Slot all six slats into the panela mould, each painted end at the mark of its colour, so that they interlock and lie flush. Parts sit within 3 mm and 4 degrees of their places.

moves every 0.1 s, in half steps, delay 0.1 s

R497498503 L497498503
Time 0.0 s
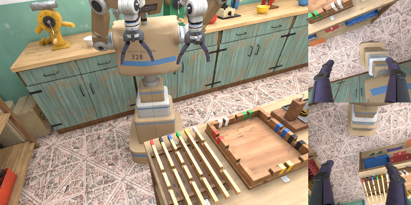C539 R472590444499600500600501502126t500426646i500574647e434530485 L540598448500600500400500498126t500575646i500426647e576530489

R497494503 L497494503
R497484503e503488499 L499482504e498486499
R499470504e501472498 L499468504e498472499
R499456504e504462501 L497456503e496460499
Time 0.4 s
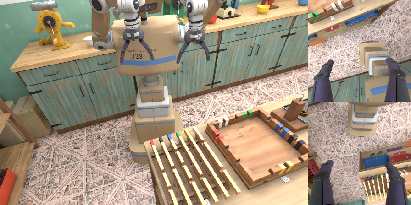C539 R472586444499600500600501502126t500426646i500574647e435527486 L540594448500600500400500498126t500575646i500426647e576527489

R497450503e512460507 L497448501e493456502
R497444503e517460513 L499442502e490452505
R497448503e512460509 L499448504e493456502
R499456504e504462500 L497456503e496460499
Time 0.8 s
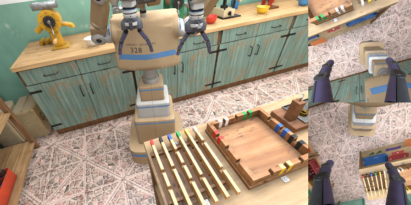C539 R471576444499600500600501502126t500426646i500574647e437520488 L540584448500600500400500498126t500575646i500426647e575519490

R497458501e504462500 L497456501e496460499
R497456501e504460500 L497454501e496458499
R497456503e503460499 L497456503e496458499
R497456503e503462499 L497456503e496458499
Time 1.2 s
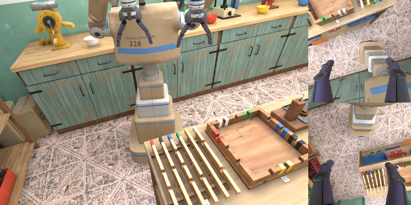C539 R472567444499600500600501502126t500426646i500574647e437511489 L540575448500600500400500498126t500575646i500426647e574510490

R497456503e504460500 L497454501e496458499
R499458504e503462499 L499456502e497460497
R497462501e500462496 L499460504e500462496
R497468501e492462488 L497468503e505464493
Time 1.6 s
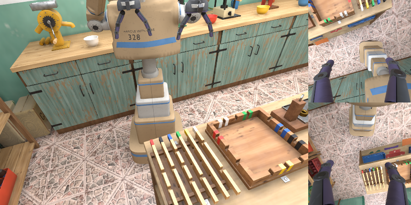C539 R472558444499600500600501502126t500426646i500574647e438501489 L540566448500600500400500498126t500575646i500426647e574501490

R497482503e492476488 L497482501e503478493
hold
hold
hold
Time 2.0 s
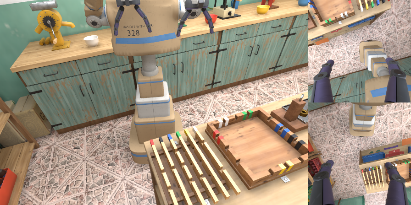C539 R472555444499600500600501502126t500426646i500574647e436496488 L540563448500600500400500498126t500575646i500426647e575496490

hold
hold
L497496503
Re490492505
Re484486509
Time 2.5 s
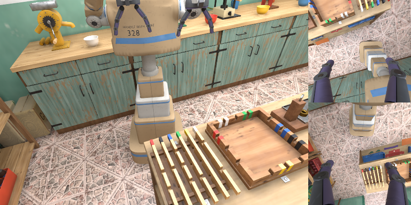C539 R472555444499600500600501502126t500426646i500574647e436496488 L540563448500600500400500498126t500575646i500426647e575496490

Re484488509
hold
Re492496503
hold
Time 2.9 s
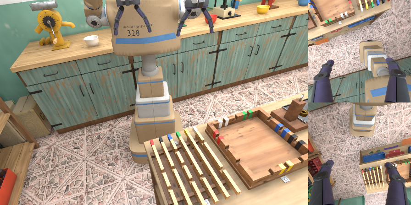C539 R472555444499600500600501502126t500426646i500574647e433493490 L540563448500600500400500498126t500575646i500426647e575496490

hold
hold
B501500500
B505499499
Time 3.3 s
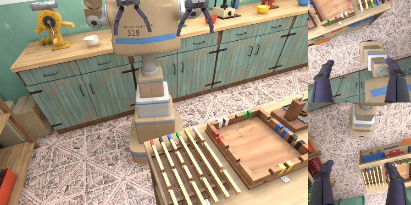C539 R472555444499600500600501502126t500426646i500574647e432493491 L540563448500600500400500498126t500575646i500426647e575496490

B511498497
B517497496
B523496495
B529495493
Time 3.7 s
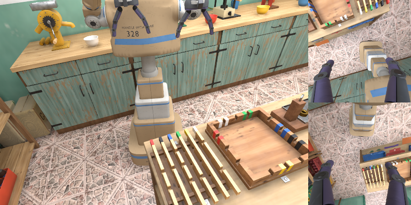C539 R470555438499600500600501501126t500426646i500574647e431493486 L538563442500600500400500499126t500575646i500426647e573496484

B534494492
B539493491
B541493490
B544492490
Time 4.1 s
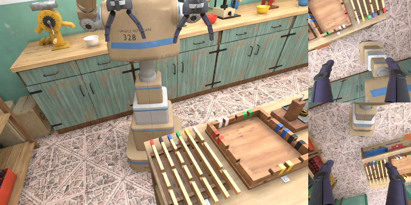C539 R465555423499600500600501499126t500426646i500574647e428493473 L533563425500600500400500502126t500575646i500426647e570496468

B545492490
B544492489
B545492489
B542492490
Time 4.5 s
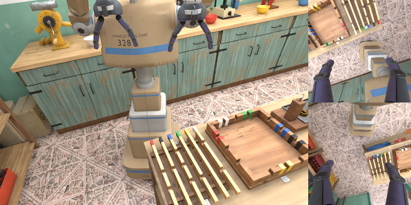C539 R458555404499600500600501495126t500426646i500574647e423493455 L527563403500600500400500505126t500575646i500426647e565496446

B540493491
B537494492
B533494492
B528495493
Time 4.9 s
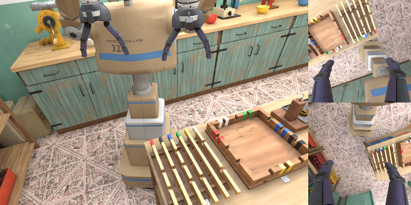C539 R452555388499600500600501493126t500426646i500574647e418493440 L521563385500600500400500507126t500575646i500426647e560496426

B521496495
B515497497
B509499498
hold
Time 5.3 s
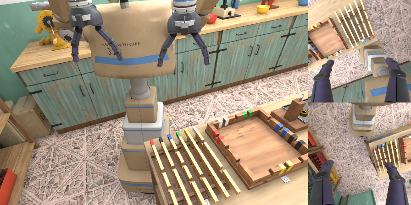C539 R449555380499600500600500491126t500426646i500574647e415492431 L517563376500600500400500509126t500575646i500426647e557496415

hold
hold
hold
hold
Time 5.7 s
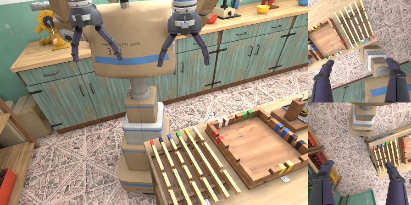C539 R449555380499600500600501491126t500426646i500574647e415493430 L517563376500600500400500509126t500575646i500426647e557496414

hold
hold
L498502501500494500500t500497500i500504500
L496510499500484500500t500488500i500512500e497502495
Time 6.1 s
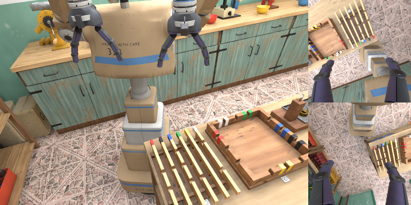C539 R449555379499600500600501491126t500426646i500574647e415493430 L517563376500600500400500508126t500575646i500426647e556496414

L496520493500470500500t500488500i500512500e497502497
L497530489500456500500t500490500i500511500e497502495
L495542486498444499500t500493500i500511500e499506489
L494550484498432499500t500494500i500511500e502518476
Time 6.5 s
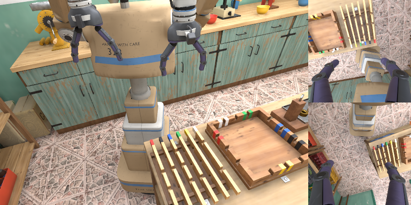C539 R449555379499600500600501491126t500426646i500574647e415493430 L517569374500600501402500482104t500561646i500440647e556496413

L495558480500422500500t500495500i500511500e504532460
L496564476499412502500t500494500i500511500e506540454
L494566474498408501500t500493500i500511500
L494570476498404499500t500492500i500511500
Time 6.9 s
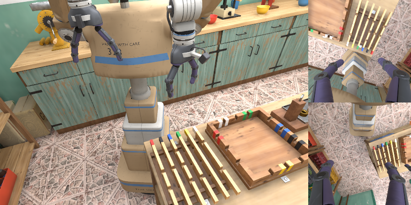C539 R449555379499600500600501491126t500426646i500574647e415493430 L516583368500600501430500429084t500554646i500453647e557502406

L494570476498404499500t500492500i500512500
L494570476498404499500t500492500i500512500
L494570474498404499500t500492500i500512500
L494572474498402499500t500492500i500512500
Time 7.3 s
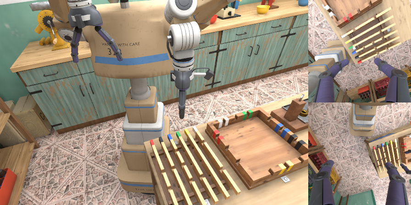C539 R449555379499600500600501491126t500426646i500574647e415493430 L515599362500600501494501400060t500544646i500467647e556513396

L494570474498402499500t500489500i500513500e486552465
L494570474498402499500t500488500i500506500
L492570475498404499500t500488500i500506500
L494570476498406499500t500487500
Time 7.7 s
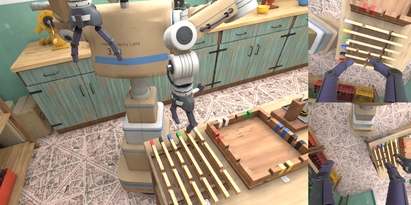C539 R449555379499600500600501491126t500426646i500574647e415493430 L514615356501600501563500422036t500531647i500478647e554525388

L494570476498406499500t500496499i500507498
L494564476498412501500t500487495i500522491
L495558478498418501500t500495498i500506498
L497554481498424499500t500486496i500515494
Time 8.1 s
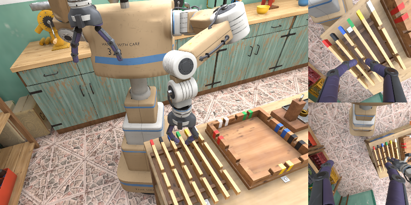C539 R449555379499600500600501491126t500426646i500574647e415493430 L513631350500600501598500480011t500519644i500491643e550538383

L496544484498436499500t500502503i500488505e480538491
L495534488498450499500i500489504
L496522493498466499500
L499512498498480499500
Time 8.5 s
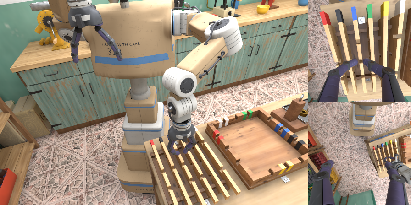C539 R449555379499600500600501491126t500426646i500574647e415492430 L513641346500600501597499524015t500517646i500485646e547547381

L500504500t500501500
hold
L497496503500500500500
L497496503
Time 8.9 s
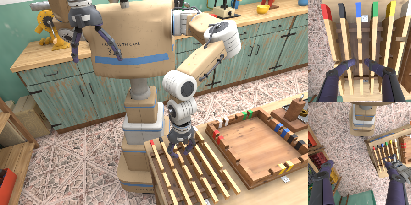C539 R449555379499600500600501491126t500426646i500574647e415492430 L513642345500600500595500530020t500519646i500482647e546549380

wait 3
L499496504
L499494504
L497494503
hold
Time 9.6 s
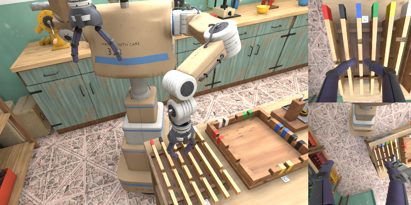C539 R449555379499600500600501491126t500426646i500574647e415492430 L513642345500600500595500530020t500519646i500482647e546549380

hold
hold
L504516499
L509534496
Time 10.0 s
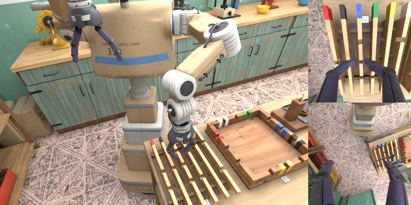C539 R449555379499600500600501491126t500426646i500574647e415492430 L512642345500600500595500530020t500519646i500482647e546549380

L507534498
L501526502
L499520504
L497516503
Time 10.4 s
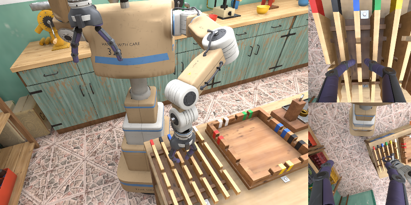C539 R449555379499600500600501491126t500426646i500574647e415493430 L514650345500600501595499530020t500519646i500482647e546554380

L498508501
hold
hold
Lt500495500i500505500
hold
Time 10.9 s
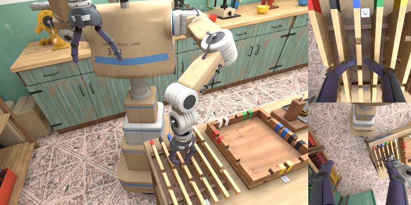C539 R449555379499600500600501491126t500426646i500574647e415492430 L514652345500600500595500530020t500519646i500482647e545555380

Lt500495500i500505500
Lt500495500i500505500
Lt500495500i500505500
Lt500499499i500502499
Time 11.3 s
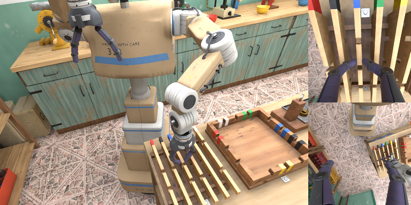C539 R449555379499600500600501491126t500426646i500574647e415492430 L514652345500600500595500530010t500513646i500487647e545555380

Lt500488494i500519491
Lt500477487i500534479
Lt500469481i500543469
hold
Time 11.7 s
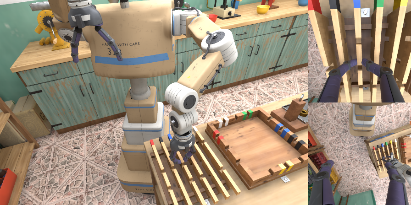C539 R449555379499600500600501491126t500426646i500574647e415493430 L514652345500600500595500530006t500511645i500489646e545555380

hold
L499484504
L499468504
L499452502
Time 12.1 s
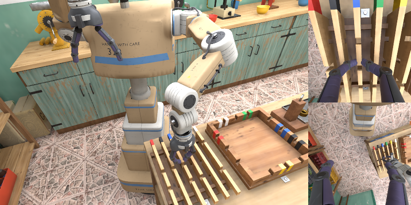C539 R449555379499600500600501491126t500426646i500574647e415492430 L514651345500600500595500530005t500510645i500489646e545555380

L499442502
L507436506500506500500
L520440509500512500500e523458508
L547450516500526500500e544458515
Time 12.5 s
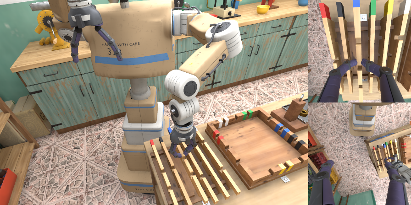C539 R449555379499600500600501491126t500426646i500574647e415492430 L515640345500600500596500529005t500510645i500489646e548548381

L576464524500542500500
L602478531500556500500
L619490535502564501500
L627496537502568499500
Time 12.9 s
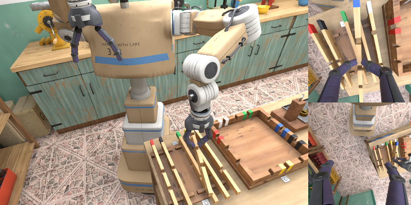C539 R449555379499600500600500491126t500426646i500574647e415493430 L530632349500600499600500499005t500510645i500489646e564540387

L629498538501570498500
L631496538501572498500
L633496539501574498500
L631498538501572498500
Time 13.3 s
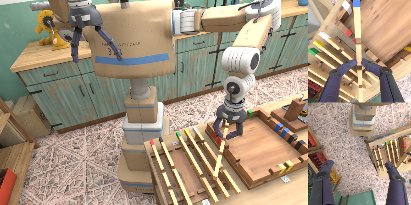C539 R449555379500600500600500491126t500426646i500574647e414493430 L562632358499600500583500444005t500510645i500489646e587539403

L629500538501570498500e553520559
L617504535501566498500e543528550
L598508530499556498500
L571510522499540498500
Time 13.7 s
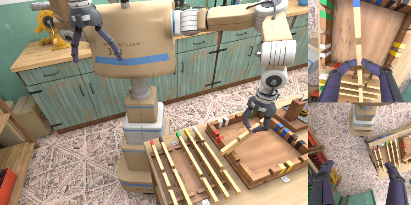C539 R449555379499600500600501491126t500426646i500574647e414493430 L587633364499600500550500413005t500510645i500489646e596543413

L544506513501526498500
L519500507501514498500
hold
L499496504
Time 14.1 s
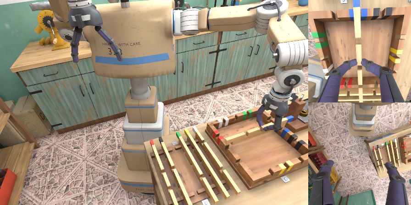C539 R449555379499600500600501491126t500426646i500574647e414492430 L598635367499600500530500405005t500510645i500489646e598545417

hold
L498498501
L498504501499498502500
L499510502501498504500
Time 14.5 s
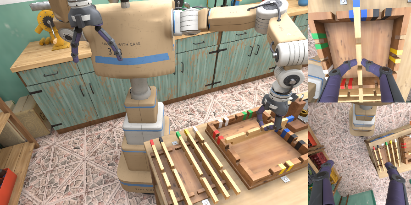C539 R449555379499600500600501491126t500426646i500574647e414492430 L598636367500600500530500404005t500510645i500489646e598545417

L499514502
L499518502e500516494
L498520501e500522494
L497524503
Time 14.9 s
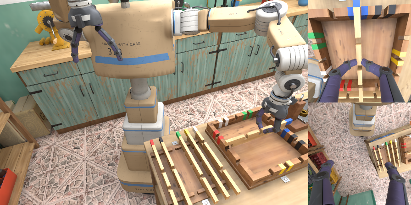C539 R449555379499600500600501491126t500426646i500574647e414493430 L598640367498600501530501405005t500510645i500489646e598547416

L497526503
L497524503
L498522501
L499518502e496518493
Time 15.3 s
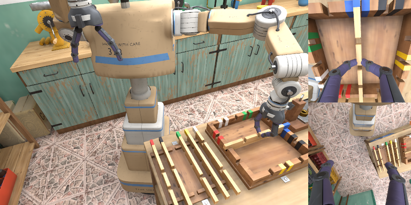C539 R449555379499600500600501491126t500426646i500574647e414493430 L598646367498600501530501405005t500510645i500489646e597551415

L499512504
L499508504
hold
hold
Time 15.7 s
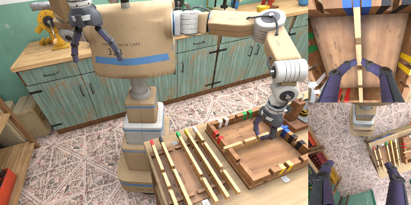C539 R449555379499600500600501491126t500426646i500574647e414493430 L598650367498600501530501405005t500510645i500489646e597553415

hold
Lt500478488i500534478
Lt500492497i500513495
Lt500501500i500499500
Lt500503500i500497500
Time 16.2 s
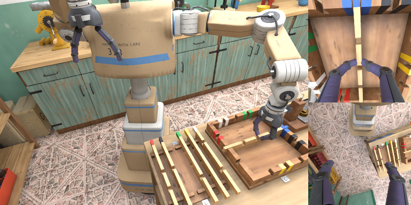C539 R449555379499600500600501491126t500426646i500574647e415493430 L598649367498600500530501405006t500511645i500488646e597553414

Lt500505500i500495500
Lt500506500i500495500
Lt500506500
Lt500503500
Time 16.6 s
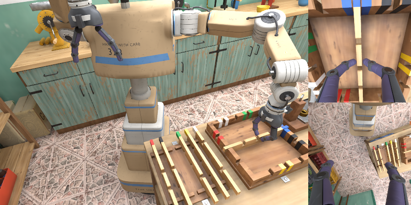C539 R449555379499600500600501491126t500426646i500574647e415493430 L598650367498600501530501405017t500517645i500483646e597553414

L498494501
L498482501t500500501
L495466503500498500500
L484454500500488500500
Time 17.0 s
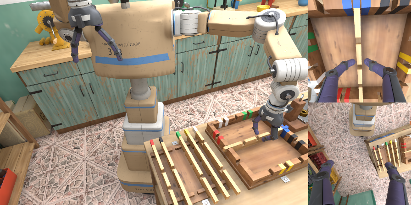C539 R449555379499600500600501491126t500426646i500574647e414493430 L598647367498600500531501405021t500519646i500482646e598552415

L466452495500474500500
L438464490500450500500
L411478483501428498500
L396490479501416498500
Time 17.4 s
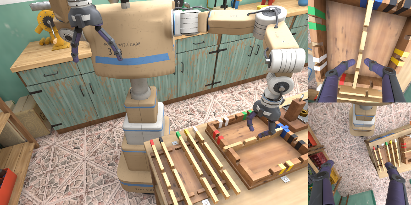C539 R449555379499600500600501491126t500426646i500574647e414493430 L589640365498600499556500417021t500519646i500482646e598550415

L389496475500410500500
L384500476502404501500e450496437
L386502479502404501500e440494435
L388510477500408500500e438502436
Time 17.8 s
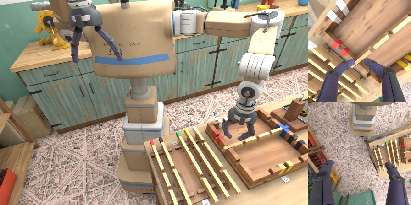C539 R449555379499600500600501491126t500426646i500574647e415493430 L565640359500600499596500471021t500519646i500482646e590550405

L400518480499418502500e440508445
L423520486499436502500e449508458
L451514491499458502500e463508476
L476506498500478500500
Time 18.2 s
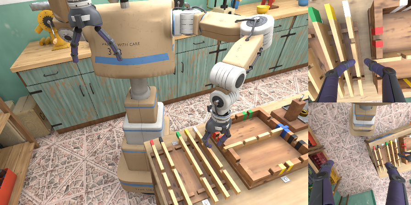C539 R449555379499600500600501491126t500426646i500574647e414493430 L546644355501600500597499524021t500519646i500482646e577551393

L492500500
hold
L498496501499500502500
hold
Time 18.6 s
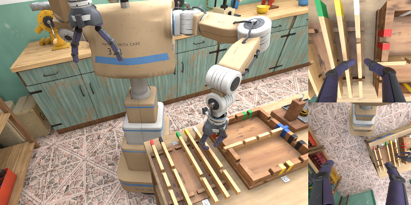C539 R449555379499600500600501491126t500426646i500574647e415492430 L544645355500600500595500530021t500519646i500482646e574551391

L499498504
L499510504
L497522503
L497528503
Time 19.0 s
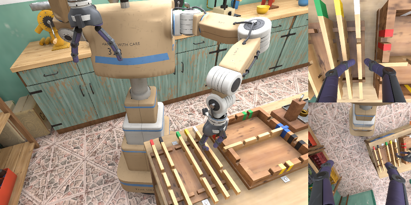C539 R449555379499600500600501491126t500426646i500574647e414492430 L544647355500600500595500530021t500519646i500482646e575552391

L499526502
L499514502
L499502504
hold
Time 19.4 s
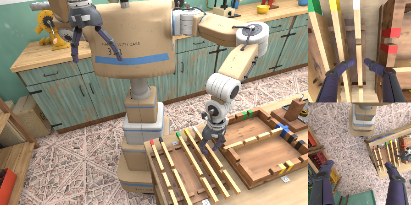C539 R449555379499600500600501491126t500426646i500574647e414493430 L544652355500600500595500530021t500519646i500482646e574555391

Lt500494500i500505500
hold
Lt500494500
Lt500494500i500505500
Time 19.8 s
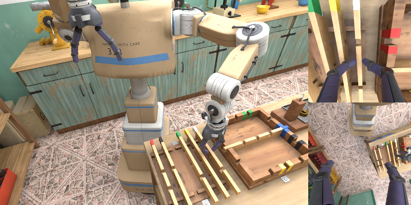C539 R449555379499600500600501491126t500426646i500574647e414492430 L544652355500600500595500530012t500514646i500485647e574555391

Lt500494500i500505500
Lt500494497i500508497
Lt500483491i500525487
Lt500473483i500540473
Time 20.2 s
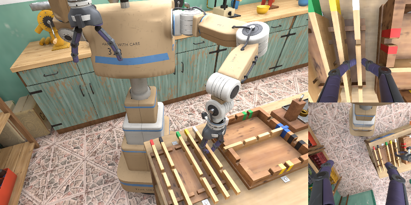C539 R449555379499600500600501491126t500426646i500574647e414492430 L544652355500600500595500530008t500511646i500487647e574555391

Lt500470481i500543469
Lt500470481i500543469
hold
hold
L498484501
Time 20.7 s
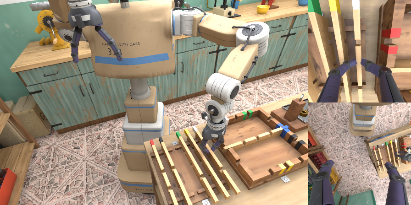C539 R449555379499600500600501491126t500426646i500574647e414492430 L544652355500600500595500530005t500509645i500488646e574555391

L498468501
L499454502
L501444502
L513438507e510462511
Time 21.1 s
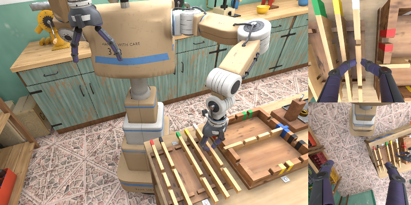C539 R449555379499600500600501491126t500426646i500574647e414492430 L544646355500600500595500530005t500509645i500488646e575553391

L531440514e522454520
L562452522e538464535
L591466532
L604488537
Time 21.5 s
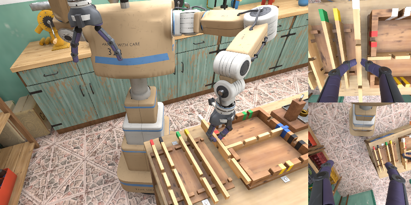C539 R449555379499600500600501491126t500426646i500574647e415493430 L554634358500600500595500530005t500509645i500488646e585544400

L604504537
L587510531
L562508522
L532502512
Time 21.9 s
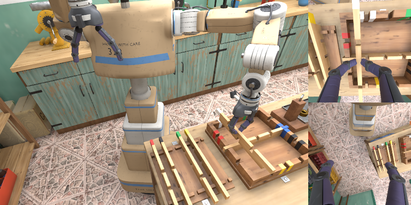C539 R449555379499600500600501491126t500426646i500574647e414493430 L573635364499600500595501530005t500509645i500488646e593546410

L509498506
hold
hold
L499502504498498501500
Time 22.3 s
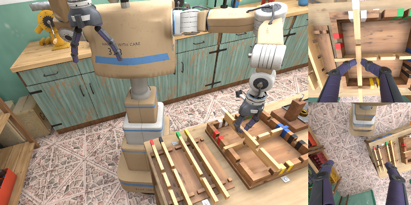C539 R449555379499600500600501491126t500426646i500574647e414493430 L577636365500600500595500530005t500509645i500488646e595547412

L501510504495498503500
L501514504
L498518501498500501500
L498520501
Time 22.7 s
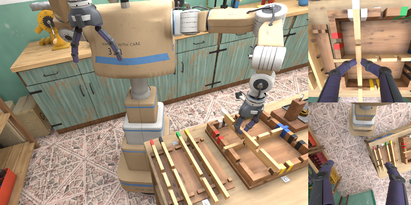C539 R449555379499600500600501491126t500426646i500574647e414493430 L578638366498600498595502531005t500509645i500488646e596548413

L498524501498500499500
L498524501
L499524504
L499522504
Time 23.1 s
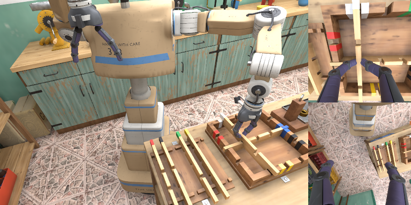C539 R449555379499600500600501491126t500426646i500574647e414493430 L578644365498600497595503531005t500509645i500488646e596550412

L498518501
L498514501t500472482i500543468
L499508502
L499502502
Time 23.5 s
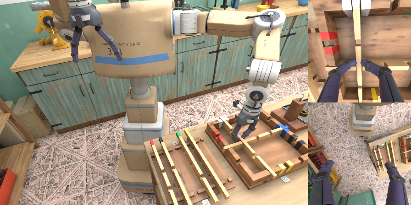C539 R449555379499600500600501491126t500426646i500574647e414493430 L578650366498600497595503531005t500509645i500488646e595553411

hold
hold
hold
Lt500485493i500525488
Lt500501500i500501500
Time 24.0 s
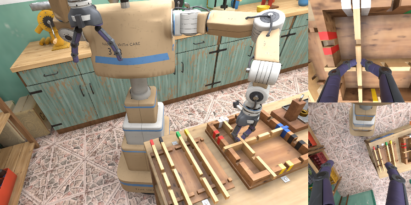C539 R449555379499600500600501491126t500426646i500574647e414493430 L578650365498600497595503531005t500509645i500488646e595553411

Lt500502500i500498500
Lt500504500i500496500
Lt500506500i500495500
Lt500507500i500495500
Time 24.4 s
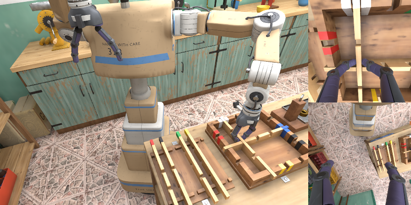C539 R449555379499600500600501491126t500426646i500574647e415493430 L578650365498600497595503531012t500513645i500485646e595553411

Li500497500
Li500499500
L497488503
L497474503
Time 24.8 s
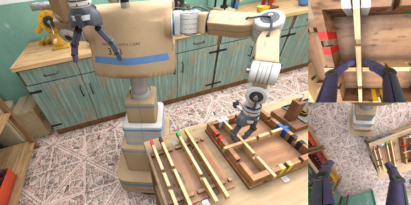C539 R449555379499600500600501491126t500426646i500574647e414493430 L578650366498600497595503531021t500519645i500481646e595553411

L492460500e498480499
L480452497
L455456488
L429472479
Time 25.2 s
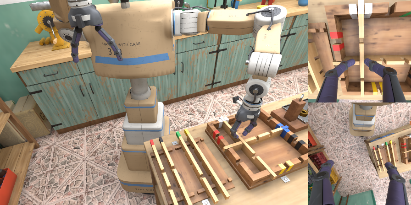C539 R449555379499600500600501491126t500426646i500574647e414493430 L575642365498600497595503531021t500519645i500481646e595549412

L403484469502502499500
L385494464
L373496463e413492422
Re505502497 L369496462500500500500
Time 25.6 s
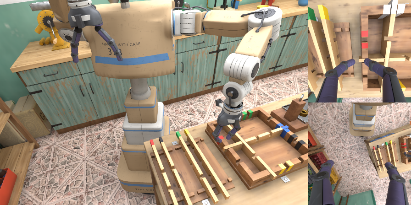C539 R449555379499600500600501491126t500426646i500574647e414493430 L553639357499600498595501530021t500519645i500481646e585547400

L368496459500500500500
L369498462502500501500
L370498460
L372502460500500500500
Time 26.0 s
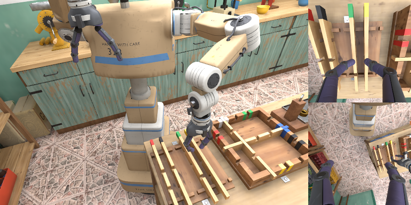C539 R449555379499600500600501491126t500426646i500574647e415493430 L525639348499600500595501530021t500519645i500481646e562547385

L381506465
L390514469
L415518476498502499500
L444518483
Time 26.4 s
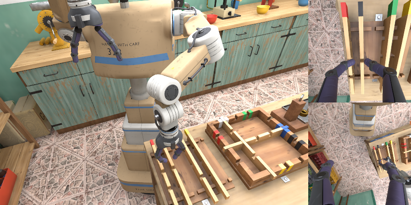C539 R449555379499600500600501491126t500426646i500574647e415493430 L500642340500600501595500530021t500519645i500481646e534551379

L470512490498500499500
L488504497
hold
hold
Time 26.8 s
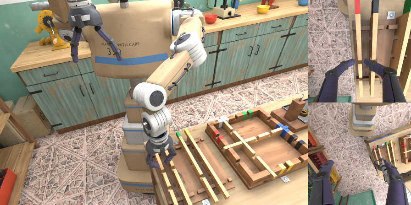C539 R449555379499600500600501491126t500426646i500574647e415493430 L494645338500600500595500530021t500519645i500481646e522555380

hold
hold
L501496504
L503496505
hold
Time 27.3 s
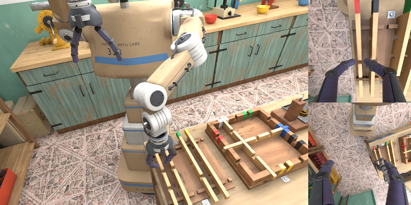C539 R449555379499600500600501491126t500426646i500574647e415493430 L494645338500600500595500530021t500519645i500481646e522555380

hold
hold
L499510504
L499524504
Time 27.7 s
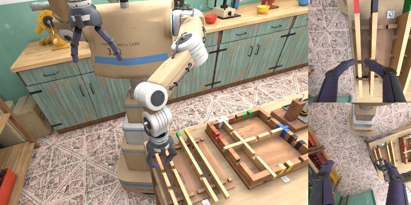C539 R449555379499600500600501491126t500426646i500574647e415493430 L494645338500600500595500530021t500519645i500481646e522555380

L501530504
L501526504
L501516504
hold
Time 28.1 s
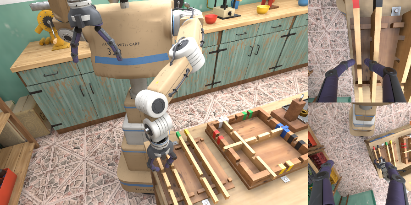C539 R449555379499600500600501491126t500426646i500574647e415493430 L494652338500600500595500530021t500519645i500481646e520560381

hold
Lt500496500i500504500
hold
Li500504500
Lt500496500i500504500
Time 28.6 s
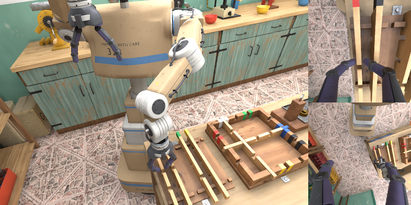C539 R449555379499600500600501491126t500426646i500574647e415493430 L494652338500600500595500530016t500516645i500483646e520560381

Li500504500
Lt500496500i500504500
Lt500496500i500500501
Lt500490496i500516493
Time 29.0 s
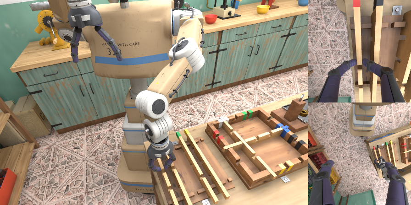C539 R449555379499600500600501491126t500426646i500574647e415493430 L494652338500600500595500530010t500513646i500487647e520560381

Lt500480489i500533480
Lt500472481i500544467
Lt500473482i500542469
Lt500472483i500543469
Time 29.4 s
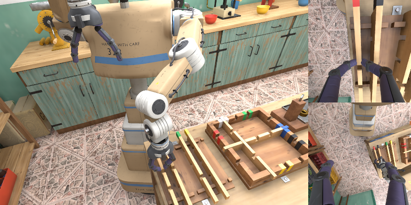C539 R449555379499600500600501491126t500426646i500574647e415493430 L494652338500600500595500530005t500510645i500488646e520560381

hold
Lt500473484
hold
L498494506
L499484504
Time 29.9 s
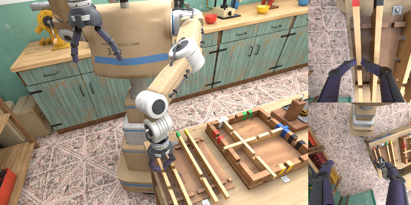C539 R449555379499600500600501491126t500426646i500574647e415493430 L494652338500600500595500530005t500510644i500488646e520560381

L501470504
L501454504
L501444504e507460498
L508440508500496500500
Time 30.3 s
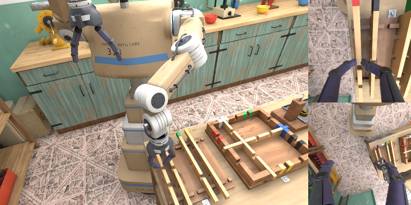C539 R449555379499600500600501491126t500426646i500574647e415493430 L494645338500600500595500530005t500510644i500488646e522556380

L519440513500490500500
L543450524500480500500e563460498
L569462537502468501500e588460502
L593478547502454501500e611470510
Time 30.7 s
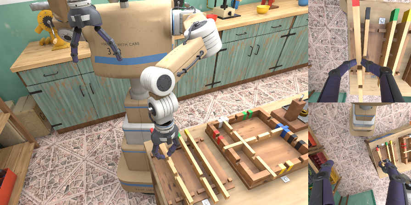C539 R449555379500600500600500491126t500426646i500574647e414492430 L501634341500600499591500540005t500510644i500488646e532547380

L612492556502444501500e625490520
L621496560500440500500e624490532
L628498564502436499500e622488546
L626498564502438501500e612498556
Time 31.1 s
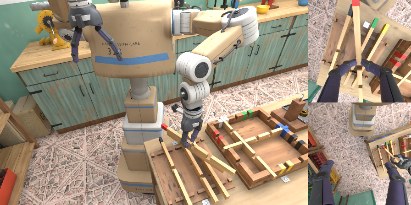C539 R449555379499600500600501491126t500426646i500574647e414492430 L525633353500600499567501574005t500510644i500488646e559542385

L629498567502436501500e616508571
L628496562502436499500e604510579
L627496562502438499500e588518583
L625498561502438499500e584522592
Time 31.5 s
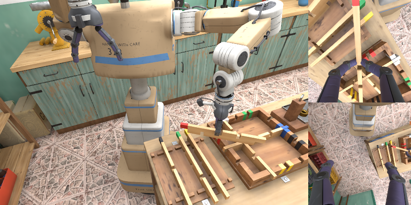C539 R449555379499600500600501491126t500426646i500574647e414493430 L554633366500600500525501597005t500510644i500488646e584542400

L619500560501440498500e567520592
L606506554501446498500
L585508545501456498500
L566510534501468498500
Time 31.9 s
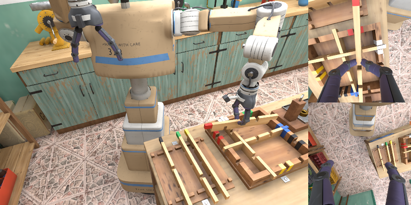C539 R449555379499600500600501491126t500426646i500574647e414493430 L580634379500600500479500598005t500510644i500488646e602549424

L540506521501480498500
L518502511501490498500
hold
hold
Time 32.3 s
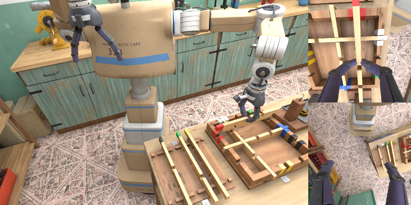C539 R449555379499600500600501491126t500426646i500574647e414493430 L586636382500600500470500595005t500510644i500488646e604551428

hold
L499496502
L499498502
L498502501499500498500
L495508503497500495500
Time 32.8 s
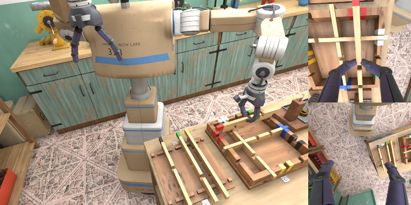C539 R449555379499600500600501491126t500426646i500574647e415493430 L586636381500600500470500595005t500510644i500488646e604551428

L495514503
L498516501499500498500
L499520502
L499524502
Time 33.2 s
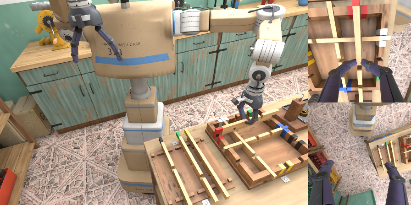C539 R449555379499600500600501491126t500426646i500574647e415493430 L586640381503600499470502595005t500510644i500488646e603551427

L499526504
L499524504
L499524504
L501520502
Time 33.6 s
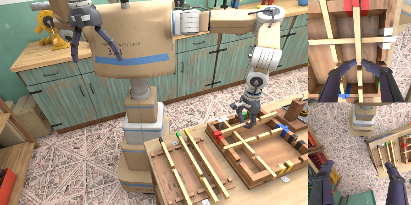C539 R449555379499600500600501491126t500426646i500574647e415493430 L586646381503600499470502595005t500510644i500488646e603553426

L501514502
L497508503
hold
hold
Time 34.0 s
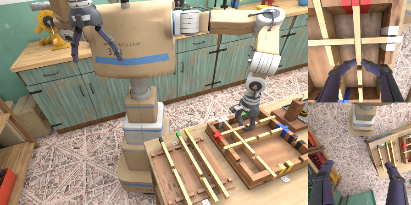C539 R449555379499600500600501491126t500426646i500574647e415493430 L586650381503600499470502595005t500510644i500488646e602554425

hold
Lt500486493i500525487
Lt500500501i500501500
Lt500502500i500498500
Lt500504500i500496500
Li500497500
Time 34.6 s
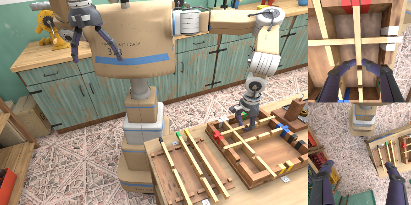C539 R449555379499600500600501491126t500426646i500574647e415493430 L586650381503600499470502595009t500512645i500486646e602554425

hold
Lt500502500i500498500
Lt500503501i500498500
L498488501t500504501
L499474502
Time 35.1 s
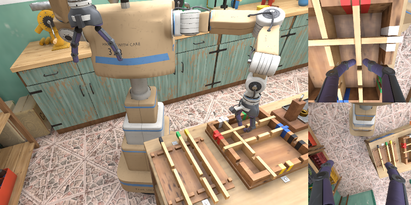C539 R449555379499600500600501491126t500426646i500574647e415493430 L586650381503600499470502595017t500516645i500483646e602554425

L490460497500506500500
L474452489500518500500i500499500
L445458473502538501500
L414472457502560501500
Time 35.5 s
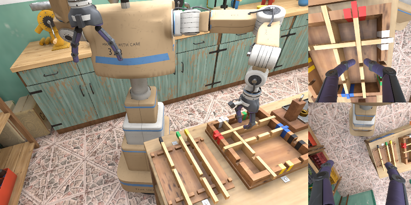C539 R449555379499600500600501491126t500426646i500574647e415493430 L582642379502600498480502598020t500518646i500482646e602552425

L390486445502578501500
L376492437501590502500
L372498436501592502500
L370500435502594501500
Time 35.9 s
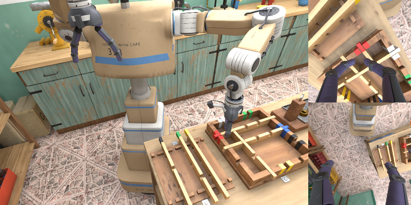C539 R449555379499600500600501491126t500426646i500574647e415493430 L558639366501600499539501592020t500519646i500481646e591548407

L370506435502592501500e387490411
L379516442502586501500
L397518451499574502500
L427518464499552502500
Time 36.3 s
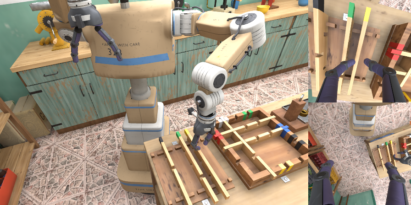C539 R449555379499600500600501491126t500426646i500574647e415493430 L531642353501600501588499547020t500519646i500481646e567546387

L459512481498530501500
L483504494
hold
hold
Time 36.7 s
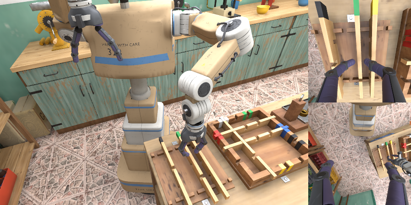C539 R449555379499600500600501491126t500426646i500574647e415493430 L524645348500600500596500529020t500519646i500481646e556548383

hold
hold
hold
L498496501
hold
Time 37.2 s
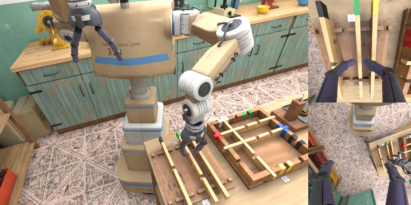C539 R449555379499600500600501491126t500426646i500574647e415493430 L523645348500600500595500530020t500519646i500481646e556548383

hold
hold
L499510502
L501522502
L501528504
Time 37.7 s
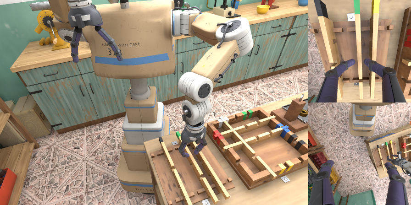C539 R449555379499600500600501491126t500426646i500574647e415493430 L524647348500600500595500530020t500519646i500481646e556549383

L499526504
L498516501
hold
hold
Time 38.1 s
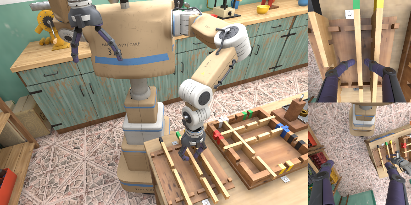C539 R449555379499600500600501491126t500426646i500574647e415493430 L524652348500600500595500530020t500519646i500481646e555553382

Lt500496500i500504500
L499496504
Lt500496500i500504500
Lt500496500i500504500
L499496502t500496500i500504500
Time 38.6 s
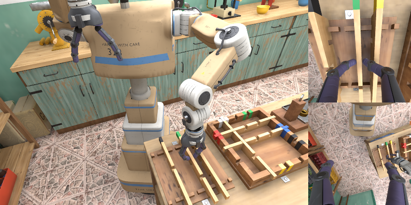C539 R449555379499600500600501491126t500426646i500574647e415493430 L524652348500600500595500530013t500515646i500485646e555553382

Lt500496500i500504500
Lt500496498i500507497
Lt500484492i500525487
Lt500474484i500539474
Lt500471481i500542470
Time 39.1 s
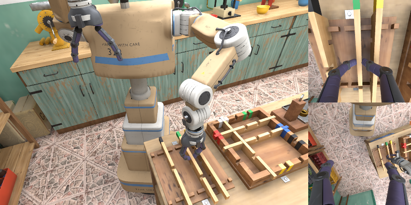C539 R449555379499600500600501491126t500426646i500574647e415493430 L524652348500600500595500530007t500511645i500488646e555553382

Lt500471482
hold
Lt500472483
hold
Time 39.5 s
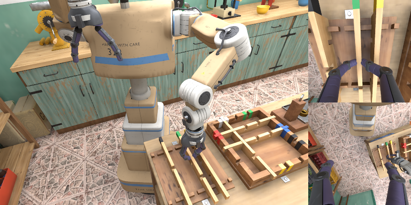C539 R449555379499600500600501491126t500426646i500574647e415493430 L524652348500600500595500530005t500510644i500488646e555553382

hold
L499484502
L499468502
L497454503
L499442504
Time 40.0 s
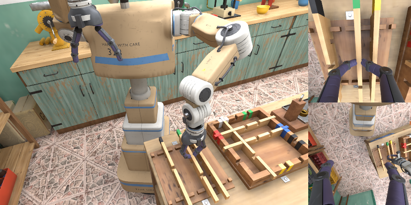C539 R449555379499600500600501491126t500426646i500574647e415493430 L524648348500600500595500530005t500510644i500488646e556551383

L507438506e509462506
L520440509e518462511
L547450518e538468520
L577464528
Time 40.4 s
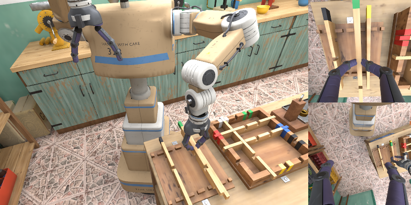C539 R449555379499600500600501491126t500426646i500574647e415492430 L527636349500600500595500530005t500510644i500488646e560543385

L604480535
L622490540
L627496543
L629496544e574500567
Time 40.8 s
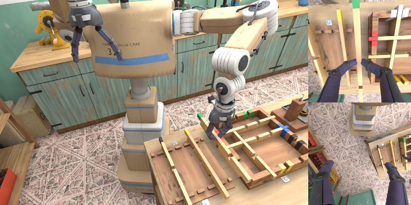C539 R449555379499600500600501491126t500426646i500574647e415493430 L551632357499600500595501530005t500510644i500488646e578541395

L632496547e568504571
L629494544
L633498545
L631500544
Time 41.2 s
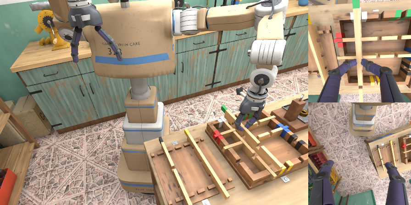C539 R449555379500600500600500491126t500426646i500574647e414492430 L580632366499600500595501530005t500510644i500488646e594542412

L618504541
L601508534
L572508525
L547506516
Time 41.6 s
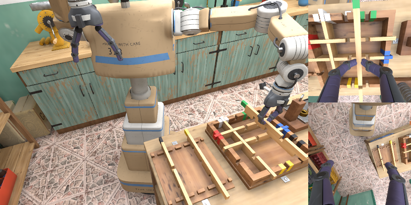C539 R449555379499600500600501491126t500426646i500574647e414492430 L605635374499600500595501530005t500510644i500488646e602547424

L521502507
L505498503
hold
hold
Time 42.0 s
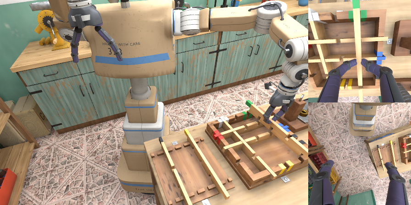C539 R449555379499600500600501491126t500426646i500574647e414492430 L609636375500600500595500530005t500510644i500488646e602548425

L498494501501500498500
hold
L497500503498500499500
L499508504493500502500
L499512504
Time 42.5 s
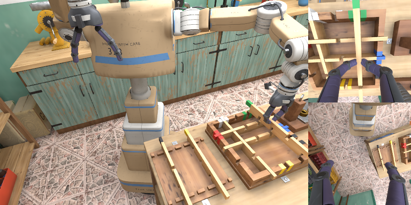C539 R449555379499600500600501491126t500426646i500574647e414492430 L609636375500600499595500530005t500510644i500488646e603549426

L499514504
L497518503
L498522501e502516492
L498526501
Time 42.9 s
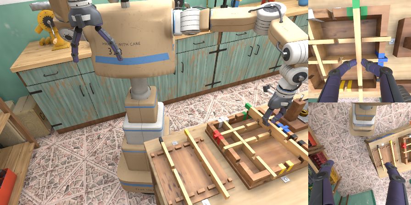C539 R449555379499600500600501491126t500426646i500574647e414492430 L609640375499600498595501530005t500510644i500488646e603550426

L499524504
L499522504
L499522504
L497516503
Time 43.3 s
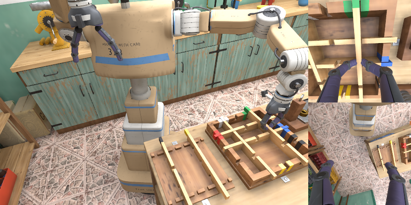C539 R449555379499600500600501491126t500426646i500574647e414493430 L609647375499600498595501530005t500510644i500488646e602553425

L498510501
L498504501
hold
hold
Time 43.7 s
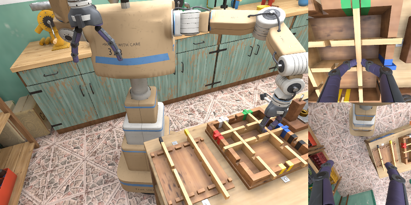C539 R449555379499600500600501491126t500426646i500574647e414493430 L609650375499600498595501530005t500510644i500488645e602554424

Lt500485493i500524488
Lt500501500i500501500
Lt500502500i500498500
Lt500504500i500496500
hold
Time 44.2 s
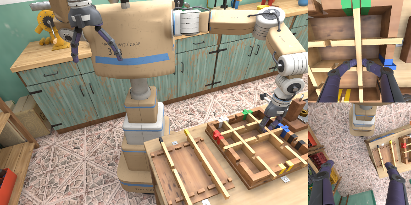C539 R449555379499600500600501491126t500426646i500574647e415493430 L609650375499600498595501530009t500513645i500486646e602554424

hold
Lt500502500i500498500
Lt500503501i500498501
L499488504t500503501
L499474504t500503501i500498501
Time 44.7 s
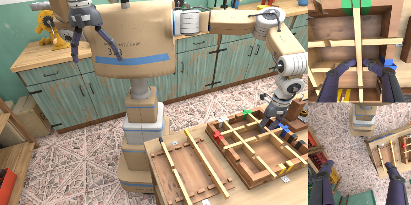C539 R449555379499600500600501491126t500426646i500574647e414493430 L609650375499600498595501530017t500517645i500483646e602554424

L492460500i500499500
L482450497
L463456492
L440472484
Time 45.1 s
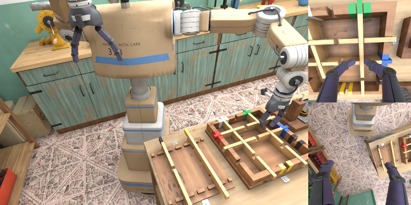C539 R449555379499600500600501491126t500426646i500574647e414493430 L607642375499600497595502530020t500519646i500482647e603552426

L417486476
L398492469
L383496465
L375498463502500501500
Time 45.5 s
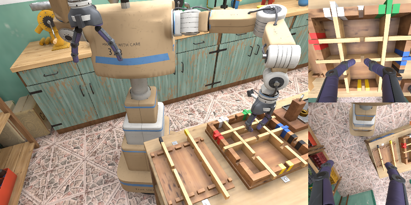C539 R449555379499600500600501491126t500426646i500574647e414493430 L588639368500600497595501530020t500519646i500482647e600550420

L369496462
L369496462
L366498461
L368498459
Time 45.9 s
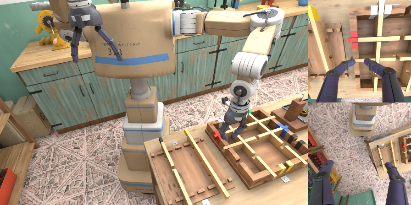C539 R449555379499600500600501491126t500426646i500574647e415493430 L560639360500600498595500530020t500519646i500482647e589549404

L366496459502500501500e402496423
L367496461e390486432
L369498462e385492443
L379500464e389504457
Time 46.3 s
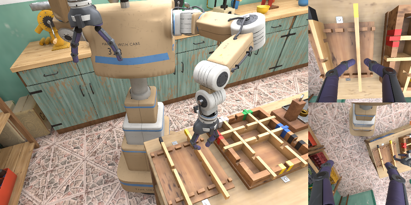C539 R449555379499600500600501491126t500426646i500574647e414492430 L531640350501600500595499530020t500519646i500482647e567547387

L389506467
L408516472500500500500
L429518479
L450518487
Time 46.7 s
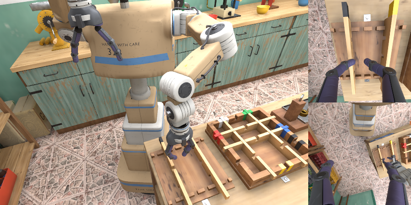C539 R449555379499600500600501491126t500426646i500574647e415493430 L507643343501600501595499530020t500519646i500482647e539551380

L472512495
hold
hold
hold
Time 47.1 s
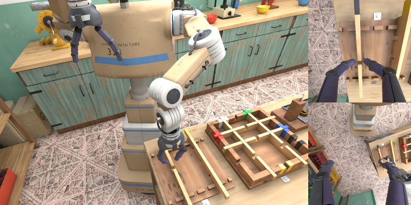C539 R449555379499600500600501491126t500426646i500574647e415493430 L504645342500600500595499530020t500519646i500482647e535553379

L499498502
L499500502
L499510502
L500522500
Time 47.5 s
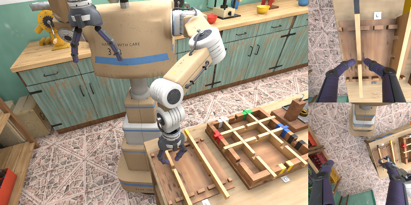C539 R449555379499600500600501491126t500426646i500574647e415493430 L504645341500600500595500530020t500519646i500482647e535553379

L499528502
L499526502
L499516504
hold
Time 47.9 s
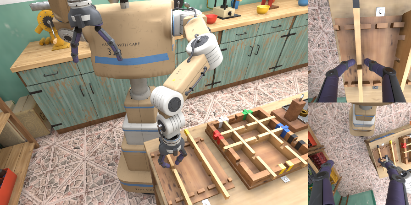C539 R449555379499600500600501491126t500426646i500574647e415493430 L504652341500600500595499530020t500519646i500482647e534557379

hold
Lt500495500i500505500
hold
Lt500495500i500505500
Lt500495500i500505500
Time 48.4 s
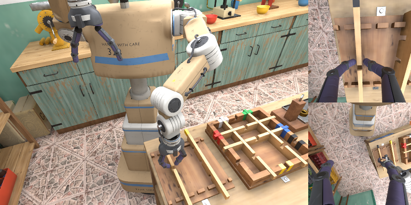C539 R449555379499600500600501491126t500426646i500574647e415493430 L504652341500600500595500530014t500515646i500485647e534558379

Lt500495500i500505500
Lt500499500i500501500
Lt500489494i500519491
Lt500478487i500534479
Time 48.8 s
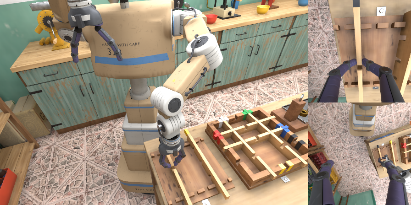C539 R449555379499600500600501491126t500426646i500574647e415493430 L504652341500600500595500530009t500512647i500487648e534558379

Lt500470481i500543468
Li500542469
hold
hold
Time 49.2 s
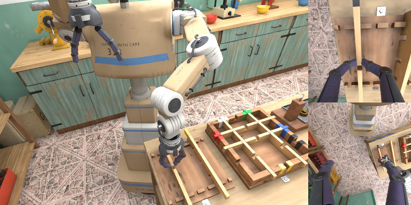C539 R449555379499600500600501491126t500426646i500574647e415493430 L504652341500600500595500530005t500510645i500489646e534558379

L499484502
L499468502
L499452504
L501444504
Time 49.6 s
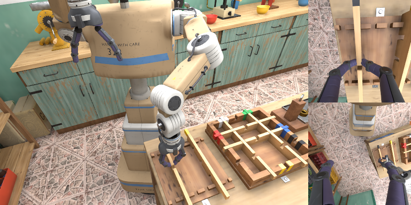C539 R449555379499600500600501491126t500426646i500574647e415493430 L504649341500600500595500530005t500510645i500489646e534556379

L509440504500504500500
L519440505500510500500
L546450508500522500500
L572464510500534500500e557468511
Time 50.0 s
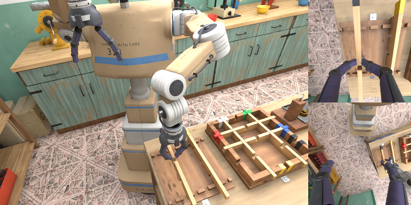C539 R449555379499600500600501491126t500426646i500574647e415493430 L506637341500600500596500527005t500510645i500489646e539548380

L600480514502544501500e574470517
L618490516502554501500
L630496517501560498500
L636496517501562498500
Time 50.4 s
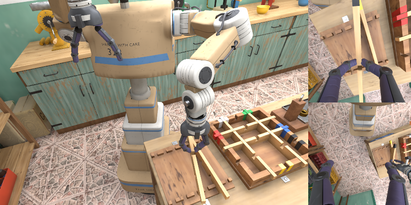C539 R449555379499600500600501491126t500426646i500574647e415493430 L526633343500600500600500495005t500510645i500489646e556542384

L637496515500564500500
L634496516500564500500
L638496517501564498500e562512539
L637494515501564498500e551518534
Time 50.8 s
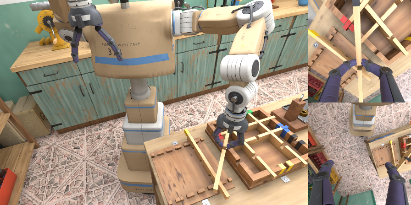C539 R449555379499600500600501491126t500426646i500574647e415493430 L556633346499600500586501450005t500510645i500489646e575540393

L632498516501562498500e540516529
L628498515499562498500e526518519
L616504514499556498500e516520510
L596508513499546498500e501528498
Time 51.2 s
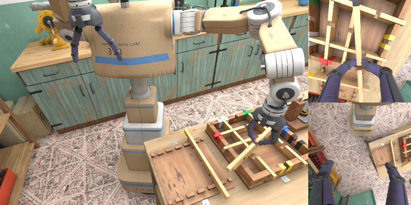C539 R449555379499600500600501491126t500426646i500574647e414493430 L586633349499600500555501416005t500510645i500489646e584543400

L566508509499532498500
L542508507499522498500
L517502505
hold
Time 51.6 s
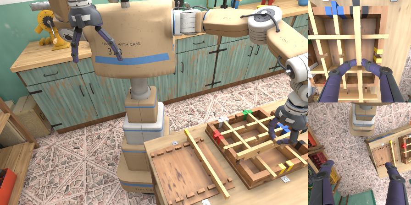C539 R449555379499600500600501491126t500426646i500574647e414492430 L602636351500600500531500405005t500510645i500489646e585547400

hold
L497496503
hold
L499504504499500502500
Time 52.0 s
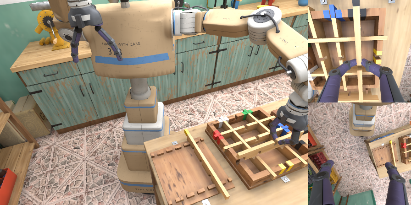C539 R449555379499600500600501491126t500426646i500574647e414492430 L603636351500600500530500405005t500510645i500489646e585547400

L498510506499500504500
L498514506
L499516504
L497520503e489532487
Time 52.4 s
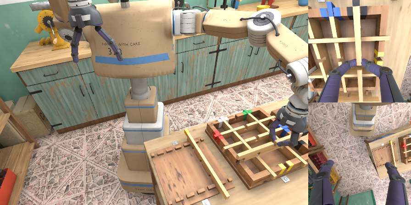C539 R449555379499600500600501491126t500426646i500574647e414492430 L603639351498600500530500405005t500510645i500489646e585549400

Re507504498 L497524503t500473483i500543468e487534486
L498528506e490528489
Re510510501 L497524505e490520491
L497520503e492518492
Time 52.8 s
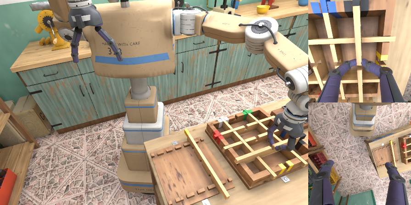C539 R449555379499600500600501491126t500426646i500574647e414492430 L603645351498600500530500405005t500510644i500488646e584555398

L499522504e490522491
L501516504e492516492
L499508502e493510494
L497500503e495508495
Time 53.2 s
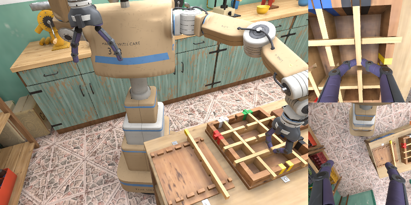C539 R449555379499600500600501491126t500426646i500574647e414492430 L603650351498600500530500405004t500510644i500488646e583558398

Le495506495
hold
hold
Lt500479489i500535478
Lt500493497i500513495
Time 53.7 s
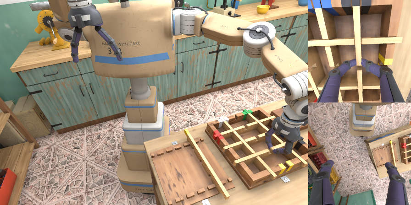C539 R449555379499600500600501491126t500426646i500574647e414492430 L603650351498600500530500405005t500510644i500488646e583558398

Lt500501500i500499500
Lt500503500i500497500
Lt500505500i500496500
L497498503
Lt500502500
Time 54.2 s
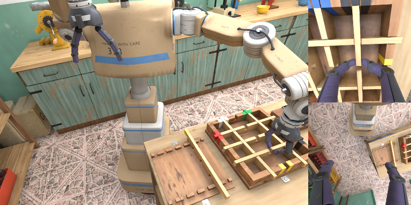C539 R449555379499600500600501491126t500426646i500574647e414492430 L603650351498600500530500405013t500514645i500484646e583558398

Li500499500
L497492503t500502501i500499500
L497480503t500503501i500499500
L493466504500502500500i500499500
L478454507500512500500i500499500
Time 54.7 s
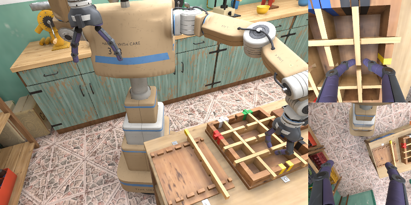C539 R449555379499600500600501491126t500426646i500574647e414492430 L603649350498600499530500405017t500517645i500483646e583557398

L457450505500526500500
L422464507502550501500t500501500
L387478506502572501500e494470498
L365488504501586498500
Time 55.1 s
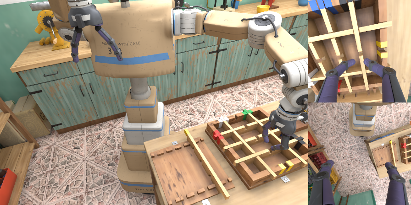C539 R449555379499600500600501491126t500426646i500574647e414492430 L591640351499600500503500400020t500518646i500482647e586549401

L354494505501592498500
L354500505502592501500
L350504504501596502500
L361512503499590502500
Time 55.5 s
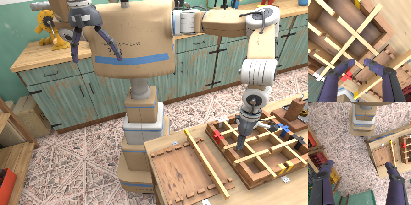C539 R449555379499600500600501491126t500426646i500574647e414493430 L564640351501600500445501416020t500519646i500482647e581546396

L373518504499580502500
L401518505499562502500
L435514504499542502500e450502477
Re505504497 L468508502500520500500e472500487
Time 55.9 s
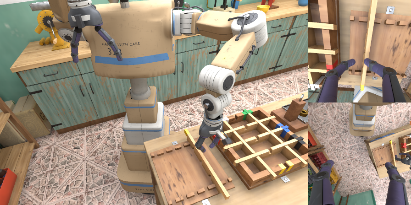C539 R449555379499600500600501491126t500426646i500574647e415493430 L537643352501600500408501462020t500519646i500482647e567546387

hold
hold
L499498504
L497498503
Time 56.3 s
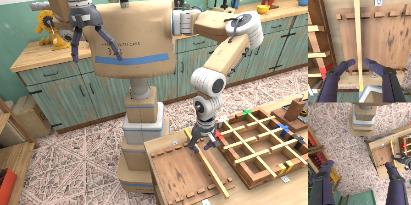C539 R449555379499600500600501491126t500426646i500574647e415493430 L534645352501600500404501470020t500519646i500482647e564546386

L498510501
L498522499
L498528499
L498526501
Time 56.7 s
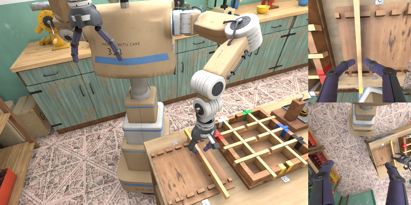C539 R449555379499600500600501491126t500426646i500574647e415493430 L533648351500600501405501470020t500519646i500482647e563548385

L499516504498500501500
hold
hold
Lt500496500i500505500
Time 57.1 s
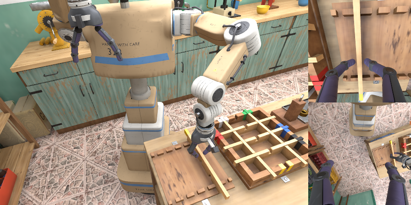C539 R449555379499600500600501491126t500426646i500574647e415493430 L533652351500600500405500470020t500519646i500482647e563551385

L498496501
Li500505500
Lt500496500i500505500
Lt500496500i500505500
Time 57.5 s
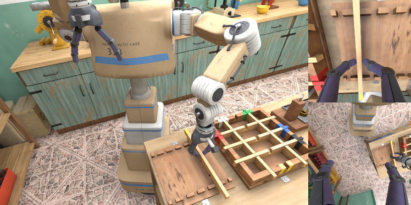C539 R449555379499600500600501491126t500426646i500574647e415493430 L533652351500600500405500470013t500515646i500486647e563551385

Li500505500
Lt500495498i500509496
Lt500484492i500526485
Lt500473484i500540472
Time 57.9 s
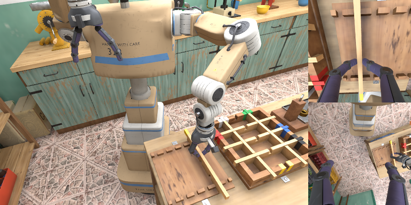C539 R449555379499600500600501491126t500426646i500574647e415493430 L533652351500600500405500470008t500513646i500488647e563551385

Lt500471481i500542469
Lt500471482
hold
Lt500472483
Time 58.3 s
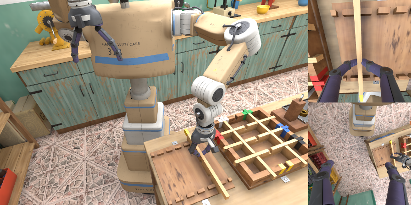C539 R449555379499600500600501491126t500426646i500574647e415493430 L533652351500600500405500470005t500511644i500490646e563551385

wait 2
L498484501
L498468501
L499454504
L499444504
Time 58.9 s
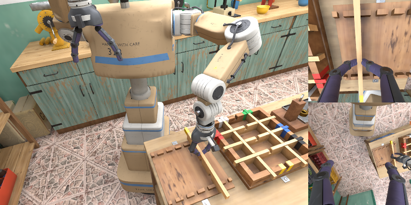C539 R449555379499600500600501491126t500426646i500574647e415493430 L533649351500600500405500470005t500511644i500489646e564549385

L501438502500496500500
L505440503501490498500
L515452506502476499500
L525464507502460501500
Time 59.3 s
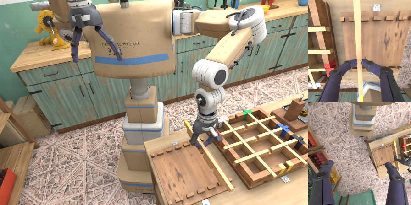C539 R449555379499600500600501491126t500426646i500574647e415493430 L534637351500600499406500467005t500511644i500490646e566542387

L537478508500446500500
L545492510500434500500
L551498511500424500500
L559498513501414498500e532506521
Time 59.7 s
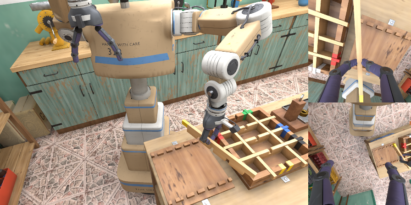C539 R449555379499600500600501491126t500426646i500574647e415493430 L542633352499600500426499433005t500511644i500490646e573542391

L561496514501408498500
L562496514501406498500
L562496514501408498500
L563496512500406500500e528498526
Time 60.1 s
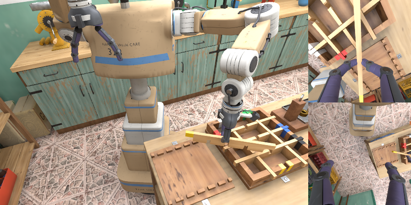C539 R449555379499600500600501491126t500426646i500574647e415493430 L555633355500600500484500401005t500511644i500490646e581543397

L563496512500406500500e526498525
L563496512499406498500e526506525
L564498515501406498500
L562496514500406500500
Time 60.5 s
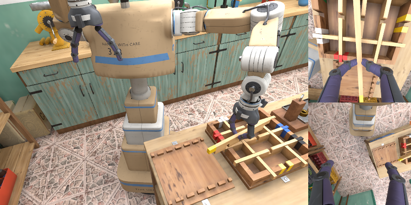C539 R449555379499600500600501491126t500426646i500574647e414493430 L570633357500600500552500415005t500511644i500490646e588544404

L562496514500406500500
L561496514501408498500
L555496512501416498500e509498513
L551498511501422498500e508496510
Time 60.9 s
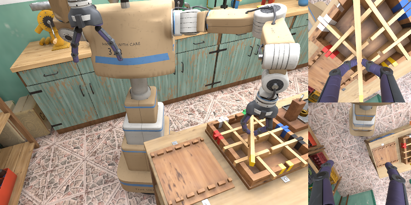C539 R449555379499600500600501491126t500426646i500574647e414493430 L584633360500600500595500469005t500511644i500490646e593547409

L545504510499432498500e506506508
L537510510501446498500e505512503
L525510507500462500500e499508498
L513506505500478500500
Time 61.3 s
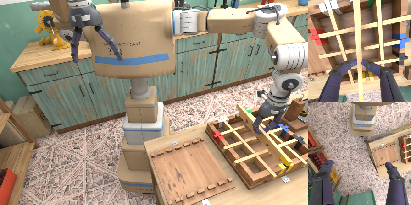C539 R449555379499600500600501491126t500426646i500574647e414493430 L594635361500600500598500519005t500511644i500490646e595548412

L503502505499490498500
hold
L498496501500500500500
hold
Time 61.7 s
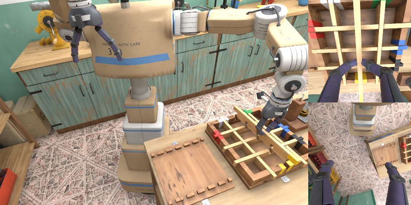C539 R449555379499600500600501491126t500426646i500574647e414493430 L596636362501600500595499530005t500511644i500490646e595548412

hold
L499502504502500501500
L498508506503500503500
L497512505
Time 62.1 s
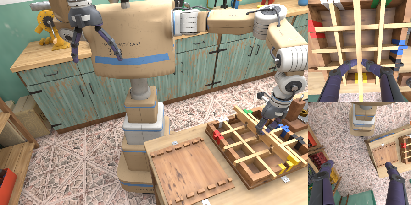C539 R449555379499600500600501491126t500426646i500574647e414493430 L596637362500600501595500530005t500511644i500490646e595548411

L497516503
L498520501
L498524501
L497524503
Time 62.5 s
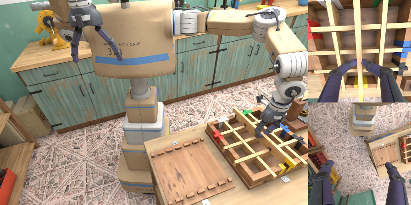C539 R449555379499600500600501491126t500426646i500574647e414493430 L596641362499600502595501530005t500511644i500490646e594550410

L499524504
L499522504
L497520503
L498512501
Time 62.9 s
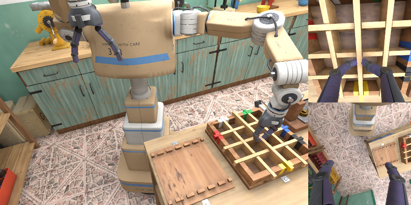C539 R449555379499600500600501491126t500426646i500574647e414493430 L596648362499600502595501530005t500511644i500489646e594553409

L497506503
L497500503
hold
hold
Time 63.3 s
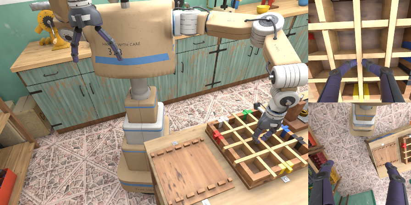C539 R449555379499600500600501491126t500426646i500574647e414493430 L596650362499600502595501530005t500511644i500490646e593554409

L499500504t500485493i500524487
Lt500501500i500501500
Lt500502500i500498500
Lt500504500i500496500
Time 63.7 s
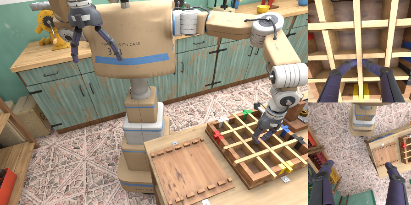C539 R449555379499600500600501491126t500426646i500574647e415493430 L596650362499600502595501530007t500513645i500488646e593554409

Lt500504500
Lt500503500i500498500
Lt500500499
Lt500501500i500497500
L498486501t500502501
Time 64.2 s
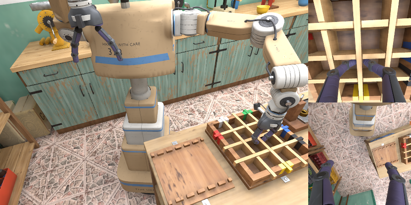C539 R449555379499600500600501491126t500426646i500574647e414493430 L596650362499600502595501530014t500516644i500485646e593554409

L498468501i500497500
L497444505
L496424509t500501501
L494412515
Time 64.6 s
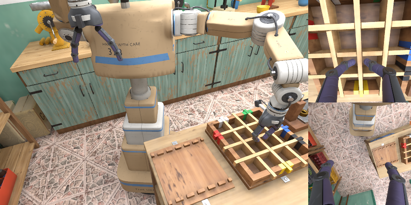C539 R449555379499600500600501491126t500426646i500574647e414493430 L596644362499600501596501530019t500518645i500482646e594552410

L492408525e510458523
L488420530e509460523
L488436532e506468518
L492460525e501474511
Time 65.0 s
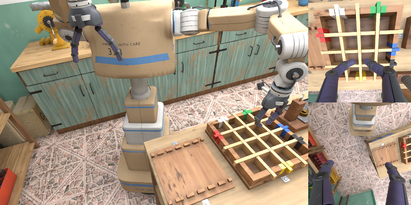C539 R449555379499600500600501491126t500426646i500574647e414493430 L595626366499600501596501530020t500519646i500482646e598544417

L495480513
hold
hold
hold
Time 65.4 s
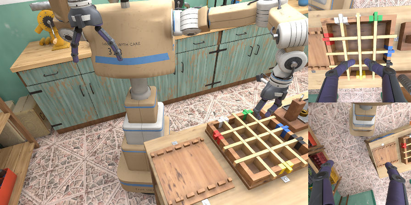C539 R449555379499600500600501491126t500426646i500574647e414493430 L594621369499600501596501530020t500519646i500482646e598541419

hold
hold
L497498505
hold
L497496503
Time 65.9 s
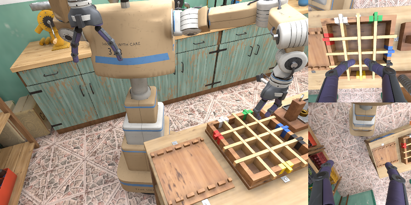C539 R449555379499600500600501491126t500426646i500574647e414493430 L594622369499600502595501530020t500519646i500482646e598541419

hold
hold
hold
hold
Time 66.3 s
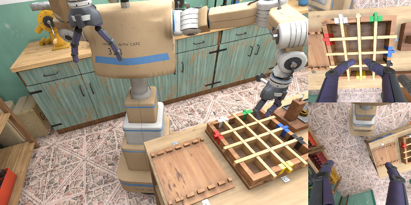C539 R449555379499600500600501491126t500426646i500574647e414493430 L593621369499600502595501530020t500519646i500482646e598541419

hold
hold
hold
hold
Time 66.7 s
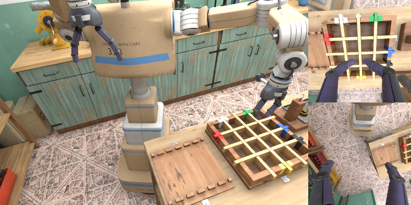C539 R449555379499600500600501491126t500426646i500574647e414493430 L593621369499600502595501530020t500519646i500482646e598541419

done
